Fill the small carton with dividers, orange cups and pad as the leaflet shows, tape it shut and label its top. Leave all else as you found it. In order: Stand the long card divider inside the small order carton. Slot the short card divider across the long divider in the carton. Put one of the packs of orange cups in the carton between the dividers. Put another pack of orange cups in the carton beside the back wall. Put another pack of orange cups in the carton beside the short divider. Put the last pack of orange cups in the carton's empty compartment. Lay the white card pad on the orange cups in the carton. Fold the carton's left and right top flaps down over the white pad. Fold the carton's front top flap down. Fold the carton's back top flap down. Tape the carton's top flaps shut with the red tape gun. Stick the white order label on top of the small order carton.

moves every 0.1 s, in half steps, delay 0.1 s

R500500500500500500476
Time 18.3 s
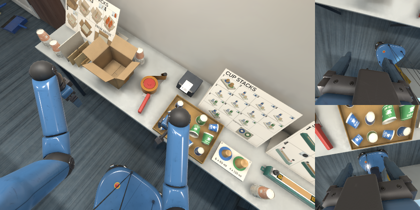C569 R528698290500600500582500443094e522648211 L412689327500600500582500443094e426656252

R513498492
R534496481501500498500
R558494466504500498500
R579492456504500498500 L501498498
R589494448504500498500
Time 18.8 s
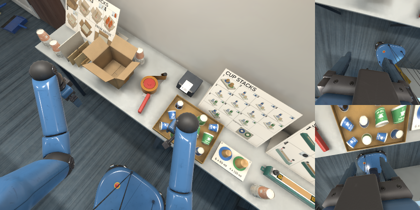C569 R540696284501600502582500443070e526651205 L412690327500600500582500443094e426656252

R592494448505500496500
R592496448505500496500
R592496448503500495500
R591496449503502495500
R591496449503502495500
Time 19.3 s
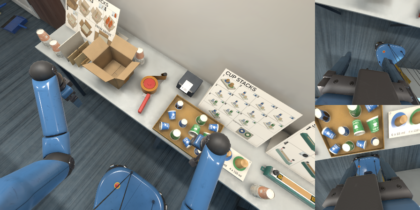C569 R565695269504600507582500442070e531654194 L412689327500600500582500443094e426656252

R593496449505500496500
R593498449505500496500
R591498449503500495500
R591498449503500495500
R592500450505502496500
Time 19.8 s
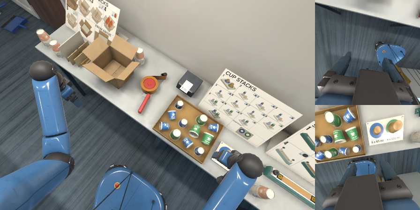C569 R591695255508599511582500442070e537655188 L412689327500600500582500443094e426656252

R593500449505502496500
R592500448503500495500
R591500449503500495500
R591502449505500496500
R592502448
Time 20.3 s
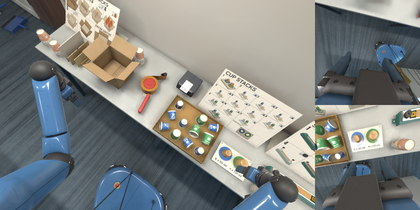C569 R616695241511598516582501442070e546653186 L412689327500600500582500443094e426656252

R592502448503500495500
R593504449503502495500
R591508449505502496500
R588510450505500496500
R572512459503500495500
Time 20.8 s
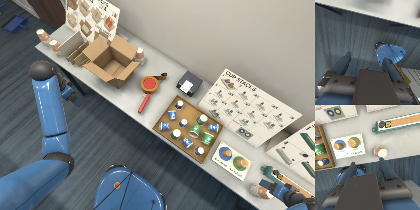C569 R641697226513597520581501442070e560648184 L412689327500600500582500443094e426656252

R553514470
R531512482501500498500
hold
hold
hold
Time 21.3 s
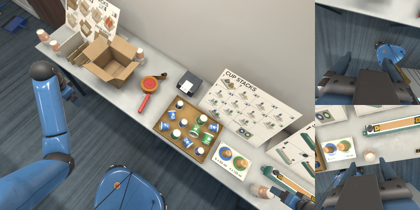C569 R649700222515597521582500442070e565645183 L412689327500600500582500443094e426656252

hold
hold
R501504498
R504522498
R507544497
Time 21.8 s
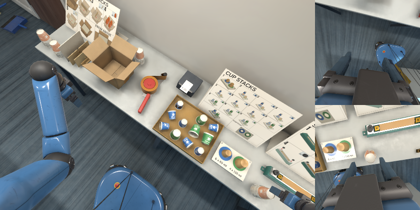C569 R649702222515597521581500442070e565645183 L412689327500600500582500443094e426656252

R508560498
R509568497
R507562497
R503550499
R500542500
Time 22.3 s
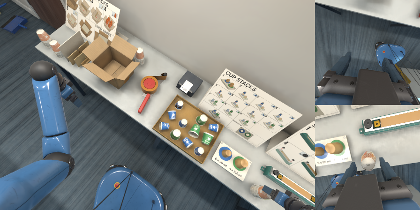C569 R651718221515597521581500442070e569643184 L412689327500600500582500443094e426656252

R498536499
R500520500
R500506500500502500500
hold
R498500499500500500496
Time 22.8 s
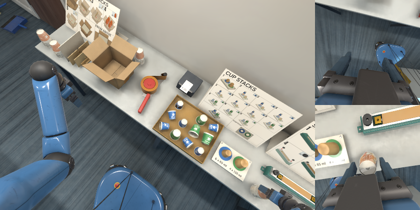C569 R651723221515597521581500441070e571641184 L412689327500600500582500443094e426656252

hold
hold
R500498500500500500496
hold
R500500500500500500496
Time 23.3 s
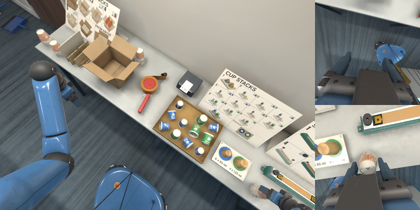C569 R651723221515597521581500442062e570642184 L412689327500600500582500443094e426656252

hold
R500498500500500500496
hold
R498500499500500500496
hold
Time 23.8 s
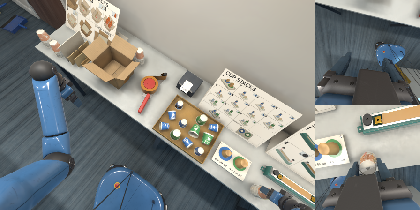C569 R651723221515597521581500442051e570642184 L412689327500600500582500443094e426656252

R500500500500500500496
hold
R500500500500500500496
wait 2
R498474499 L512500500507502500460
R493446500500498500500 L528500501514502500460
R468430501501492498500 L552500501517504499460
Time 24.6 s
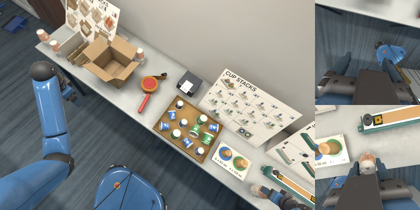C569 R651719221515597521581500442050e568644183 L414690327500600504582502442093e428657249

R438428503503486499500 L573500498516506498460
R416432505502484501500 L587502495509508494460
R405440507502482501500 L597504494503508492467
R400446506502480501500 L601504495500508493500
R397450507502480501500 L603504493497508493500
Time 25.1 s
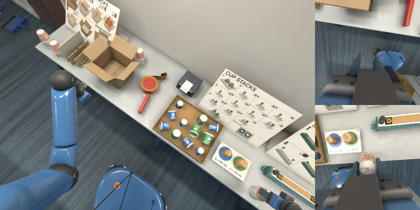C569 R631701222513596524588500453050e547654178 L437690326504599513578505438025e432658243

R397452507503482499500 L601502492497508493500
R395454508503482499500 L601502492497508493500
R393458506502480501500 L600502494499508494500
R391462505502480501500 L596502496503508495500
R391468505502482501500 L577500495503506495500
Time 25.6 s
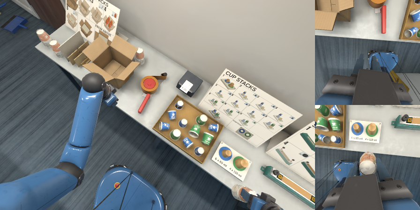C569 R603688224509596528595499469050e528659172 L465691324509599511573501432024e437658245

R393474506502482501500 L553500496503504495500
R412482507502484501500 L529500500
R436490503502488501500 L509500501501502498500
R464496500
R487498501502498501500 L500500500
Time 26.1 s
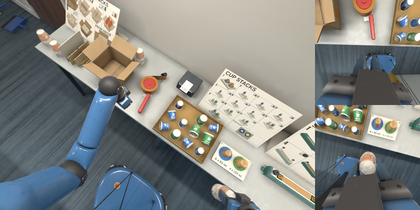C569 R579683225506595530598499482050e516659165 L475691323512598513571500430024e438657246

hold
hold
hold
hold
B501502500
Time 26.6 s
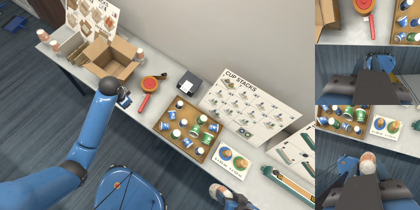C569 R579683226505595531598500483050e516659165 L475691323512598513571500430024e438657246

B503507502
B506515504
B509524505
B513533507
B516541509
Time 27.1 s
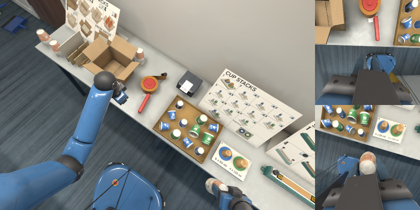C569 R573683236505595531599500484050e511659175 L467691332512598513572501431024e431657254

B518547510
B520552512
B522556513
B523560513
B524562513
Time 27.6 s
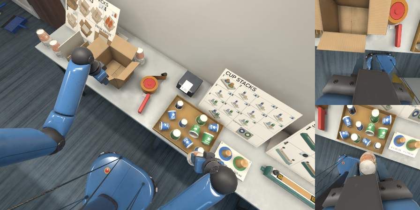C569 R552683267503595531599500489050e493659203 L442691359511598514575500434024e410657279

B524563514
B524562514
B523561514
B523559513
B521554512
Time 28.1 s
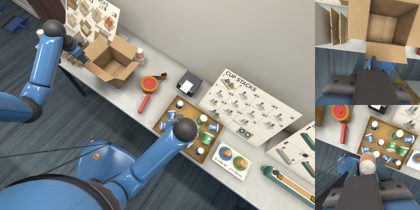C569 R526683302502595531600500494050e471659234 L411692388511598514579500438024e384657306

B519549511
B516543510
B514536508
B511528506
B508520504
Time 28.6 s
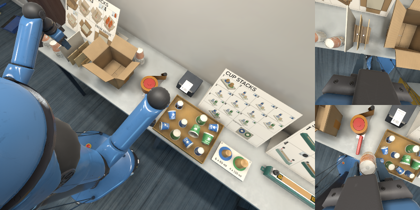C569 R508683324501595531600500497050e455659254 L390692406511598514581500441024e366657323

B505511503
hold
hold
hold
hold
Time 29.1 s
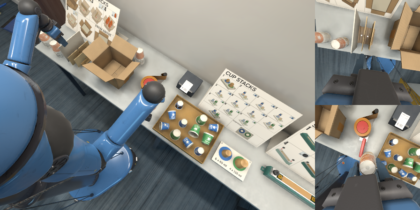C569 R506683326501595531600500498050e454659257 L389691407510598515581500441024e364657325

hold
hold
hold
hold
hold
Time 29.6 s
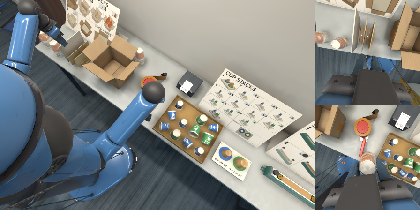C569 R506683327501595531600500498050e454659257 L388691408510598514581500441024e364657325

hold
hold
L498520499
L497542498
L495546497
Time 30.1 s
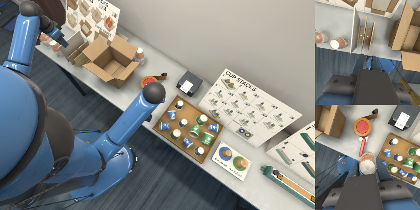C569 R506683327501595531600500498050e454659257 L388696407510598514581500441024e363658323

L497538498
L499522497
hold
hold
hold
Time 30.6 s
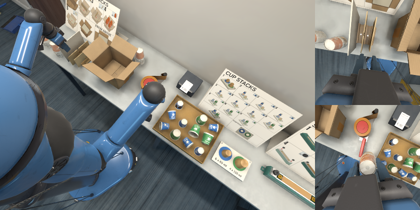C569 R506683327501595531600500498050e454659257 L388701407510598514581500441024e363658322

hold
L506512520
L512526544
L518536564
L522546576
L519556565
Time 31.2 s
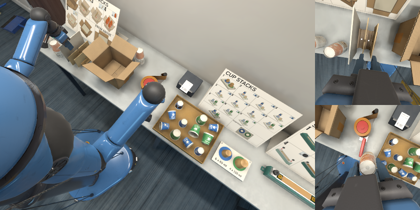C569 R506683326501595531600500498050e454659257 L391708417510598514581500441024e366655334

L514562545
L506558520
L501550506
L498544499
L498538499
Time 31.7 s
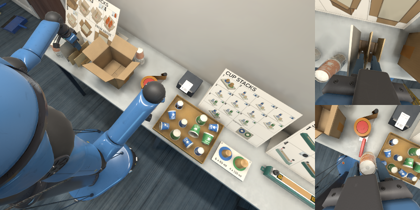C569 R506683327501595531600500498050e454659257 L393724426510598514581500441024e368652341

L500522500
hold
hold
L499500497500500500496
hold
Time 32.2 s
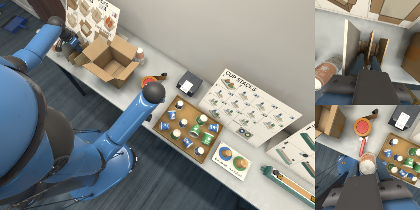C569 R506683327501595531600500498050e454659257 L393728426510598514581500441024e368652342

hold
hold
L500500500500500500496
hold
L500500500500500500496
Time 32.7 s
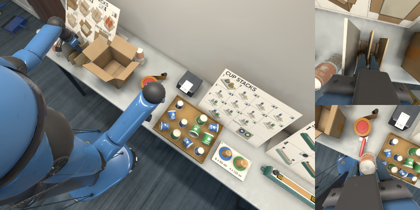C569 R506683327501595531600500498050e454659257 L393728426510598514581500441016e368652342

hold
L500498500500500500497
hold
L500498500500500500497
L500500500
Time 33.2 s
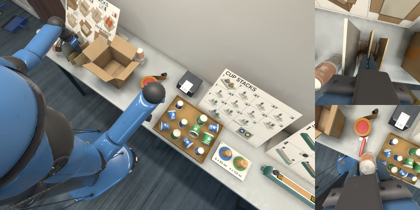C569 R506683327501595531600500498050e454659257 L393728426510598514581500441004e368652342

hold
hold
L500474500
L500444500
L501418498500508500500
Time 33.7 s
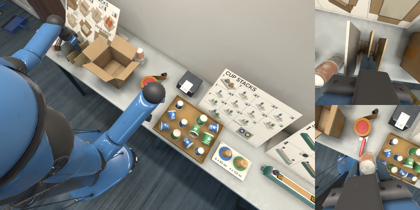C569 R506683327501595531600500498050e454659257 L393722426510598515581500441003e368652340

L504402498497518501500
L510394495497528501500
L518392490500536500500
L530396484500540500500
L540402479500542500500
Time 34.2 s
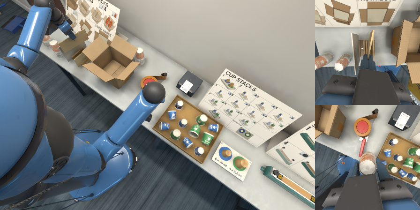C569 R506683327501595531600500498050e454659257 L397693424514598512562501422003e369652341

L555412474506542499500
L569420468511542498500
L582436463515542495500
L589450458518542495500
L594468454513542494500
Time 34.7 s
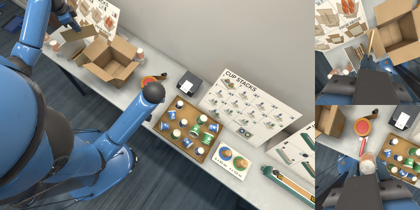C569 R506683327501595531600500498050e454659257 L417673414521596516527510404003e374652340

L598484452507540497500
L597500451502540501500
L595514450495542504500
L589528451490540508500
L577534455488536511500
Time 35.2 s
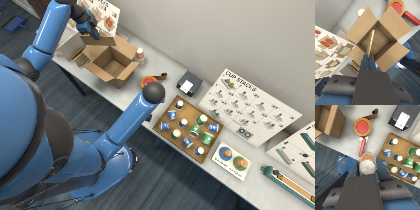C569 R506683327501595531600500498050e454659257 L443675401523597506488509401003e384650339

L556530465489528510500
L534522477491518506500
L514512490496508502500
hold
hold
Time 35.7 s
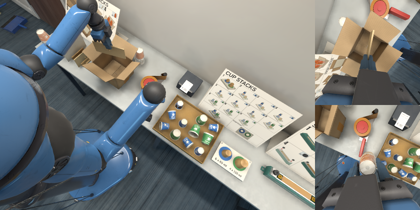C569 R506683327501595531600500498050e454659257 L452680395518598497473502404003e390647340

L500498500
hold
hold
hold
hold
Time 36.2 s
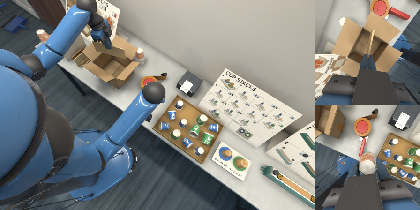C569 R506683327501595531600500498050e454659257 L452680395518598497473502404003e390647340

L497526501499506502500
L497554501497514501500
L498574499497518501500
L498582499499522502500
L498584499499526502500
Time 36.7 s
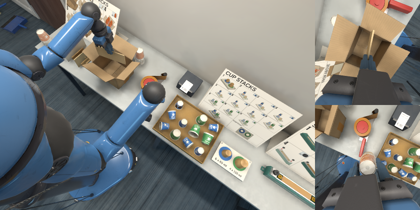C569 R506683327501595531600500498050e454659257 L451695395516598493460500408003e389648340

L498580499500526500500
L498574499503522499500
L498570499503516499500
L500566500500512500500
L500560500500510500500
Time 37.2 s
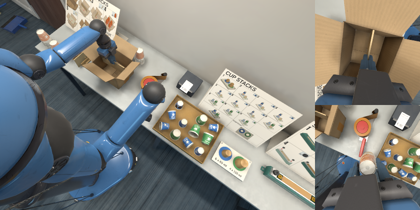C569 R506683327501595531600500498050e454659257 L451716395514598490444499417003e391646342

L500548500
L500538500501502498500
L500528500
L498524499500500500510
L498514499500500500505
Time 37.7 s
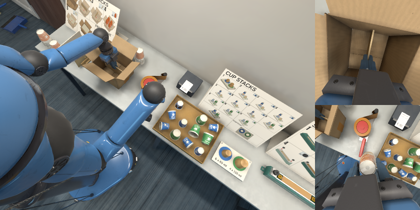C569 R506683327501595531600500498050e454659257 L451727395514598489441500419003e392644344

hold
hold
L500498500500500500497
hold
L500500500
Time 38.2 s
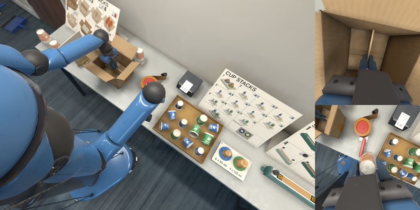C569 R506683327501595531600500498050e454659257 L451727395514598489441500419007e392644344

hold
hold
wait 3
L500486500500500500506
L500474500
L498470499
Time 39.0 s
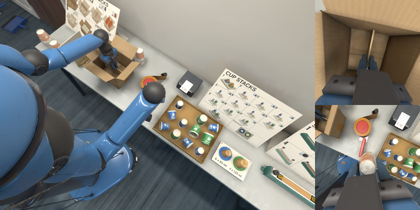C569 R506683327501595531600500498050e454659257 L451725395514598489441500419010e392645344

L498466499
L500446500
L500428500500498500508
L496422499501488503500
L487422501501478503500
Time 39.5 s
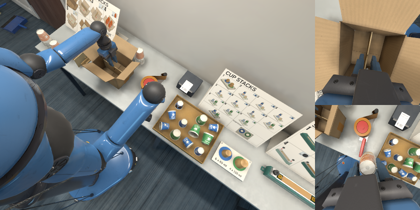C569 R506683327501595531600500498050e454659257 L451711395514598490443500418024e389647341

L472432503499464502500
L452446504499452502500
L438458507501446503500
L429470506501444503500
L424480507499446502500
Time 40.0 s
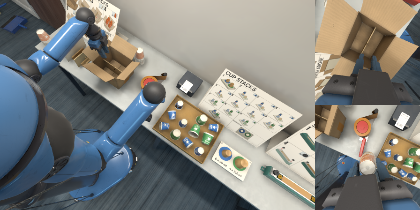C569 R506683327501595531600500498050e454659257 L439695396515599497480500402024e381652335

L424486507499446502500
L424490507499446502500
L424496507499446502500
L422502509502446501500
L421506508502446501500
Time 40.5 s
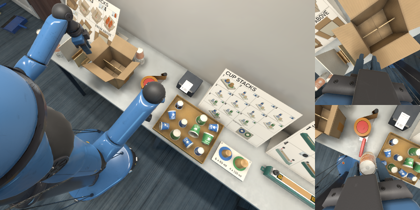C569 R506683327501595531600500498050e454659257 L418692399514599505532500405024e371656328

L424510507501448498500
L426518507501448498500
L437526504501452498500
L452530504501458498500
L469528504503468499500
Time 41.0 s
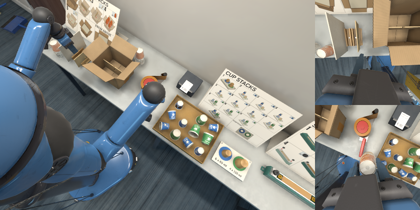C569 R506683327501595531600500498050e454659257 L399697401512599512573500431024e364658320

L484522502502480501500
L494512501500490500500
hold
hold
hold
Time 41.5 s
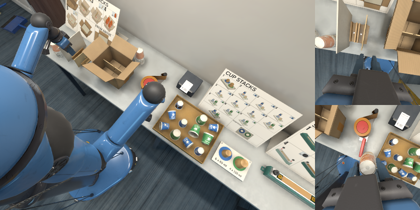C569 R506683327501595531600500498050e454659257 L395701401510598514581500442024e363658319

L507510522
L515522546
L525534571
L529544584500498500500
L526552577
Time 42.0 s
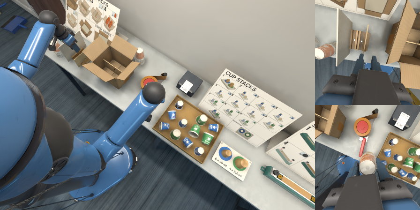C569 R506683327501595531600500498050e454659257 L400709415510599514582500442024e368655332

L521560559
L511558531
L503554507
L499548497
L501538498
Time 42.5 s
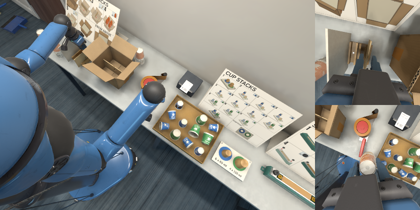C569 R506683327501595531600500498050e454659257 L403724423510599514582500442024e371652341

L500522500
hold
hold
L500500500500498500496
hold
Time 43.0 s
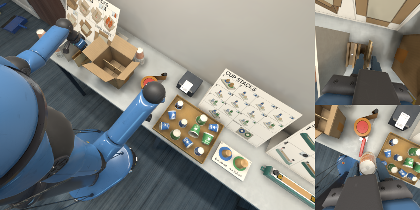C569 R506683327501595531600500498050e454659257 L403727423510599514582500443024e371652341

hold
hold
L500500500500500500496
hold
L498498499500500500496
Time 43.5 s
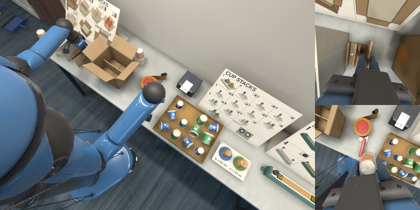C569 R506683327501595531600500498050e454659257 L403727423510598514582500443017e371652341

hold
L500500500500500500497
hold
L500500500500500500497
hold
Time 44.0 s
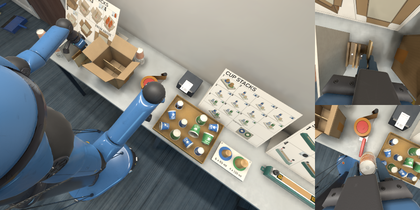C569 R506683327501595531600500498050e454659257 L403727423510598514582500443004e371652341

L500500500500500500497
hold
hold
L500474500500500500506
L500444500
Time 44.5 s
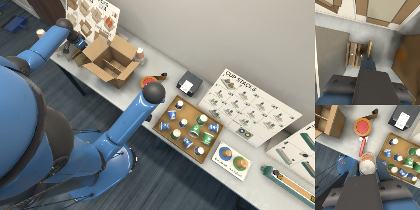C569 R506683327501595531600500498050e454659257 L403725423510598514582500443003e371652341

L500418500500502500500
L502400497500504500500
L507392493499508502500
L514394490499510502500
L522396485500510500500
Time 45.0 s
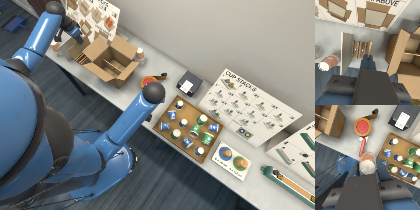C569 R506683327501595531600500498050e454659257 L405699422510598514579500439003e371652339

L531398478500510500500
L546406470503510499500
L558416462508510495500
L569434452510510492500
L579452444510510492500
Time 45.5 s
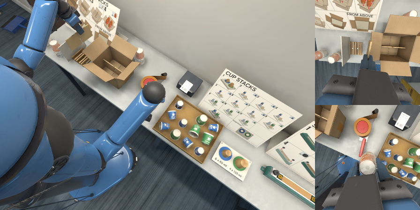C569 R506683327501595531600500498050e454659257 L418675413515597519573502432003e376652338

L587476440506510494500
L587498437499510497500
L584520438493510503500
L576534442488510507500
L558536455488508507500
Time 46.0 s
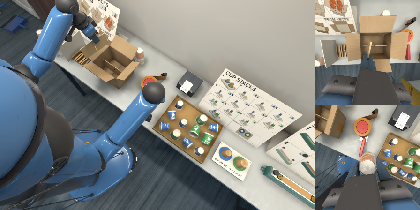C569 R506683327501595531600500498050e454659257 L441676396516598516566501425003e383652333

L537530469491506506500
L517518485
L503504495
hold
hold
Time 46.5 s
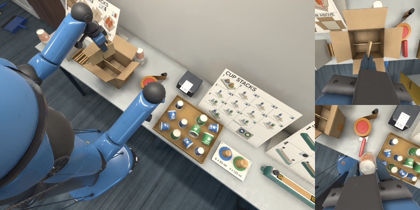C569 R506683327501595531600500498050e454659257 L446680391513598511564500423003e385652332

hold
hold
L515514514
L529532529
L533546534
L531558532500498500500
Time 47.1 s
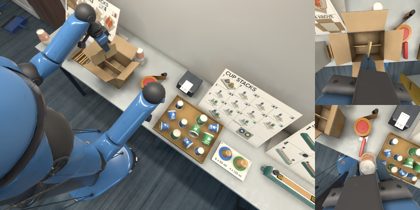C569 R506683327501595531600500498050e454659257 L450685395513599511564500423003e388650336

L520560520500494500500
L505556508501488498500
L496550502501478498500
L494544501500472500500
L497538501500474500500
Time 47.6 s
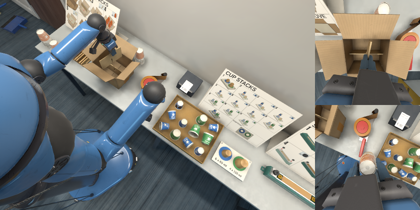C569 R506683327501595531600500498050e454659257 L453700399511599512574500432003e389649336

L497532501500482500500
L499532502500490500500
L499534502
L498536499
L498540499
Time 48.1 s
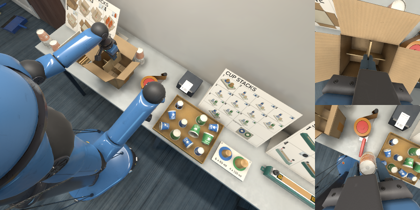C569 R506683327501595531600500498050e454659257 L453710400510599513581500442003e389649336

L500544500
L500548500
L500546500
L500540500
L500532500
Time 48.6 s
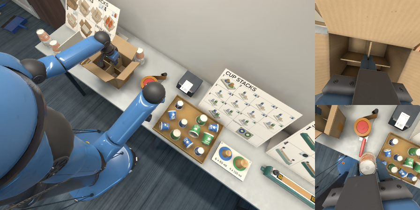C569 R506683327501595531600500498050e454659257 L452723400510599513581500442003e391648338

L498524499501500498510
L498514499
hold
hold
hold
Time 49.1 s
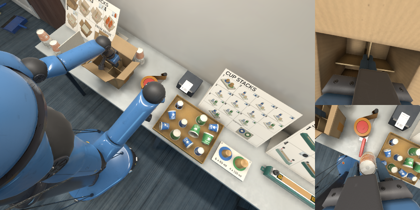C569 R506683327501595531600500498050e454659257 L452728400511598514581500442013e391648338

hold
hold
hold
R487490520500506500500 L501476498
R473478545500512500500 L501448498
R459472566499516502500 L500426500
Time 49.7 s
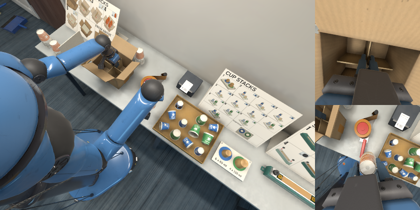C569 R503681331502595531600500493050e455659258 L453722399511598514581500442013e390649337

R450472580499520502500 L496416502499500502540
R446474589500520500500 L484412506500500500540
R446476594503522499500 L468414512500500500540
R446480594504522501500 L442432519502500501540
R444484593503522502500 L418450527503500499533
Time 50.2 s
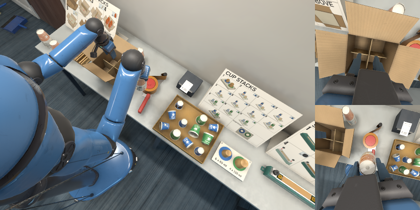C569 R489674356509595530596500473050e461658273 L445700402511598515581500442052e385651335

R444488593501522503500 L405466531
R443490594498522503500 L400476533501500498500
R444492593495520504500 L400482533
R444494593493522503500 L400486533503500499500
R445500591494522501500 L400490533
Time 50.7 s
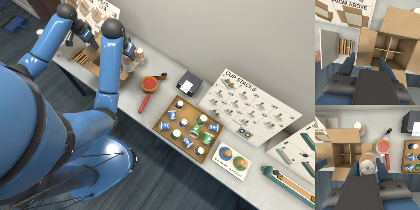C569 R474672382513596524588500453050e460651296 L419693411513598517581499441070e374654333

R447502585499520502500 L401492531
R458506568502516501500 L403496532503500499500
R472508546500512500500 L401498531
R487504523 L401498531503500499500
L401500531
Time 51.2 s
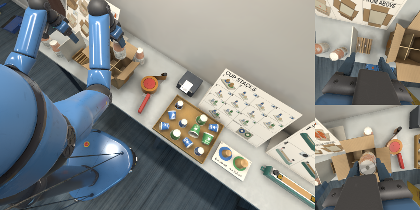C569 R464674398516597521581500442050e456644310 L391692420514597518581500441070e365655334

R501500498 L403506532503498499500
L403510532
L404516530503500499500
L409522529
L431526522
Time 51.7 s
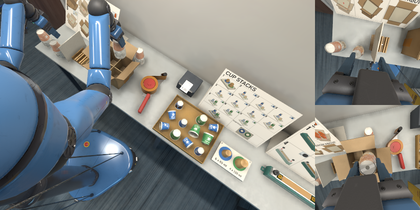C569 R464674398515597521581500442050e456644310 L364696429515597520581500441070e358654338

L458526513502500501500
L481514507
L494502501
hold
hold
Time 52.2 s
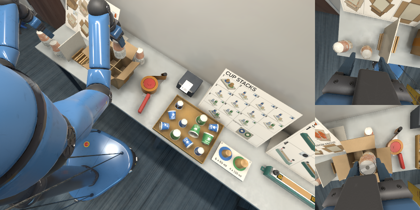C569 R464674398515597521581500442050e456644310 L358699431515597521581500441070e356653339

hold
hold
R499522502
R500548500
R500568500
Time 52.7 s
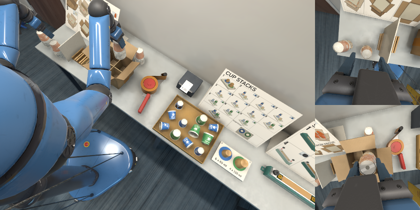C569 R464679398515597521581500442050e456645309 L358699431515597521581500441070e356653339

R500576500502502501500
R500576500
R500572500500500500500
R500570500
R500568500
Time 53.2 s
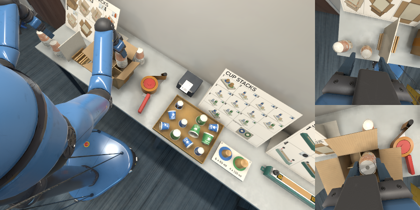C569 R464700399515597521581500441050e456646306 L359699431515597521581500441070e357653339

R501568498
R499566497
R498560499
R500552500
R500540500
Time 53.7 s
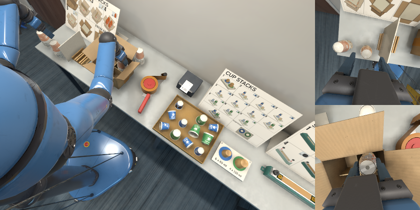C569 R464717398515597521581500441050e456645308 L359699431515597521581500441070e357653339

R500528500500500500510
R498514499500500500506
hold
hold
hold
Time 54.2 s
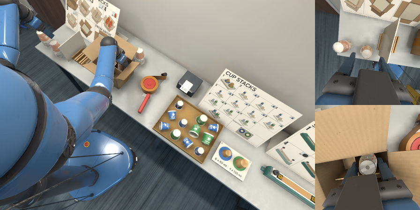C569 R464721398515597521581500441060e456645309 L358699431515597521581500441070e356653339

hold
hold
hold
R500476500
R501448498
R504428493500498500500
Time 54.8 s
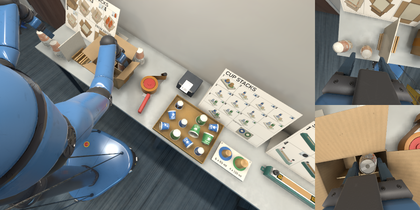C569 R464716398515597521581500441056e456646307 L359699431515597521581500441070e356653339

R511418483500494500500
R524422460503488499500
R539434437503484499500
R546446422500480500500
R548454419500480500500
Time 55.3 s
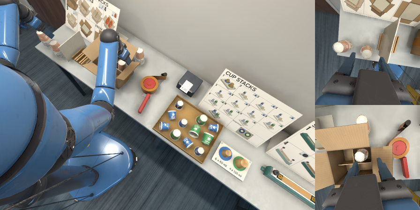C569 R471696386512596524588501452056e458653293 L358699431515597521581500441070e356653339

R550460416501480498500
R550464416501478498500
R551470414501478498500
R552476412499480497500 L500504500
R554480411499480497500 L500522500
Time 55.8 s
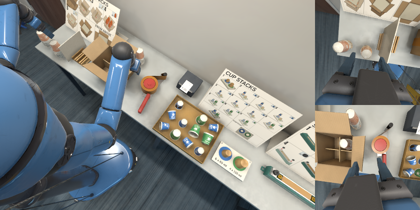C569 R485687362508596528595501470056e460658273 L358700431515597521581500441070e357653339

R554482411500480500500 L498544499
R555484409500480500500 L498560499
R554488411501480498500 L498566499
R554494411501480498500 L498562499
R550498413501480498500 L500552500
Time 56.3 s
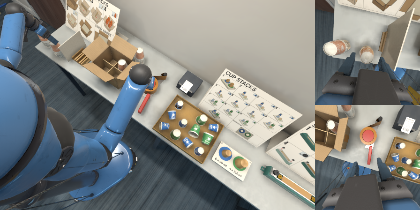C569 R499683338503595531599501489056e456659259 L358715430515597520581500441070e356653339

R539500433501484498500 L500544500
R528502454498490499500 L500536500
R516502475 L500520500
hold
R501502498500500500500
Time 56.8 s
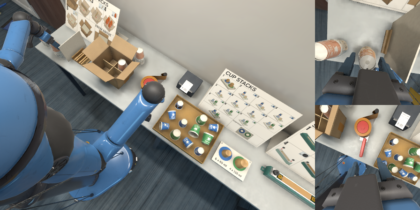C569 R506683327500595531600500498056e453659257 L358723431515597521581500441070e356653340

L498500499500500500496
hold
hold
L500498500500500500496
hold
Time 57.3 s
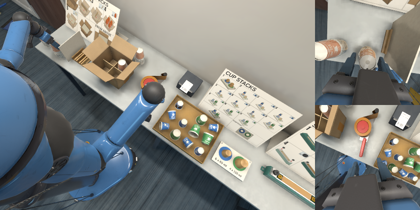C569 R506683326500595531600500498056e453659257 L358723430515597521581500441063e356653340

L500500500500500500496
L500500500
R500498500 L500498500500500500496
hold
L500500500500500500496
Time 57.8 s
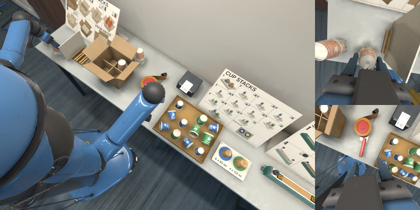C569 R506683327500595531600500498056e453659257 L358723430515597521581500441055e356653340

hold
L500500500500500500496
hold
L500500500500500500496
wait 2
L500476500
L500448500
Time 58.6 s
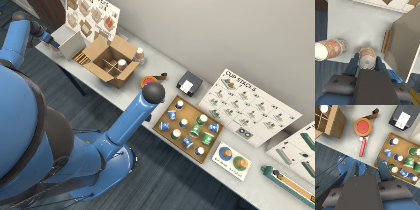C569 R506683327500595531600500498056e453659257 L358721431515597521581500441050e356653339

L503420499
L508404495
L513396492
L518396490
L528400487
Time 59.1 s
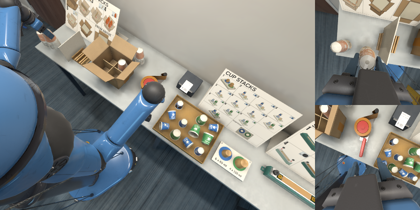C569 R506683327500595531600500498056e453659257 L361695429514597521581501441050e357654338

L537404484
L546408480504500498500
L554412476511500498500
L565420471517500497500
L574430467519502496500
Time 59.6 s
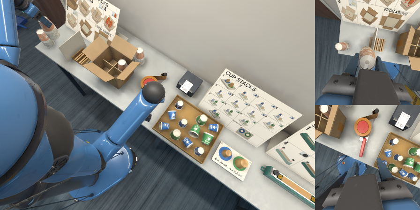C569 R506683327500595531600500498056e453659257 L374671423516595529581504442050e361654337

L582440465520502494500
L586450463517500492500
L590460461513500492500
L592470458508502491500
L594482454504502491500
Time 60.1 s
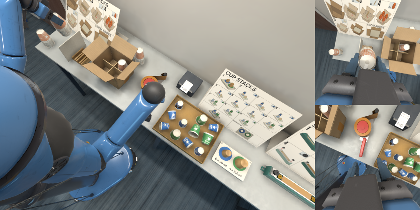C569 R506683327500595531600500498056e453659257 L398658412521588542581508442050e366656329

L596490453499502490500
L596498453495502492500
L596506453492502495500
L594516451489502498500
L592524450488500500500
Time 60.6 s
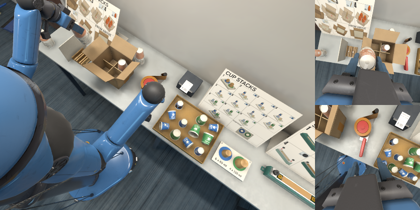C569 R506683327500595531600500498056e453659257 L424658399526589538581501441050e373656326

L589532451486500503500
L588536453485502505500
L583544454485502509500
L573548457485500512500
L555542467487500513500
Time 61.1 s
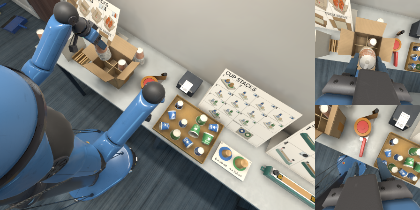C569 R506683327500595531600500498056e453659257 L448670386519595525581499441050e383654327

L536530478489500510500
L518516488
L505504496
hold
hold
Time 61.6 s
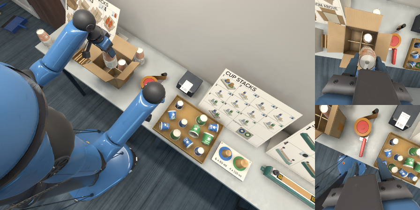C569 R506683327500595531600500498056e453659257 L453674383515597521581500441050e387653327

hold
L500500500
L500504500
L500522500
L498546499
L498566499
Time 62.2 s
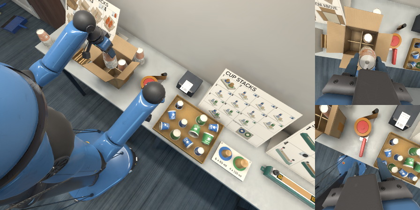C569 R506683327500595531600500498056e453659257 L453677383515597521581500441050e385653326

L498576499
L498576499
L500570500
L500568500
L500568500
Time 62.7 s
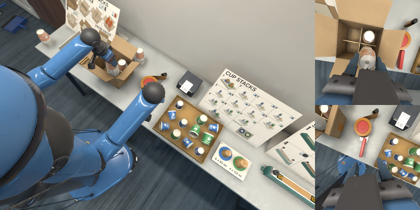C569 R506683327500595531600500498056e453659257 L453698383515597521581500441050e381655323

L498568499
L498566499
L498560499
L498552499
L500540500
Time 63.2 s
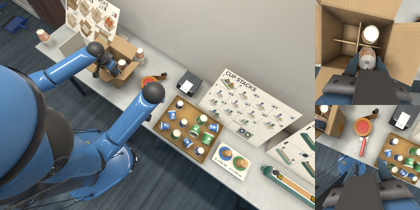C569 R506683327500595531600500498056e453659257 L452716383515597521581500441050e380656322

L500528500500500500510
L500514500500500500506
hold
hold
hold
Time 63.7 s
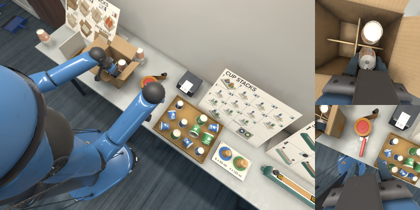C569 R506683327500595531600500498056e453659257 L452721383515597521581500441056e380655323

hold
hold
hold
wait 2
L501498498
hold
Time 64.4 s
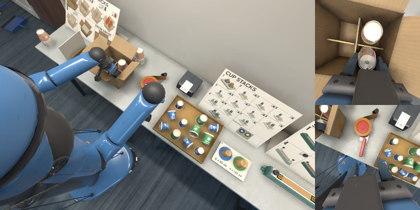C569 R506683327500595531600500498056e453659257 L453721382515597521581500441056e380655323

hold
hold
R499504521497506501514 L500474500
R498508547494512501500 L500448500500500500514
R496512572492518502500 L496426502
R495516588491524503500 L487416506
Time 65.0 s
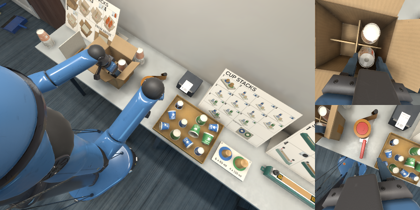C569 R505684333502596528600501491068e458659262 L452713382515597521581500441056e379656322

R495516595491526503500 L459422516
R494516597491526503500 L429438525
R494516597491526503500 L411456530
R493514595491526503500 L403468532
R494514597491528503500 L399478534
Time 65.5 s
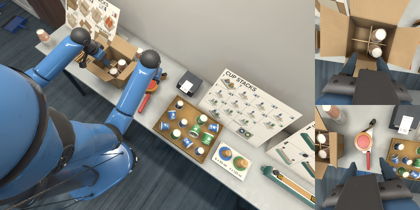C569 R504689360504598518594502467070e468655284 L436696388516597521581499441070e371658320

R495516595491528503500 L400484533
R495516592491526503500 L399486534
R495514588493524503500 L400490535
R496510572494518501500 L399492534501500503500
R497506548496512502500 L399496534
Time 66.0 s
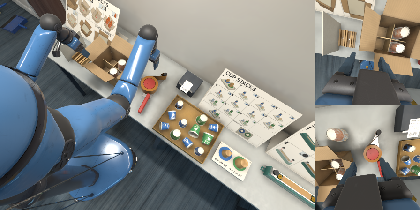C569 R503694385505600507583500445070e473643308 L408692398516597520581499441070e364659317

R499502523499508502500 L399496534
L398498531
L398500531
L399504534
L398508536
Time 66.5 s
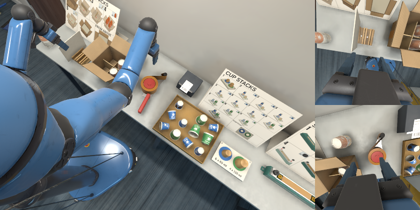C569 R502694390504600506581500441070e474641311 L380691407515597520581500441070e361658320

L400510535
L400516535
L407522532
L430526523
L454526515502500501500
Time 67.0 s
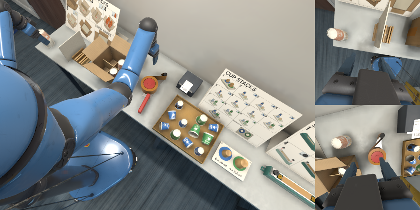C569 R502694390504600506581500441070e474641311 L354696416515597520581500441070e356657327

L478516507
hold
hold
hold
hold
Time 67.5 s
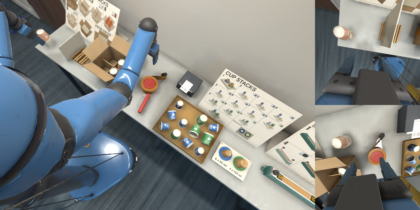C569 R503694390504600506581500441070e474641311 L350699418515597521581500441070e355657328

B504504500
B511512500
B518521499
R496504509 B523527499
B527531500
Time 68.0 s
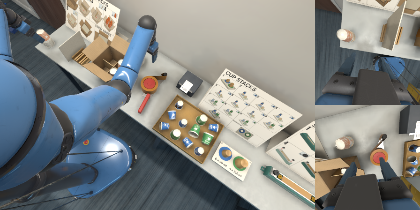C569 R500694396504600506580501441070e470641320 L348698424515597522581501441070e351657338

B529534500
B528533499
B525529499
B520523499
L503494492 B514516500
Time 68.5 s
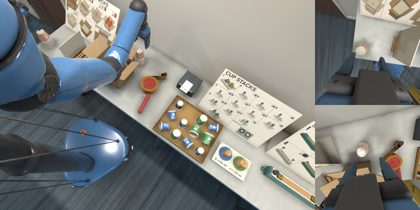C569 R490695419504600505580500441070e461641341 L338700447515597521581500441070e343657358

B506508500
hold
hold
hold
hold
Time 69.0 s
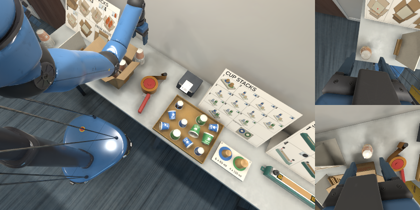C569 R489694421504600506580500441070e460641343 L337699450515597521580500441070e342657360

hold
hold
hold
hold
hold
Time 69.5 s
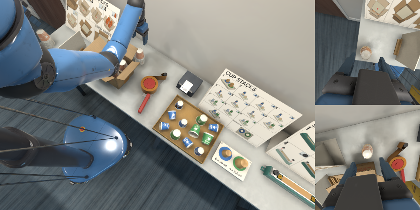C569 R489695422504600506580500441070e460641343 L336699451515597521580500441070e342657360

hold
R500502500
R499520502
R499540502
R497556501499500502500
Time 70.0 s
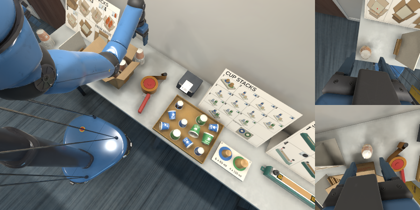C569 R489698422504600506580500441070e460641343 L337699450515597521580500441070e342657360

R498566499499498502500
R498566499
R498560499500500500500
R498552499
R500544500500500500500
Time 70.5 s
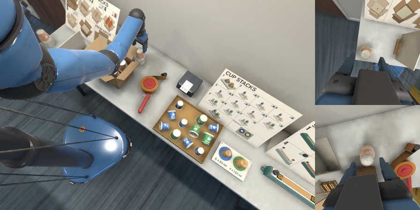C569 R488715422503600504581500441070e461639346 L337699450515597521580500441070e342657360

R500538500
R500530500
R500518500
hold
hold
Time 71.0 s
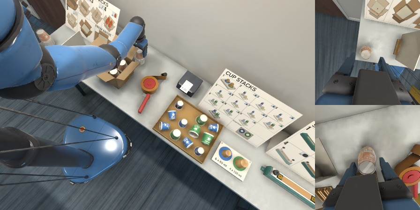C569 R489723422503600504581500441070e462637348 L337699450515597521580500441070e342657360

R499500497500500500496
hold
hold
R500498500500500500496
hold
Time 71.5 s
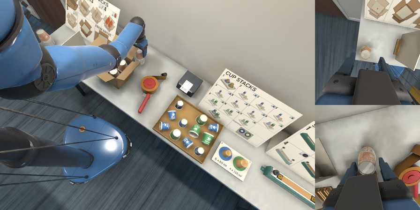C569 R488723422503600504581500441062e462637348 L337699450515597521580500441070e342657360

R500500500500500500496
hold
R500498500500500500496
hold
R500500500500500500496
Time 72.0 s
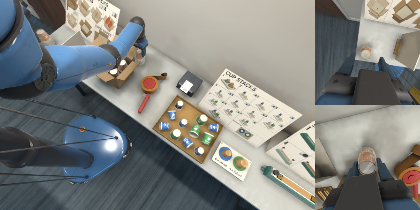C569 R488723422503600504581500441054e462637348 L337699450515597521580500441070e342657360

hold
R500500500500500500496
hold
R500500500500500500496
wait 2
R502476501
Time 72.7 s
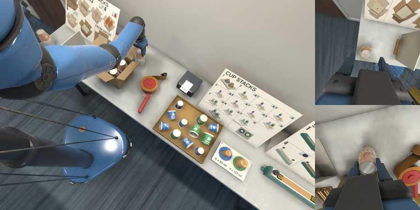C569 R489723422503600504581500441049e462637348 L337699450515597521580500441070e342657360

R502448504
R505420508
R506404509
R506396509500500500500
R505394508503500499500
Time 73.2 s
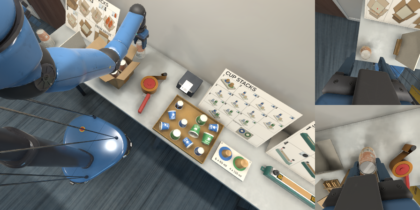C569 R490701424503600505581500441049e461639346 L337699450515597521580500441070e342657360

R498394506504500498500
R492396502507500497500
R478398497511500498500
R461408491513500499500
R437436480513500499500
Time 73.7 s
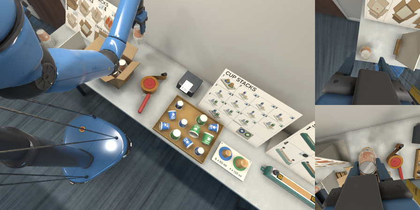C569 R485673424506599514581504441049e459641343 L337699450515597521580500441070e342657360

R413466472516498498500
R402488467516498498500
R400500466513500502500
R401512464509500504500
R408520466
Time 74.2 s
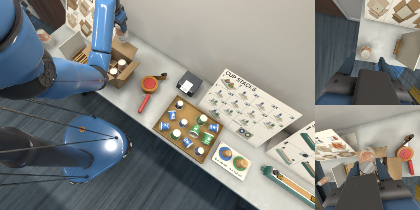C569 R460670415506596527581511443049e447651329 L336699450515597521580500441070e342657360

R428522472501500503500
R451518480499500504500
R475510491
R492502497
hold
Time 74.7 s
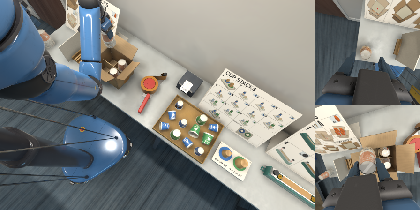C569 R448674410504596527581513443049e443653324 L337699450515597521580500441070e342657360

hold
R498518499490500501500
R499540497480500501500
R499558494474500500500
R497570493471500500500
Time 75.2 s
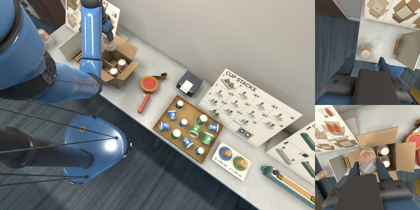C569 R448682410504599514581505441049e443652327 L337699450515597521580500441070e342657360

R498572496480500501500
R499572497492500502500
R501572498
R501572498500500500500
R499570497
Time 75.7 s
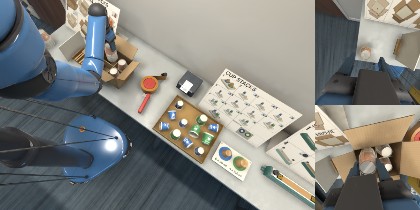C569 R447702409503600504581500441049e443652328 L337699450515597521580500441070e342657360

R500570500
R500566500
R500558500
R500544500
R500530500501500498510
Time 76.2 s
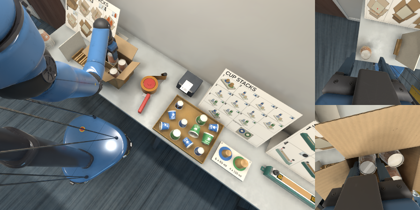C569 R447719409503600504581500441049e443652327 L337699450515597521580500441070e342657360

R500514500501500498507
hold
hold
hold
hold
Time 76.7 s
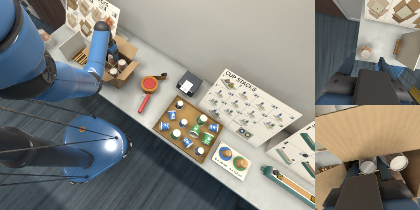C569 R447721409504600504581500441056e443652328 L337699450515597521580500441070e342657360

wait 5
R501500498
hold
hold
hold
R500476500
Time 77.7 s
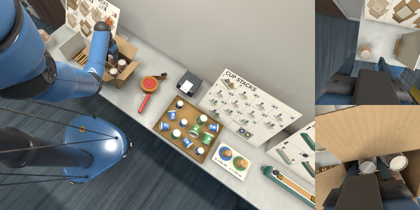C569 R448721409503600504581500441056e443652327 L337699450515597521580500441070e342657360

R500450500
R503428495500498500500
R510418488502494501500
R527422470506488499500
R544432450507480497500
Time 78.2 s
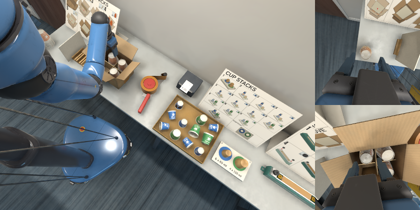C569 R450703406503600507584501445056e444654322 L336699450515597521580500441070e342657360

R555440438509476497500
R560448434509476497500
R562456431508478495500
R563462429508476495500 L500504500
R564468427509476497500 L498522499
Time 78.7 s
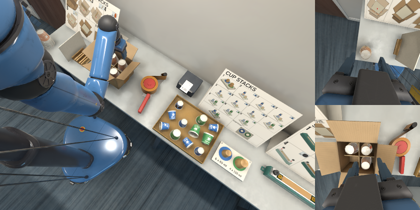C569 R466688388504598517594502466056e446658305 L337699450515597521580500441070e342657360

R564474427509476497500 L497544498
R565480426508476495500 L495562497500498500500
R566484424509478494500 L495570497
R565488426510478495500 L497562498
R563492429508478495500 L498552499
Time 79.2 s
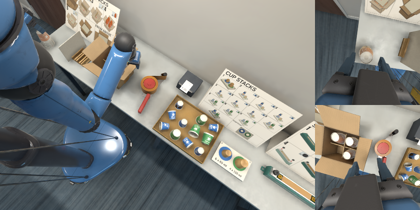C569 R484683368502596527599501488056e442659291 L336715450515597521581500441070e342657359

R552498443505482496500 L498544499
R535502461504488498500 L498536499
R518504480 L499520502
R506502494 L499506502
R501500498 L500500500
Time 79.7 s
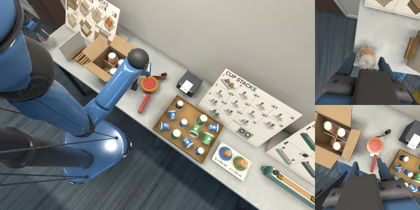C569 R492683358501595531600500497056e440659289 L335723450515597521581500441070e342657359

L501500498500500500496
hold
hold
L500498500500500500496
hold
L500500500500500500496
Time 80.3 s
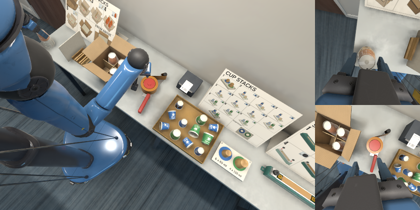C569 R492683358501595531600500497056e440659289 L336723449515597521581500441063e342657359

hold
L500500500500500500496
hold
L500498500500500500496
hold
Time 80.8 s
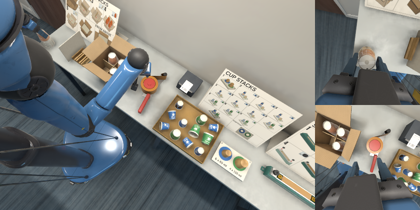C569 R492683358501595531600500497056e440659289 L335723450515597521581500441052e342657359

L498500499500500500496
hold
L500500500
hold
L500498500500500500496
hold
L500500500
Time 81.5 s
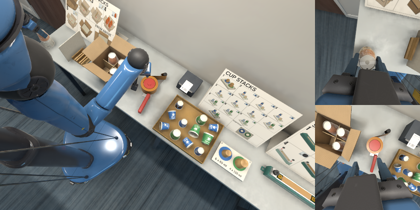C569 R492683358501595531600500497056e440659289 L335723450515597521581500441050e342657359

hold
L500496500
L501474498
L505452496
L522432488
L540420479501500498500
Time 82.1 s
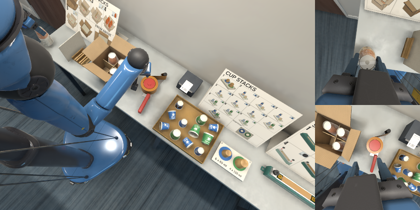C569 R492683358501595530600500497056e440659289 L337713448515597521581500441050e342658357

L555418471
L562420467499500497500
L565426463
L567430463
L573434462499500497500
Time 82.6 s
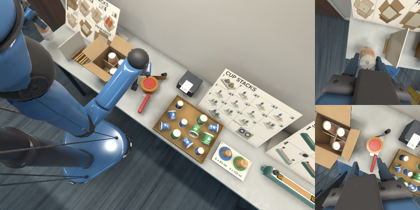C569 R492683358501595530600500497056e440659289 L354692439516596522581500442050e345659350

L576438461
L578444458502502497500
L582450455502502497500
L586454456506500494500
L588460457509500494500
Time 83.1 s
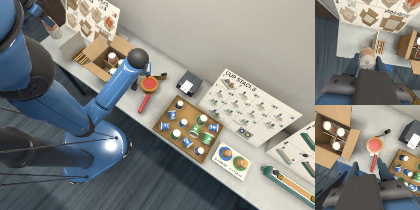C569 R492683358501595530600500497056e440659289 L376677428518595525581500441050e347659345

L589468455509500494500
L593474453505500492500
L594480451503502492500
L594486451502502494500
L595492450499500494500
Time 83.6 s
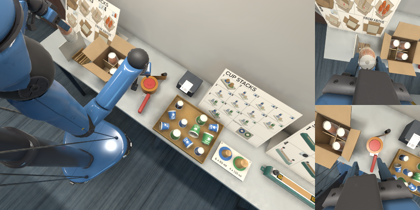C569 R492683358501595530600500497056e440659289 L401670414523593530581499441050e348659343

L596498448496500495500
L593504449
L593508449496502499500
L591512449493502503500
L587516452493500503500
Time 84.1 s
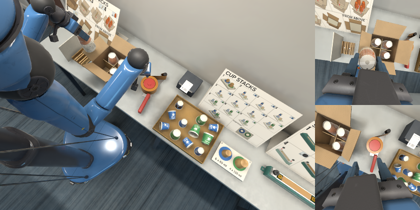C569 R492683358501595530600500497056e440659289 L426671400523593527581497441050e356658346

L568516461495500504500
L549512472
L526506486
hold
hold
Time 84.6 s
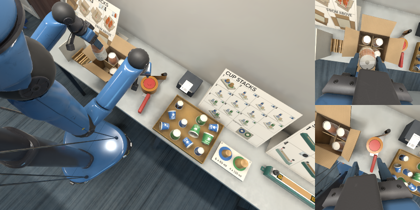C569 R492683358501595531600500497056e440659289 L437674394521594525581497441050e362657348

hold
hold
hold
L500522500498500503500
L500548500496500507500
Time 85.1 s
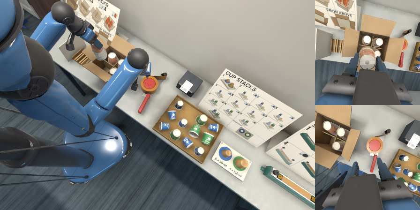C569 R492683358501595531600500497056e440659289 L437676394521595524581497441050e362657348

L498566499495500508500
L498576499495500508500
L497576501
L500570500499500502500
L500568500
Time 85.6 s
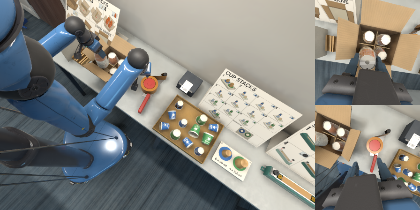C569 R492683358501595530600500497056e440659289 L437696394515597520581500441050e359658346

L498568499
L498568499
L500566500
L500558500
L500550500
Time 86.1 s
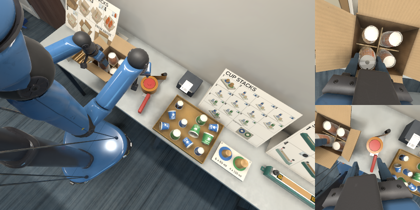C569 R492683358501595531600500497056e440659289 L437714394515597520581500441050e357658345

L500540500
L498528499500500500510
L498514499500500500506
hold
hold
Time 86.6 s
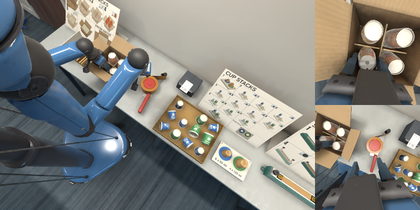C569 R492683358501595531600500497056e440659289 L437721394515597520581500441056e357658345

hold
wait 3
L500474500
L500448500500500500496
L497426501
L489414502499500502500
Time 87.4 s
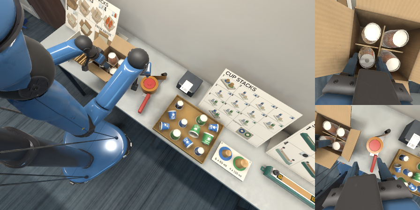C569 R492683358501595531600500497056e440659289 L437713394515597520581500441056e357658345

L465416510498500503500
L437428519494500506500
L416446526493498507496
L404462530493498507500
L397476530493498507496
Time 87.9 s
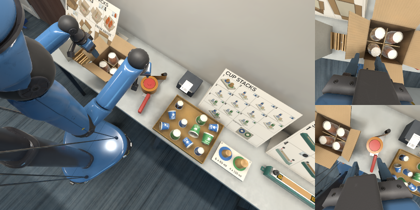C569 R492683358501595531600500497056e440659289 L422694399512598517581500442048e352659344

L395486532494498506500
L395494532494500506496
L395500532493500507500
L398508531496498507496
L404514530498498506500
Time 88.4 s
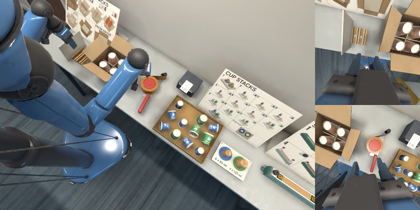C569 R492683358501595531600500497056e440659289 L393691408507599510582500442036e345659339

L424522522496500507496
L448526514494500506500
L474516507
L492506502
L500500500499500502500
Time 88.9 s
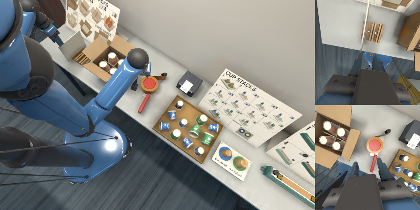C569 R492683358501595531600500497056e440659289 L378696412504600507582501443032e345659338

L500500500
L500500500500500500497
L500500500500500500497
hold
hold
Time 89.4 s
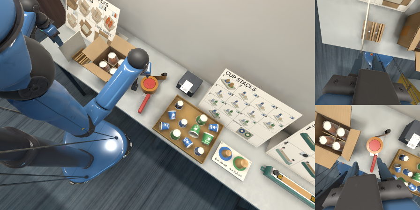C569 R492683358501595531600500497056e440659289 L379696412503600506582501443029e345659338

hold
L505504518499500502500
L511510541496500502500
L519516563493500503500
L523522575493502503500
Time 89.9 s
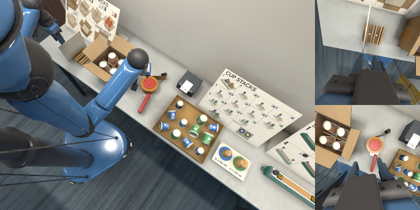C569 R492683358501595531600500497056e440659289 L381698420502600503582501443029e349659347

L519532565493502503500
L514538545
L506542520499500502500
L499542504
L498538499
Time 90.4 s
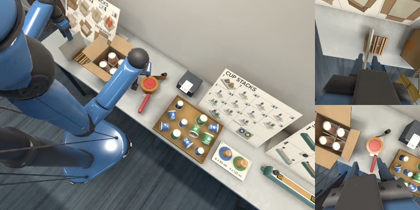C569 R492683358501595530600500497056e440659289 L384709431499600499581500442029e353657358

L499534497
L500520500
hold
hold
L500498500500500500471
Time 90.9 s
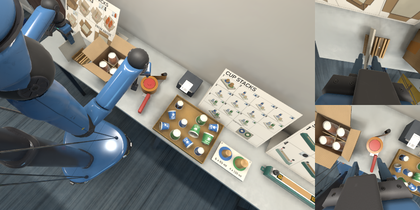C569 R492683358501595530600500497056e440659289 L384714431500600500581500442029e353657357

hold
hold
hold
hold
hold
hold
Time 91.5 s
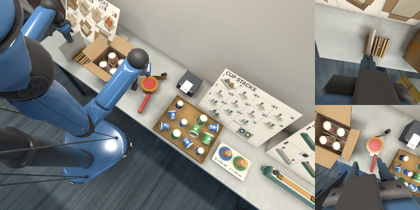C569 R492683358501595531600500497056e440659289 L384714430500600500581500442003e353657357

hold
L500476500
L500448500500502500500
L501426498504508501500
L503412499511516502500
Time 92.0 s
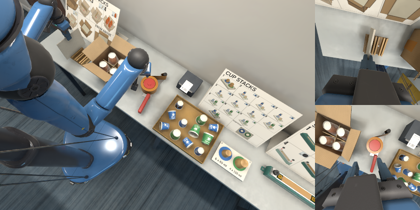C569 R492683358501595530600500497056e440659289 L384704431500600502580501440003e353657357

L508412498521528501500
L519416493528536501500
L531420485531542501500
L544424476529544503500
L556432465528546504500
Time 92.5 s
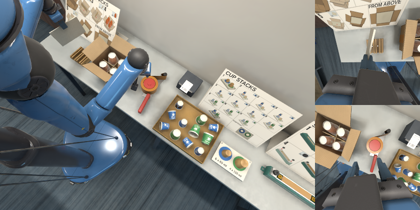C569 R492683358501595530600500497056e440659289 L391681427503597526555520419003e352658351

L566440457524548506500
L575454451521548509500
L581466445518548512500
L583478442518548512500
L584486445521548509500
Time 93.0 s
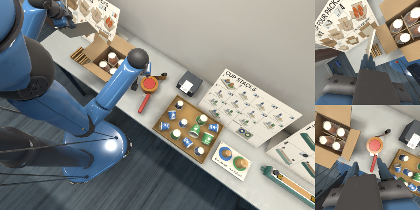C569 R492683358501595530600500497056e440659289 L412669413510590543512541410003e353659346

L584494445523548505500
L582502444524546504500
L582510444526546500500
L584516445526546500500
L575522451524542499500
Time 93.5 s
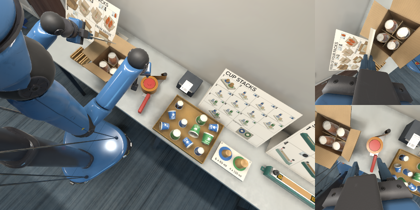C569 R492683358501595530600500497056e440659289 L435670398528579555473561426003e351659341

L563522458522536500500
L547520469516526498500
L529516481510516499500
L513508492506508499500
hold
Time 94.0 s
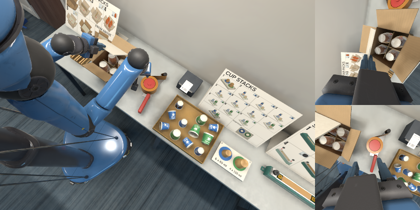C569 R492683358501595531600500497056e440659289 L446674390541571558458571443003e349659340

hold
hold
hold
L502524501
L502548504
L501562506
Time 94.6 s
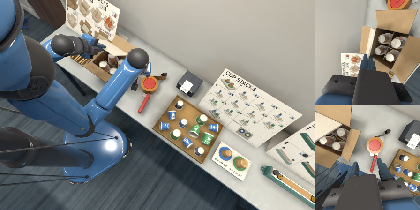C569 R492683358501595531600500497056e440659289 L446678391541571557459571443003e347659340

L504566505
L502556504
L502542504
L502532504
L502526504500500500517
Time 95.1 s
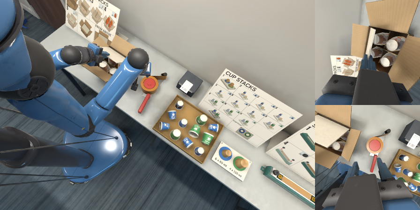C569 R492683358501595531600500497056e440659289 L447693392541571558459571443003e346659339

L502514501
hold
hold
hold
hold
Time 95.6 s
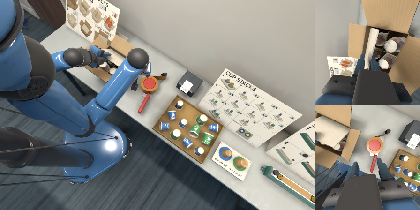C569 R492683358501595531600500497056e440659289 L447695392541571558459571443020e346659339

hold
hold
L500500500500500500525
hold
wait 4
L500500500500500500525
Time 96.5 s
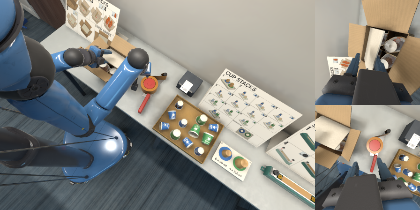C569 R492683358501595531600500497056e440659289 L447695392541571558459571443045e346659339

hold
hold
hold
L498500499500500500520
hold
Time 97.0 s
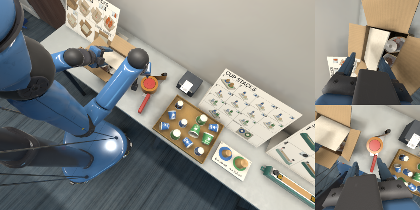C569 R492683358501595531600500497056e440659289 L448695392541571558459571443077e346659339

hold
L500498500
L500500500
L498512496
L494524491
L488518485
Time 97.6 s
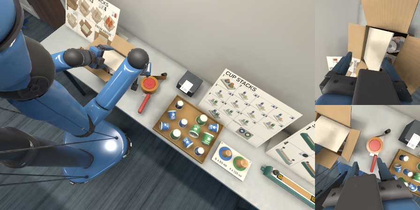C569 R492683358501595531600500497056e440659289 L447697392541571558459571443090e345659339

L486502481
L485488478
L485480478
L492484487
hold
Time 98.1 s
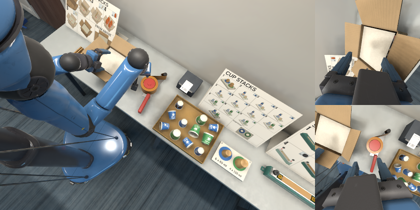C569 R492683358501595531600500497056e440659289 L443696387541571558459571443090e341659338

hold
L500500500
hold
R509502501501504503496 L496486495
R524506504499510509500 L492464490
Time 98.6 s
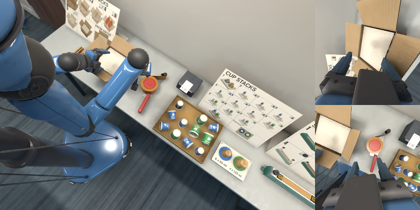C569 R492683358501595531600500497056e440659290 L443695386541571558459571443090e340659338

R547512509497518515500 L492450490494496498478
R571520513499528521496 L497450498484486495500
R587526516497536527500 L505464510475476491500
R598528519496540528496 L511486519468468486500
R593524518495540530500 L514498526464464486500
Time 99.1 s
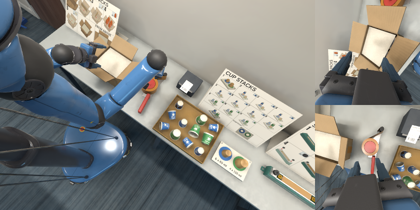C569 R510688362490595530594519472044e457658302 L442684386538576552471563428087e346659339

R581520515492536531496 L513502528464462486500
R564516511494528524500 L511502527464462486500
R545510508496520517496 L512502525463462488500
R524506504499512509500 L512502525464460489500
R508502503499506502496 L514504523464460489500
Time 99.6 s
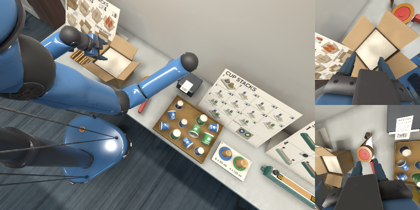C569 R528693365476592530576537447036e474652309 L446685394532588536509535407068e358658345

L514506523464460489500
R500498500500500500496 L514506526464460489500
L514508526464460489500
R500500500500500500496 L517508525464460489500
L515510522467462493500
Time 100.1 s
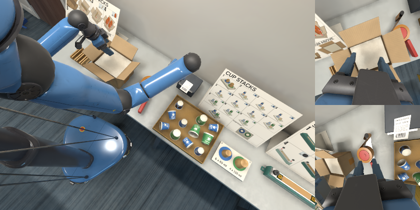C569 R529693365475592530575538446024e474652309 L451687401532593516547499412068e367656352

R498500499500500500496 L512514518468466494500
L508514513476472494500
R500498500500500500496 L505510508483482493500
R500498500 L501508503491490496500
R498498499500500500496
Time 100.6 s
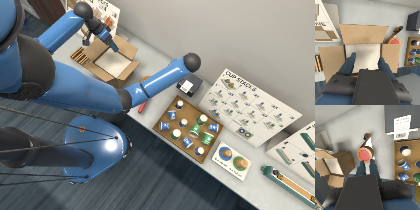C569 R529693365475592530575537446016e474652309 L453691404535594502567477430068e370654357

R498500499
R500500500500500500497 L500498500500500500500
hold
R500500500500500500497
B498506500
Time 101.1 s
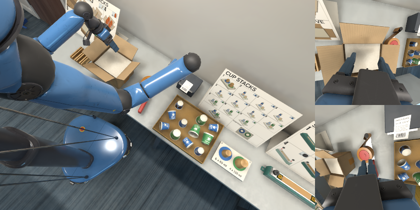C569 R529693365475592530575537446001e474652309 L453691404535594502568476431068e370654357

B495517500
R496496499 L496498499 B492529499
B490538499
B488544499
B488547499
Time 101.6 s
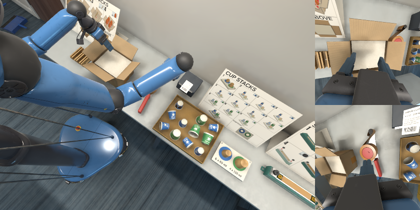C569 R515693367475592530575538446000e457652312 L440691407535594502568477430068e353654360

B488545499
B489540499
B491532499
B495523499
B498511500
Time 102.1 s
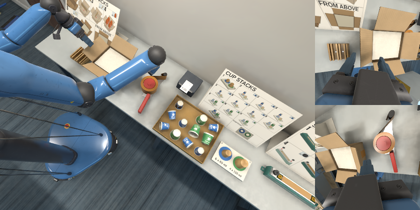C569 R492693371476592530575537445000e437652316 L417691411535593502567476430068e333654365

L506502499
hold
hold
hold
hold
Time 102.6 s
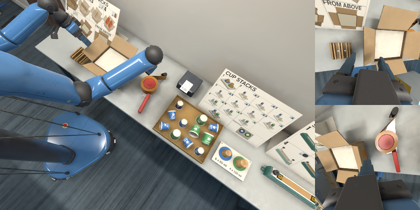C569 R492693372475592530575538445000e436652316 L417691412535594502568476430068e332654365

hold
hold
hold
hold
hold
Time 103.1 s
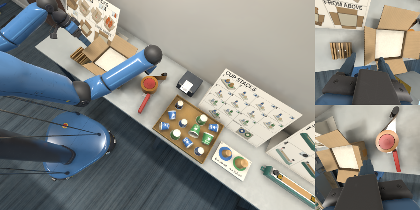C569 R491693372476592530575537446000e436652316 L416691412535594502568476430068e332654365

hold
hold
hold
hold
R500502500 L500502500
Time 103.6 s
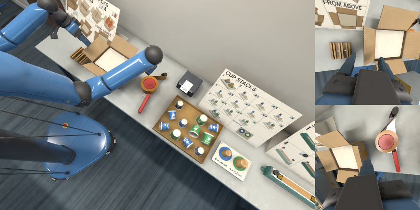C569 R491693372476592530575537446000e436652316 L416691412535594502568476430068e332654365

R497516501 L504516498
R493532503 L506532494
R490548505 L508546491
R488558507 L509556489
R490550505 L507548490
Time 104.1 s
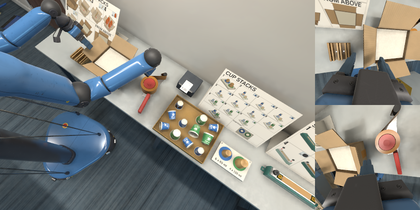C569 R490701373475592530575538446000e434653316 L418699410535594502568476430068e332655364

R487532506 L508530491
R468504520503498507500 L525500480496500495500
R448478535505498515500 L542474468492500490500
R447464537508498520500 L546458466492500487500
R455464533514498523500 L545456467490500486500
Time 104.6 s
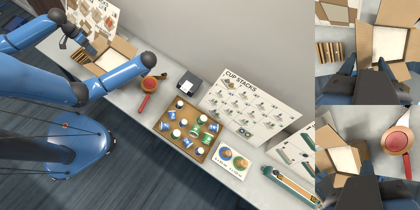C569 R481704379469589532573544447000e432653317 L425701405539592499566471431068e334654363

R458472532516500523500 L544466469489502483500
R458482532516500523500 L544480469489502483500
R455496533516500523500 L542494468492500487500
R455506533518500524500 L541506470495500492500
R458520528518500524500 L537520472501500503500
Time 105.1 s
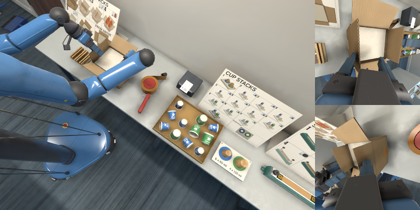C569 R469700388451575544561566456000e431653317 L436695396550586491562457434068e338653363

R467530521516500523500 L535530475507500512500
R476530515515500522500 L531540478514500519500
R483526511513500520500 L524546482520500525500
R488526507511500517500 L515544488520500528500
R492522505508500510500 L509538494519500529500
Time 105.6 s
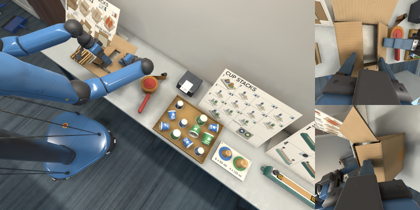C569 R462706392437557553546582467000e435652319 L444705390535593502567476430068e350648362

R495516504504502505500 L505534496520500528500
R496512502 L502528497518500524500
L501516498510500514500
hold
hold
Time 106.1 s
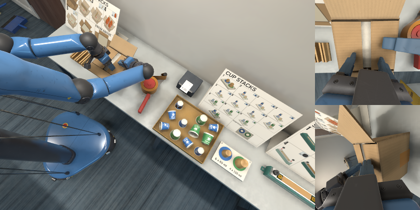C569 R461709393436553555543585469000e436651319 L446711390516597516570500428068e360642360

R521490490501498496500
R547480483500496493500
R576478493498498484500
R595484507495498478500
R598492533496500473500
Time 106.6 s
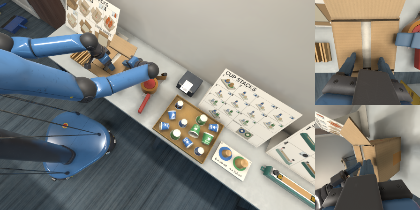C569 R473705391440559554550581469000e445647322 L446711389517597516570500428068e360642360

R589498558495502471500
R565504580494502470500
R535506597494500470500
R501506601494502472500
R472506594495502475500
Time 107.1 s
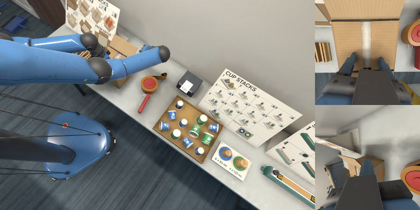C569 R491706411458575551570563465000e454634338 L446711389516597516570500428068e360642360

R444508575494502480500
R426506554494502487500
R434500521498496499500
R452492493503490509500
R465480473506488516500
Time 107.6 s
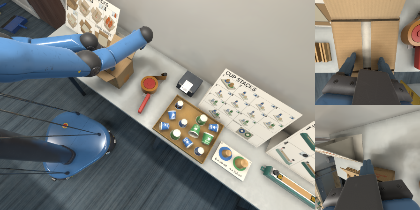C569 R476706425466581547577553464000e443640340 L446711389516597516570500428068e360642360

R466472461507488519500
R466470454507486522500 L501504503500500500500
R465472451507484522500
R466478449508484520500
R468488450508486517500
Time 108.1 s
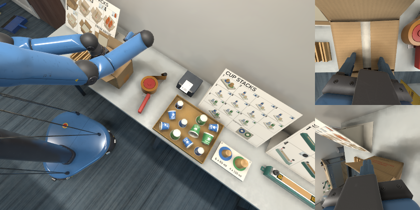C569 R467698415447571547570568478000e440645332 L445711389516597516570500428068e360642360

R467504452504488512500
R469520456502492508500 L498500503500502500500
R473536461 L495484504500508500500
R478548469500502500500 L491466503501516498460
R484552480498504496500 L479454503502524497460
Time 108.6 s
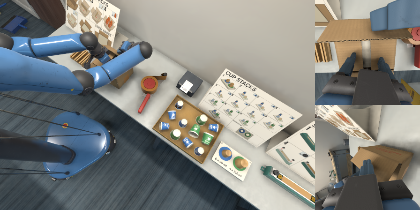C569 R459702403438564546566574485000e435650325 L445709389517597515566500425068e358644360

R489546488499504494500 L466446501504532491460
R494530494 L451452499508538484500
L437460494511540479460
L431466486510538478460
L434472473510534478464
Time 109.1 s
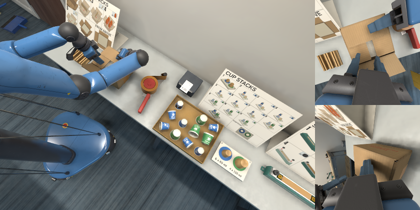C569 R458709401441565547567572484000e433651323 L433696388535593513538499408029e334655356

R497510498 L442486450508518484500
L447500427505504489500
L452510416504496491500
L459520420503494492500
L476544446501494496500
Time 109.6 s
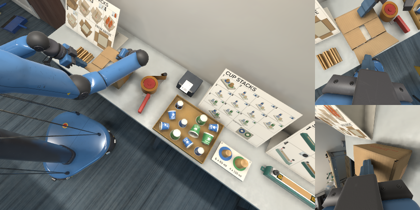C569 R458709401441565547567572484000e433651323 L417695371548586515529500404000e311659348

L493564474
L503564492
L504548501
L504526501
hold
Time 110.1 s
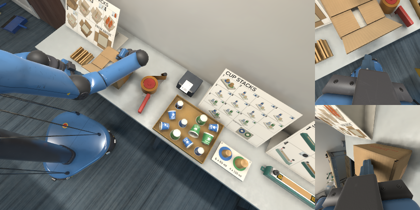C569 R458709401441565547567572483000e433651323 L416709366549586516531500405000e308659347

hold
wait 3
L499500502
hold
L501500503
hold
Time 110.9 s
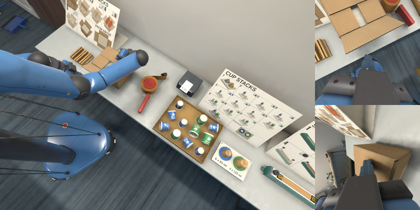C569 R458709401441566547567572483000e433651323 L416709366549586516531500405000e308659347

hold
hold
L515500517500492500500
L529496536501484498500
L531480540502482497500
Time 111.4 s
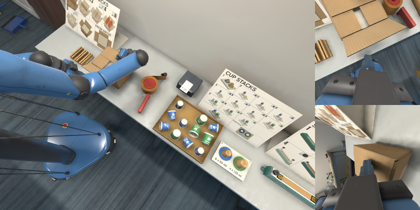C569 R458709401441566547567572483000e433651323 L419709369548586519537500407000e312659348

L528462537504484493500
L526456536507482486500
L528458542511480479500
L533466548515478477500
L538476556518478473500
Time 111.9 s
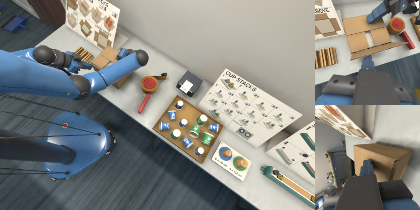C569 R457709401441566547567572483000e433651323 L427699381555576535553500415000e316659348

L539492557519482472500
L536508555520488473500
L533520552522494474500
L529528547522498474500
L523526541518500476500
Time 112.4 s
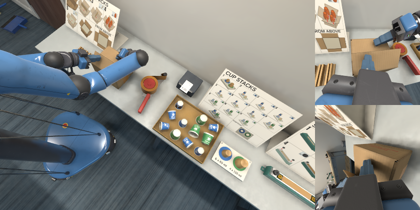C569 R458708401441566547567572483000e433651323 L436701395568551553561500421000e319659349

L516522537515500481500
L508518539510500488500
L503516540505500492500
L501518532503500495500
L500524519
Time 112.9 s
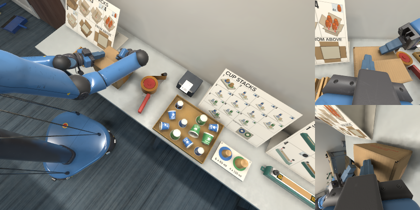C569 R458709401441566547567572483000e433651323 L439705405574538556561499421000e323658351

L500526507
L501524503
L501524503
hold
hold
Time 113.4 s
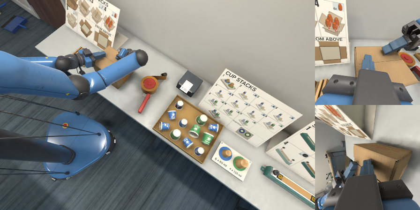C569 R457708401442566548568572484000e433651323 L439707405574535557561500421000e324658352

R506488494
R513464487494502501540
R524462482490516505540
R530476476483532511540
R532490473481544514540
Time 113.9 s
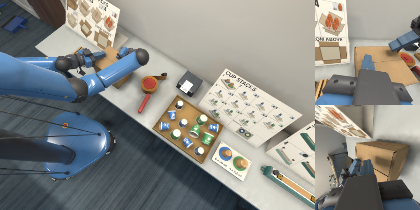C569 R461701396445567550562573470005e431653319 L439707405574535557561500421000e324658352

R531500470479548517540
R534504470478548519530
R534506470479548517500
R531508470481548518500
R531508470482548520500
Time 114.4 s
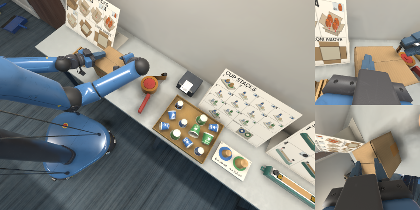C569 R469701387459570559527571435042e425656311 L439707405574535557561500421000e324658352

R532510469484550521500
R532512469484550521500
R532512469486548522500
R532514469487548520500
R532516469489550521500
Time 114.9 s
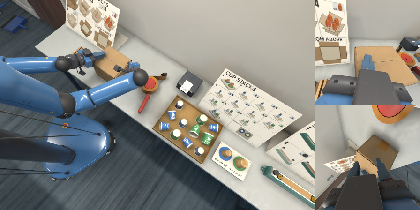C569 R477704377475572565479561424050e420658306 L439707405574535557561500421000e324658352

R531516470490550522500
R531516470490550522500
R532518469490550522500
R532520469493550522500
R531520470495550523500
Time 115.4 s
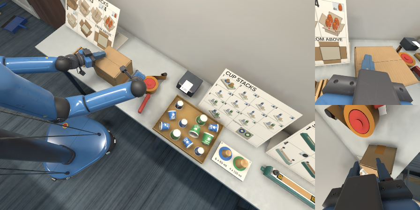C569 R485708368491573567433546441050e415659303 L439707405574535557561500421000e324658352

R531522470496550524500
R531524470497552522500
R529526471500552522500
R529526471500550522500
R530528472500550522500
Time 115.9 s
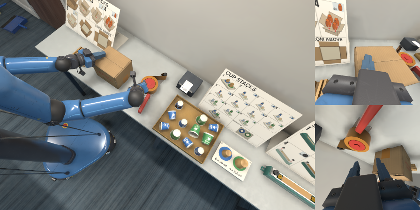C569 R492714359508574567406527481050e411659301 L439707405574535557561500421000e324658352

R529530471502550523500
R527532473505550522500
R525532476506550520500
R524532478505548518500
R520530480506542516500
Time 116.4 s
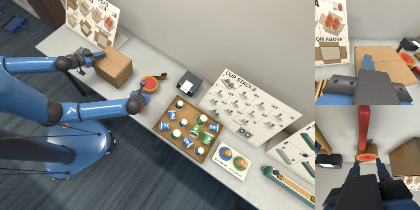C569 R499722351524574562404507529050e409659300 L439707405574535557561500421000e324658352

R515522488504530512500
R512516493502520508500
R507510497
hold
hold
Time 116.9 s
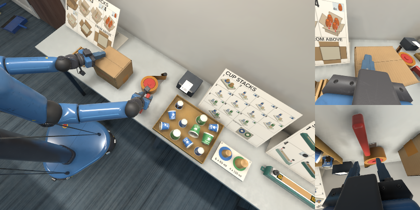C569 R500725348530574560410500544050e408659300 L439707405574535557561500421000e324658352

hold
hold
hold
R506504506
R506506509
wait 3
R506524506
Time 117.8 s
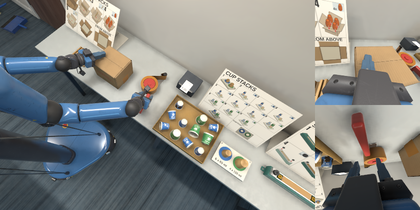C569 R501725349530574560410500544050e408659300 L439707405574535557561500421000e324658352

R507544512
R508552513499502502500
R508554513
R507552512
R505544510
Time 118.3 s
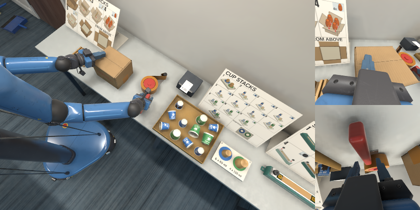C569 R502737351529575560410500544050e415659301 L439707405574535557561500421000e324658352

R505526508500500500500
hold
R503504502
R503504502500500500460
R503502502500500500460
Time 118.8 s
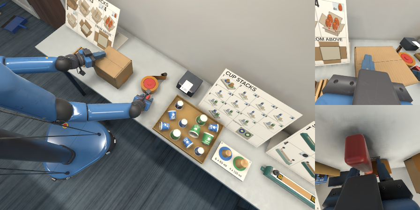C569 R502741352530574560410500544050e417658302 L439707405574535557561500421000e324658352

R503502502500500500460
hold
R503504502499500502460
R503504502499500502471
hold
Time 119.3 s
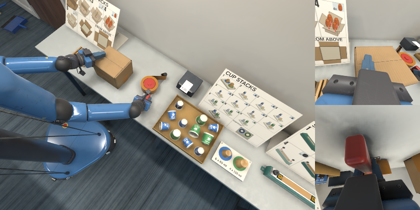C569 R502741352530574560410500544026e417658302 L439707405574535557561500421000e324658352

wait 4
R505478503
R505450503498498499500
R506422506499486490500
R504402505501474484500
R504392505500466478500
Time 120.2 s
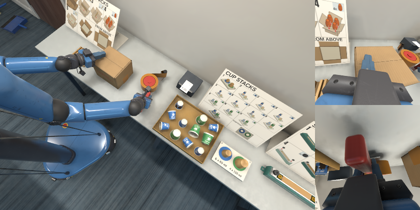C569 R502729352528575560407505537026e412659300 L439707405574535557561500421000e324658352

R506392506499464476500
R507394507500464474500
R509394508501462472500
R509394508500462471500
R508392505500464471500
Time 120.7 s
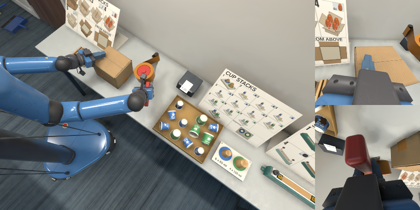C569 R503699353523570568404529502026e411659300 L439707405574535557561500421000e324658352

R508392505503464471500
R509390508503464471500
R511392509503464471500
R512392508504464469500
R512392508505464467500
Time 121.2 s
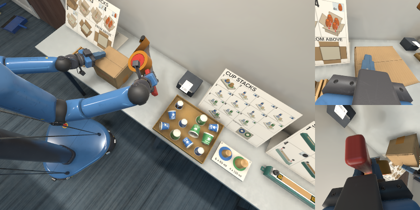C569 R504669353517565574421554471026e421658301 L439707405574535557561500421000e324658352

R513392509505464467500
R518398509506466466500
R522414510507466464500
R525472509507466464500
R527536510507466464500
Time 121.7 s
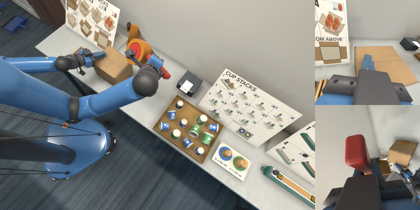C569 R507643355512558581457576452026e435654302 L439707405574535557561500421000e324658352

R521578509507468464500
R512596508507470464500
R507604504508470462500
R505606503510470463500
R502606504510470463500
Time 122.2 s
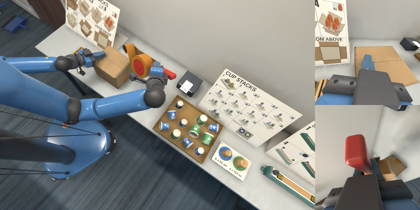C569 R510666356506550586504586450026e429656300 L439707405574535557561500421000e324658352

R502604504509472461500
R502596504508476462500
R502584504506478468500
R503562502505482477500
R502542501503488485500
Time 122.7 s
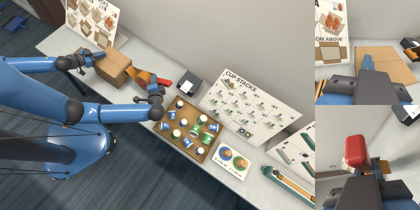C569 R510692356501542591545581462026e432655300 L439707405574535557561500421000e324658352

R502520501
hold
R503502502502500501500
R502502504
hold
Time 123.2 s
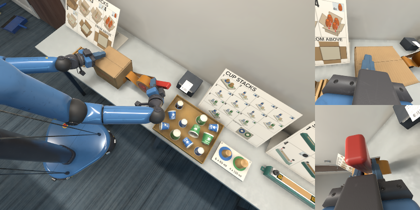C569 R510696356500541591551578464026e433655300 L439707405574535557561500421000e324658352

hold
R496502507502500504500
R488504511
R485504512504500505500
R487504513
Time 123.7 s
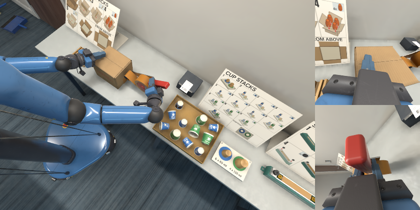C569 R508697358499540592549580465026e431655300 L439707405574535557561500421000e324658352

R487504513502500504500
R488500511502502504500
R495478508
R496456507
R490444512494498494500
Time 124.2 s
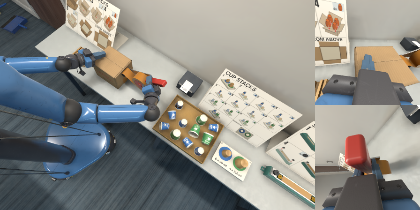C569 R505692359500540592549580465026e426657300 L439707405574535557561500421000e324658352

R481440518489498483500
R476444522485500478500
R474448526481500474500
R473452527481500471500
R471456526483500472500
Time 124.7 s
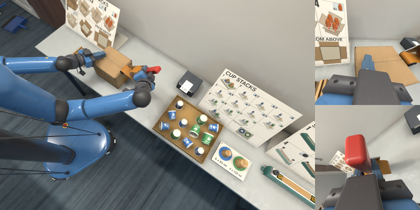C569 R498677365511554583565559453026e414659301 L439707405574535557561500421000e324658352

R467460529481498474500
R465464532480498472500
R464468534481500471500
R461470534483500472500
R458474535480500472500
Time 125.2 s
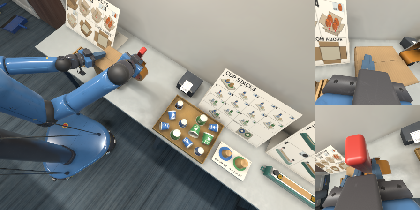C569 R487667372528564571578528444026e404659299 L439707405574535557561500421000e324658352

R458478535480500472500
R461480534481498474500
R462484533485498476500
R466490530488498482500
R471498526492500487500
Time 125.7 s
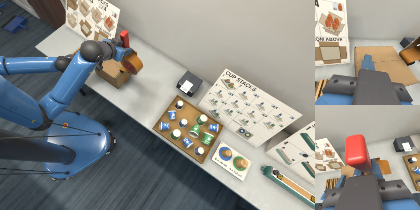C569 R475662381544567560581499442026e400659295 L439707405574535557561500421000e324658352

R471500526494500491500
R467502529496498495500
R464504534498498499500
R462506533497500498500
R459506533495500497500
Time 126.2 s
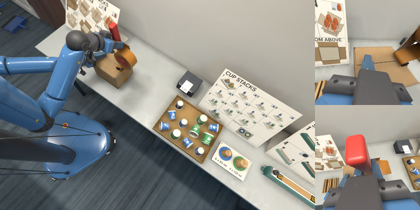C569 R466661388549566557581491442026e401659294 L440707405574535557561500421000e325658352

R462506533495500497500
R466506530495498497500
R471506526497498498500
R485506516498500499500
hold
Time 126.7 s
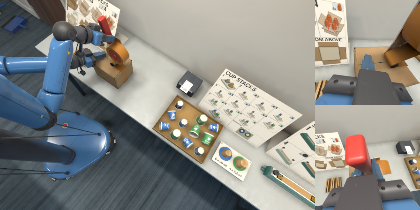C569 R456661394551566555580486442026e403659296 L440707406574535557561499421000e325658352

R502506504
hold
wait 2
L491504499
L486486493497500505500
L471482474497508505500
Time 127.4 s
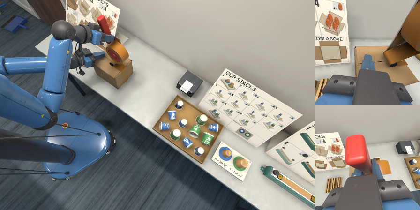C569 R456661395551566555581486442026e403659296 L438706405574537556561500421000e322658351

L452490457497514505500
L447502453498514503500
R497506501 L459510464498512503500
R483506511498500499500 L479522481
R469506525497500498500 L496530495
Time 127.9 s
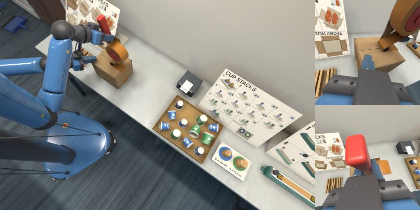C569 R455661395551566555580485442026e403659296 L427707395578541548552500415000e308659347

R458506535495500497500 L502524501
R453506539497498498500
R450506539497498498500
R452506538497500498500
R452506540497500498500
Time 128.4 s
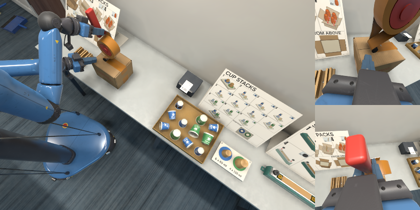C569 R441661405554566553580480443026e405659303 L428707395579538548552500414000e309659347

R453506539495500497500
R458506535494498494500
R463506531495498492500
R466506530494500491500
R465508532489500488500
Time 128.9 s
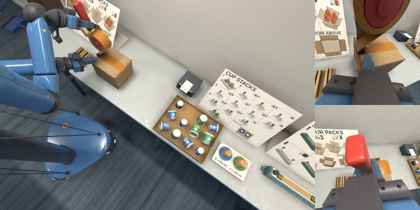C569 R430661413559564549578471444026e403658313 L428707395579538548552500414000e309659347

R456512538486500481500
R448518543483500475500
R444524545479498470500
R443526544478498469500
R449534538476500470500
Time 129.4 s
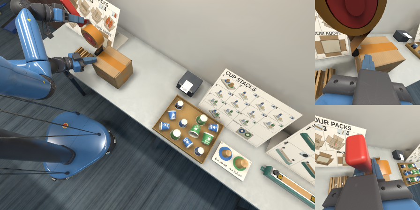C569 R415667424574555539567443452026e395654328 L428707395579538548552500414000e309659347

R454544534476500470500
R458552532478498469500
R464556529479498470500
R473552523480500472500
R482544517480500475500
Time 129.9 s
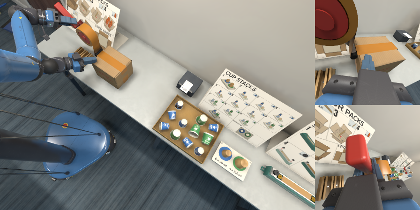C569 R404681432588538529547419465026e385645343 L428707395579538548552500415000e309659347

R490530508481500478500
R499518502485502483500
R507510497489502488500
hold
hold
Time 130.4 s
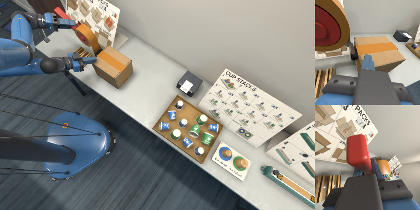C569 R401685434591532527539412472026e380639351 L428707395579538548552499414000e308659347

R512500493
hold
hold
R512508496
R511514498494500491500
R511510498
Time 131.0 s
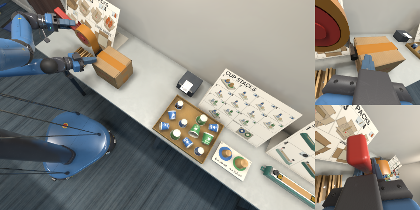C569 R401686435591532527539412472026e379638352 L428707395579538548552499414000e309659347

hold
hold
R512496493500502500500
R511490490505500508500
R513488487511500517500
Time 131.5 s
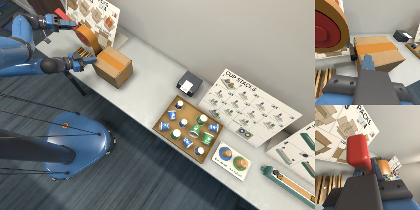C569 R402687434591533527540413471026e381641349 L428707395579538548552499414000e309659347

R516488487516500523500
R524492482518500524500
R531492478516500523500
R529494481513500516500
R526494486508500510500
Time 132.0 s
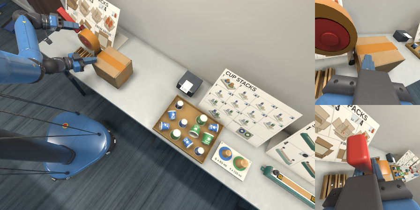C569 R407684429581548534558430459026e390651334 L428707395579538548552500414000e309659347

R522492488506500506500
R519490489504502505500
R518490490504502505500
R518490490506500506500
R518488490506500506500
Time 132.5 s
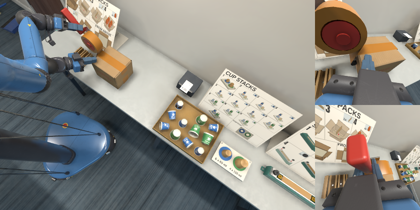C569 R412682426577552537564438454026e394654328 L428707395579538548552500414000e309659347

R514488493504500505500
R497488505498500499500
R475488520494500491500
R464486529492500490500
R466486526495500492500
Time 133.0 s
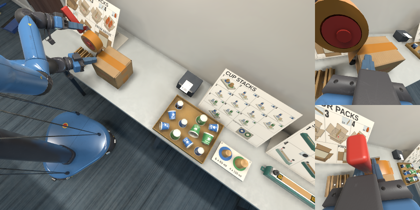C569 R411679427576553537564439453026e392652332 L428707395579538548552500414000e309659347

R480492516498498496500
hold
hold
hold
hold
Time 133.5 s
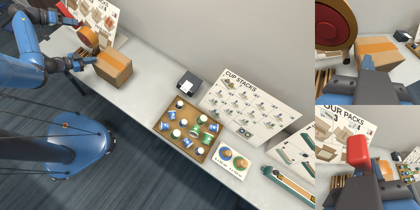C569 R407678429577552537564438455026e391651334 L428707395579538548552500414000e309659347

hold
R501500503498500496500
hold
R506486499502500501500
R512464493505502508500
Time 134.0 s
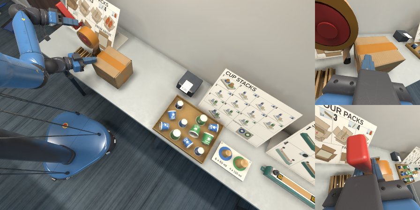C569 R407677429577552537563437455026e391652333 L428707395579538548552499414000e309659347

R520440487507502512500
R530418484511500517500
R545422472514500519500
R563448458517500521500
R579472449517500521500
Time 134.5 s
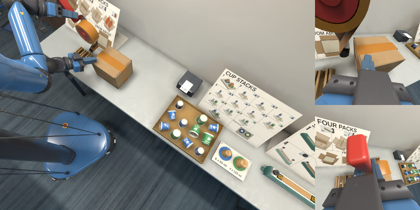C569 R415660423568560542572454449026e397655325 L428707395579538548552499414000e309659347

R587482444516502520500
R586488442516502520500
R586490442515500522500
R585490443515500522500
R585490443516502520500
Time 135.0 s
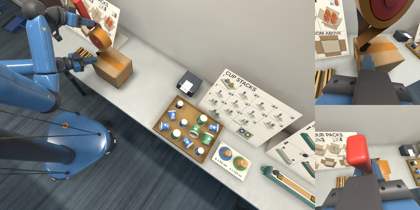C569 R438656407553566553580481444026e405659306 L428707395579538548552500414000e309659347

R578482446515506522500
R568466451514512526500
R564460453514520530500
R568464447515532536500
R574480438514540540500
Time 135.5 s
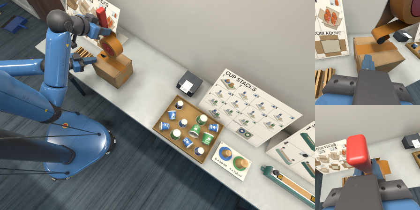C569 R458649392541570558574512434026e407659304 L428707395579538548552500414000e309659347

R579500434513542542500
R579520434515544543500
R575536437516546541500
R567550441514546540500
R561558447514546540500
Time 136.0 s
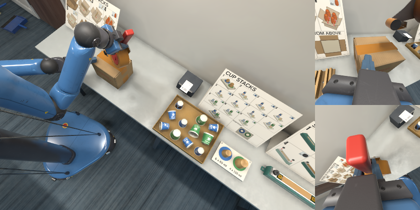C569 R478653374534577554530546416026e411659303 L428707395579538548552500414000e309659347

R554564454516548541500
R548568460516548541500
R543574464516546541500
R538578467517548540500
R533580471517548540500
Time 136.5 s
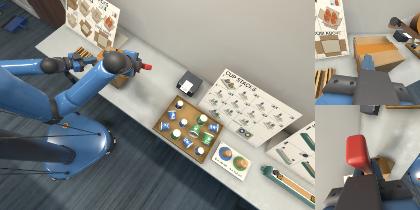C569 R492672361527580554471560425026e409659301 L428707395579538548552500414000e309659347

R528580475517548540500
R525580480518548538500
R520582484518550538500
R518582488519550536500
R517582489519548536500
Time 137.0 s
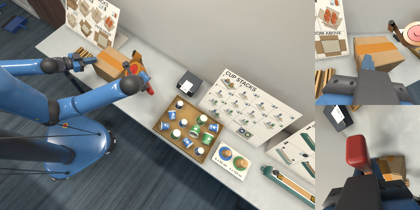C569 R499695355524579556422550462026e409659300 L428707395579538548552500414000e309659347

R513580492519548536500
R512580493520550535500
R508580495520550535500
R506578499520548535500
R504570501519544529500
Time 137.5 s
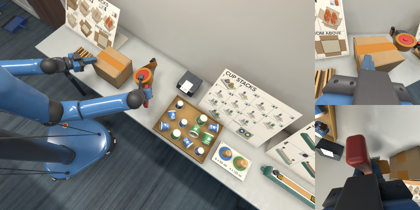C569 R502719352526577559403522513026e411659300 L428707395579538548552500414000e309659347

R504558501515538524500
R502546501514528519500
R501538503511518512500
R501534503506510506500
R501532503503504502500
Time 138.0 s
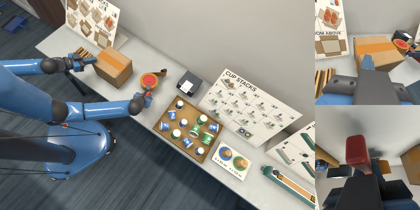C569 R502734352529575560409501542026e414659301 L428707395579538548552500414000e309659347

R501530503
R501528503
R501522503502500501524
R499510502
R500504500
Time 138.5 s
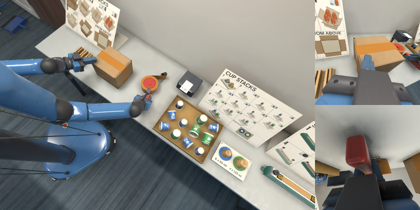C569 R502741352529574560410500543026e417658302 L428707395579538548552500414000e309659347

hold
hold
hold
hold
hold
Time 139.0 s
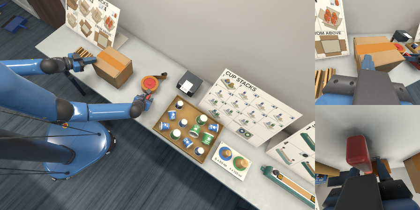C569 R502741352529575560410500543050e418658302 L428707395579538548552500414000e309659347

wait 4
R500500500
hold
hold
hold
R499476497 L491500499
R497448491500500500510 L486478496
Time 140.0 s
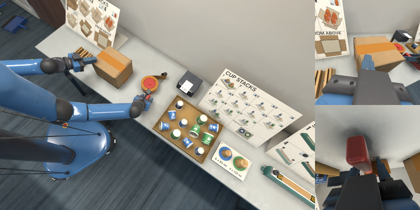C569 R502739352529575560410500543050e416659301 L427707395578540548552500415000e307659347

R495430490494496494500 L488454500495498508500
R497422493488492485500 L484446506491496513500
R506432506479488474500 L479452525483492522500
R516448520471484464500 L473462542474490533500
R522460531467482459500 L466474559469490540500
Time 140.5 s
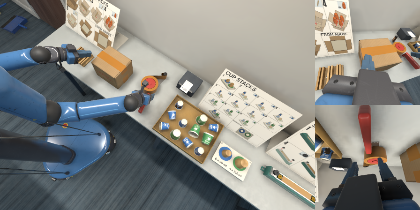C569 R503721352538577551409523533060e406659299 L421695400567559545557498418000e307659347

R525464538468482458500 L461486570467488543500
R526466541468482458500 L457494577466486545500
R526466541467482459500 L454500575466486545500
R526466541467482459500 L453504568469488540500
R525468542470482459500 L459506559473488535500
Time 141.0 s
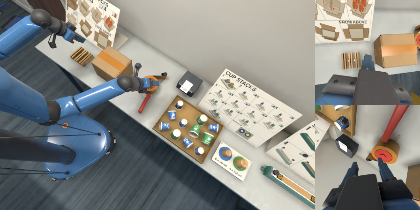C569 R510711363561571535423564503060e407659301 L410693418534590527566498425000e325657359

R523474541472484463500 L469508544480490527500
R522482536474486466500 L481508528488494518500
R517488528480490475500 L490506515493498510500
R510494518487494484500
hold
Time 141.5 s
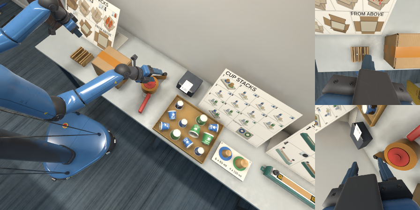C569 R516706372575560529444580480060e411659304 L405695426519597517569499428000e333654367

R500498500499498497500
hold
hold
hold
hold
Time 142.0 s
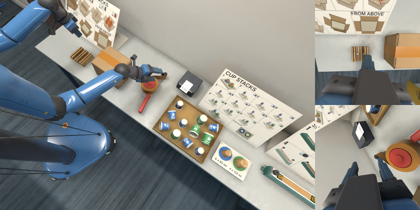C569 R516706372575559529445581479060e411659304 L405695425519597517569500428000e333654367

hold
R498498499
hold
hold
hold
B500498500
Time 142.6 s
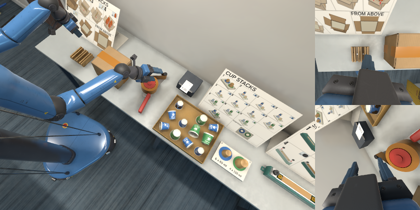C569 R515706372575559529445581479060e411659304 L405695425519597517569500428000e333654367

B499490501
B498478501
B497467502
B496460502
B496457502
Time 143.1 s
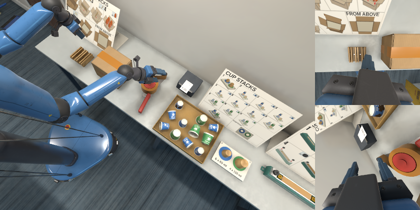C569 R523705368575559529445581478060e422659297 L413695421519597517569499428000e344654360

B496456502
B496459503
B496464502
R493496503 B498473502
B499484501
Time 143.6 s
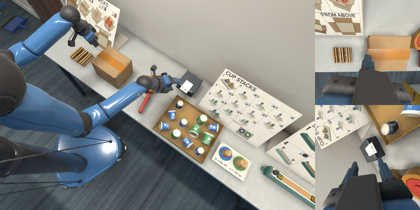C569 R543706356575559530445581478060e440659287 L433695408518597518570500429000e361654348

hold
hold
hold
hold
hold
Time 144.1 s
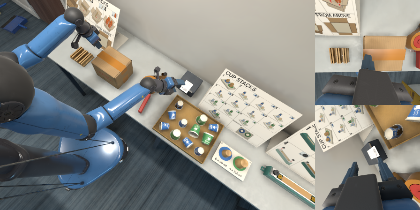C569 R544706356575559530445581478060e441659286 L434695408519597518570499429000e362654348

hold
hold
hold
hold
hold
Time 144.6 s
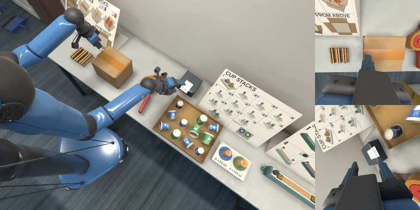C569 R545706355575559530445581478060e441659286 L434695407518597518570500429000e362654348

hold
hold
hold
hold
hold
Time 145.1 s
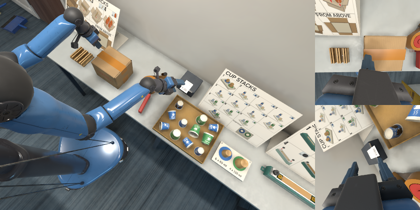C569 R545706356575559530445581478060e441659286 L434695408519597518570500429000e362654348

R505516503
R513534506
R518546509
R521550511
R522546510
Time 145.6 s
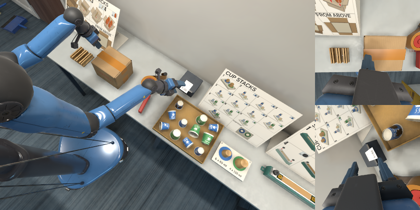C569 R548714357575559530445581478060e446658290 L434695408519597518570500429000e362654348

R522536510
R522528510
R523524508
R523520508
R521516509
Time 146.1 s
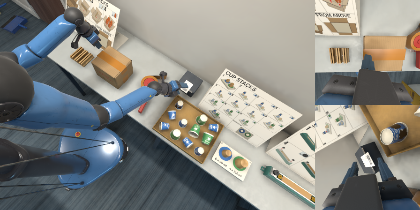C569 R555723360575559530445581478060e455656297 L434695408519597518570500429000e362654348

R513510506
hold
hold
R498498499500500500460
R498498499500500500460
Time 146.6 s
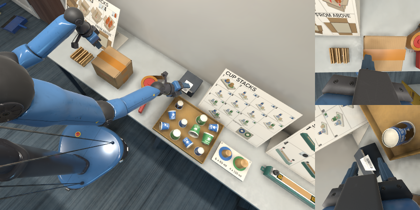C569 R557725361575559530445581478060e457655298 L434695408519597518570500429000e362654348

R500498500500500500460
R500500500500498500460
R500500500500498500460
R505494503501500498471
R509496504
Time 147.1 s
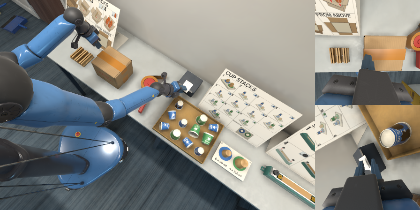C569 R556725361575559531445581478010e456655298 L434695407519597518570500429000e362654348

hold
hold
hold
hold
R501488498 L505500503
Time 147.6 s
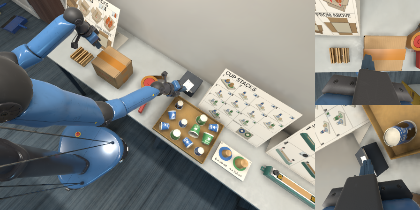C569 R557724361576558531447582478000e456655298 L434695408519597518570500429000e362654348

R501464498 L508498505
R499444502498500503500 L508498503
R490438501498496503500
R468434508495486508500
R441440517491474513500 L497498501
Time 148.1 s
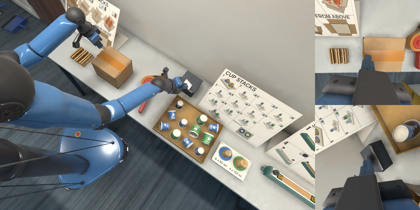C569 R556712361573561532445580475000e451657294 L435695408518597518570500429000e363653348

R418450527492464516500
R400464533492458516500
R393476535495456516500
R390482536497454515500
R389486535500450512500
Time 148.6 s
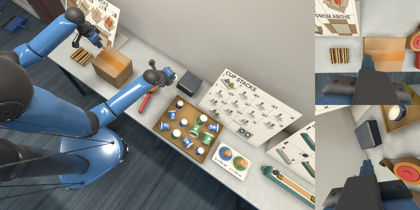C569 R530700370548572550448569450000e441659287 L435695408519597518570500429000e363653349

R387488534503448509500
R384488534509446508500
R384490534513446506500
R387494534517448504500
R390494533521448501500
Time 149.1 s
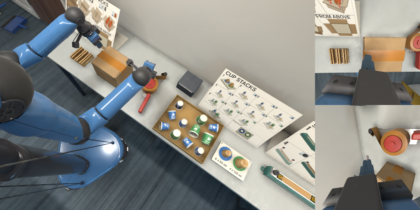C569 R499697379513570570473571435000e435659281 L435695408519597518570500429000e363653349

R391494531523450501500
R394494531529452500500
R395496529533454497500
R398498529535458494500
R408502524535464494500
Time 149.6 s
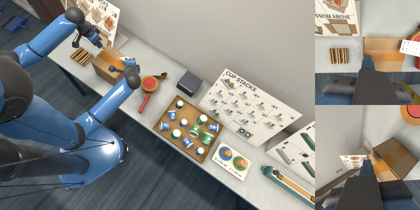C569 R470695388479550584502586449000e431659277 L435695408519597518570500429000e363653348

R420506520531472496500
R442508515525480498500
R466510509518486498500
R483506503
hold
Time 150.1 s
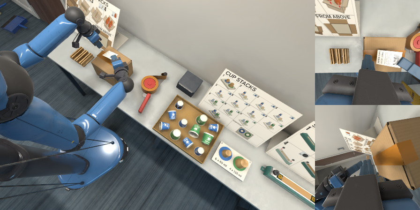C569 R453696392462531588514595473000e432659277 L435695408519597518570500429000e363653348

hold
hold
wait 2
L501500498
hold
hold
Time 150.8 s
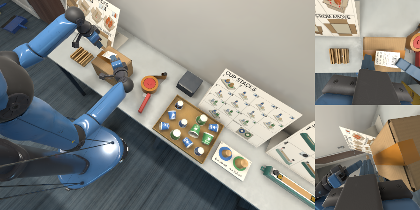C569 R453696392462531587514595473000e432659277 L435695408519597518570500429000e363653348

hold
R504518498 L514512490
R506534494 L529528478
R508538495 L541540470
R508536495 L547544469
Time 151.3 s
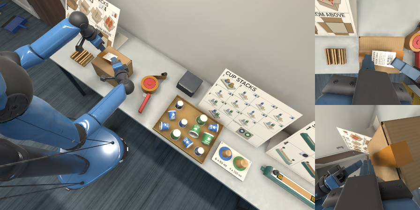C569 R454702392462531587514595473000e433659278 L441700404518597518570500429000e365653348

R504522498 L534540477
L515534488500502500500
L503528495
R498498499500502500513 L499524497
R498496499 L498514499
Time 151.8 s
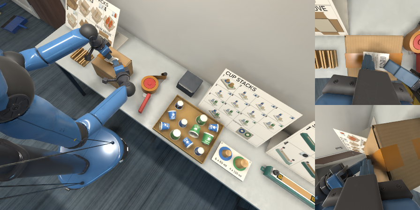C569 R455705391463530588514595473000e433659279 L446709401519597518570500428000e368652347

R500494500500500500500 L497512501
hold
hold
hold
R503500499
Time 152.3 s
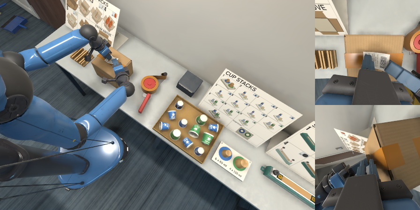C569 R455704391463530588514595473013e433659278 L446709401519597518569500428000e368652347

R515498491
R528496483 L500506500
R537494476 L507496497
R539492473 L513486492
R543482464 L524486485
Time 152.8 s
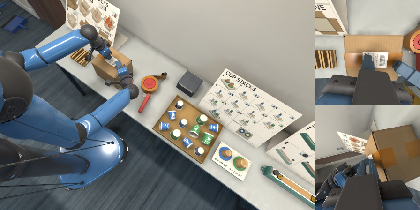C569 R462703386463530588514595473013e433659278 L447708400518597517569500428000e368652347

R550472454500500500540 L530496479
R555466445500500500540 L520510484
R553466444500500500540 L505518492
R544472455500500500540 L498512499
R531480470500500500540 L500506500
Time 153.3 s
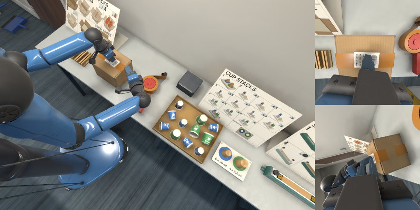C569 R476695372463530588514595473026e431659279 L451709397519597518570500428000e371651347

R516488487500500500534 L505496496
L513486492
R502500501 L523486486
L528498480
L518512483
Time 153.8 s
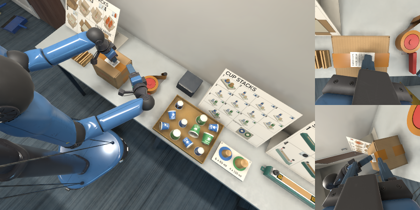C569 R478693370463530588514595473060e432659279 L456708394518597518569500428000e374650347

L504518493
L500512500
L499504502
L497488501
L490468501500500500540
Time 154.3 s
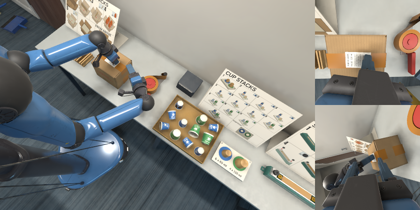C569 R478693370463530588514595473060e432659279 L456709393518597517569500428000e374650346

L472450503500500500540
L448442502500500500540
L435442501500500500540
L432448501500500500540
L448462502500500500540
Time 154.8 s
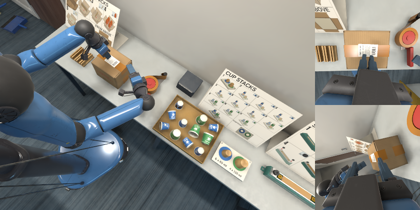C569 R478693370463530588514595473060e432659279 L443694393519597518569500428024e364654344

L466476501500500500536
L483488501
hold
hold
hold
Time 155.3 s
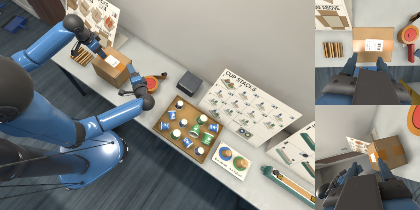C569 R478693370463530588514595473060e432659279 L438691394519597518569500428060e361655343

hold
hold
hold
hold
hold
hold
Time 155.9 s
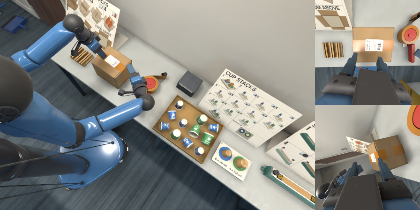C569 R478693370463530588514595473060e432659279 L438691394519597518569500428060e361655343

hold
hold
hold
hold
hold
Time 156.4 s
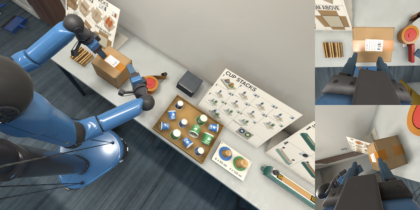C569 R478693370463530588514595473060e432659279 L438690394519597518569500428060e361655343

done
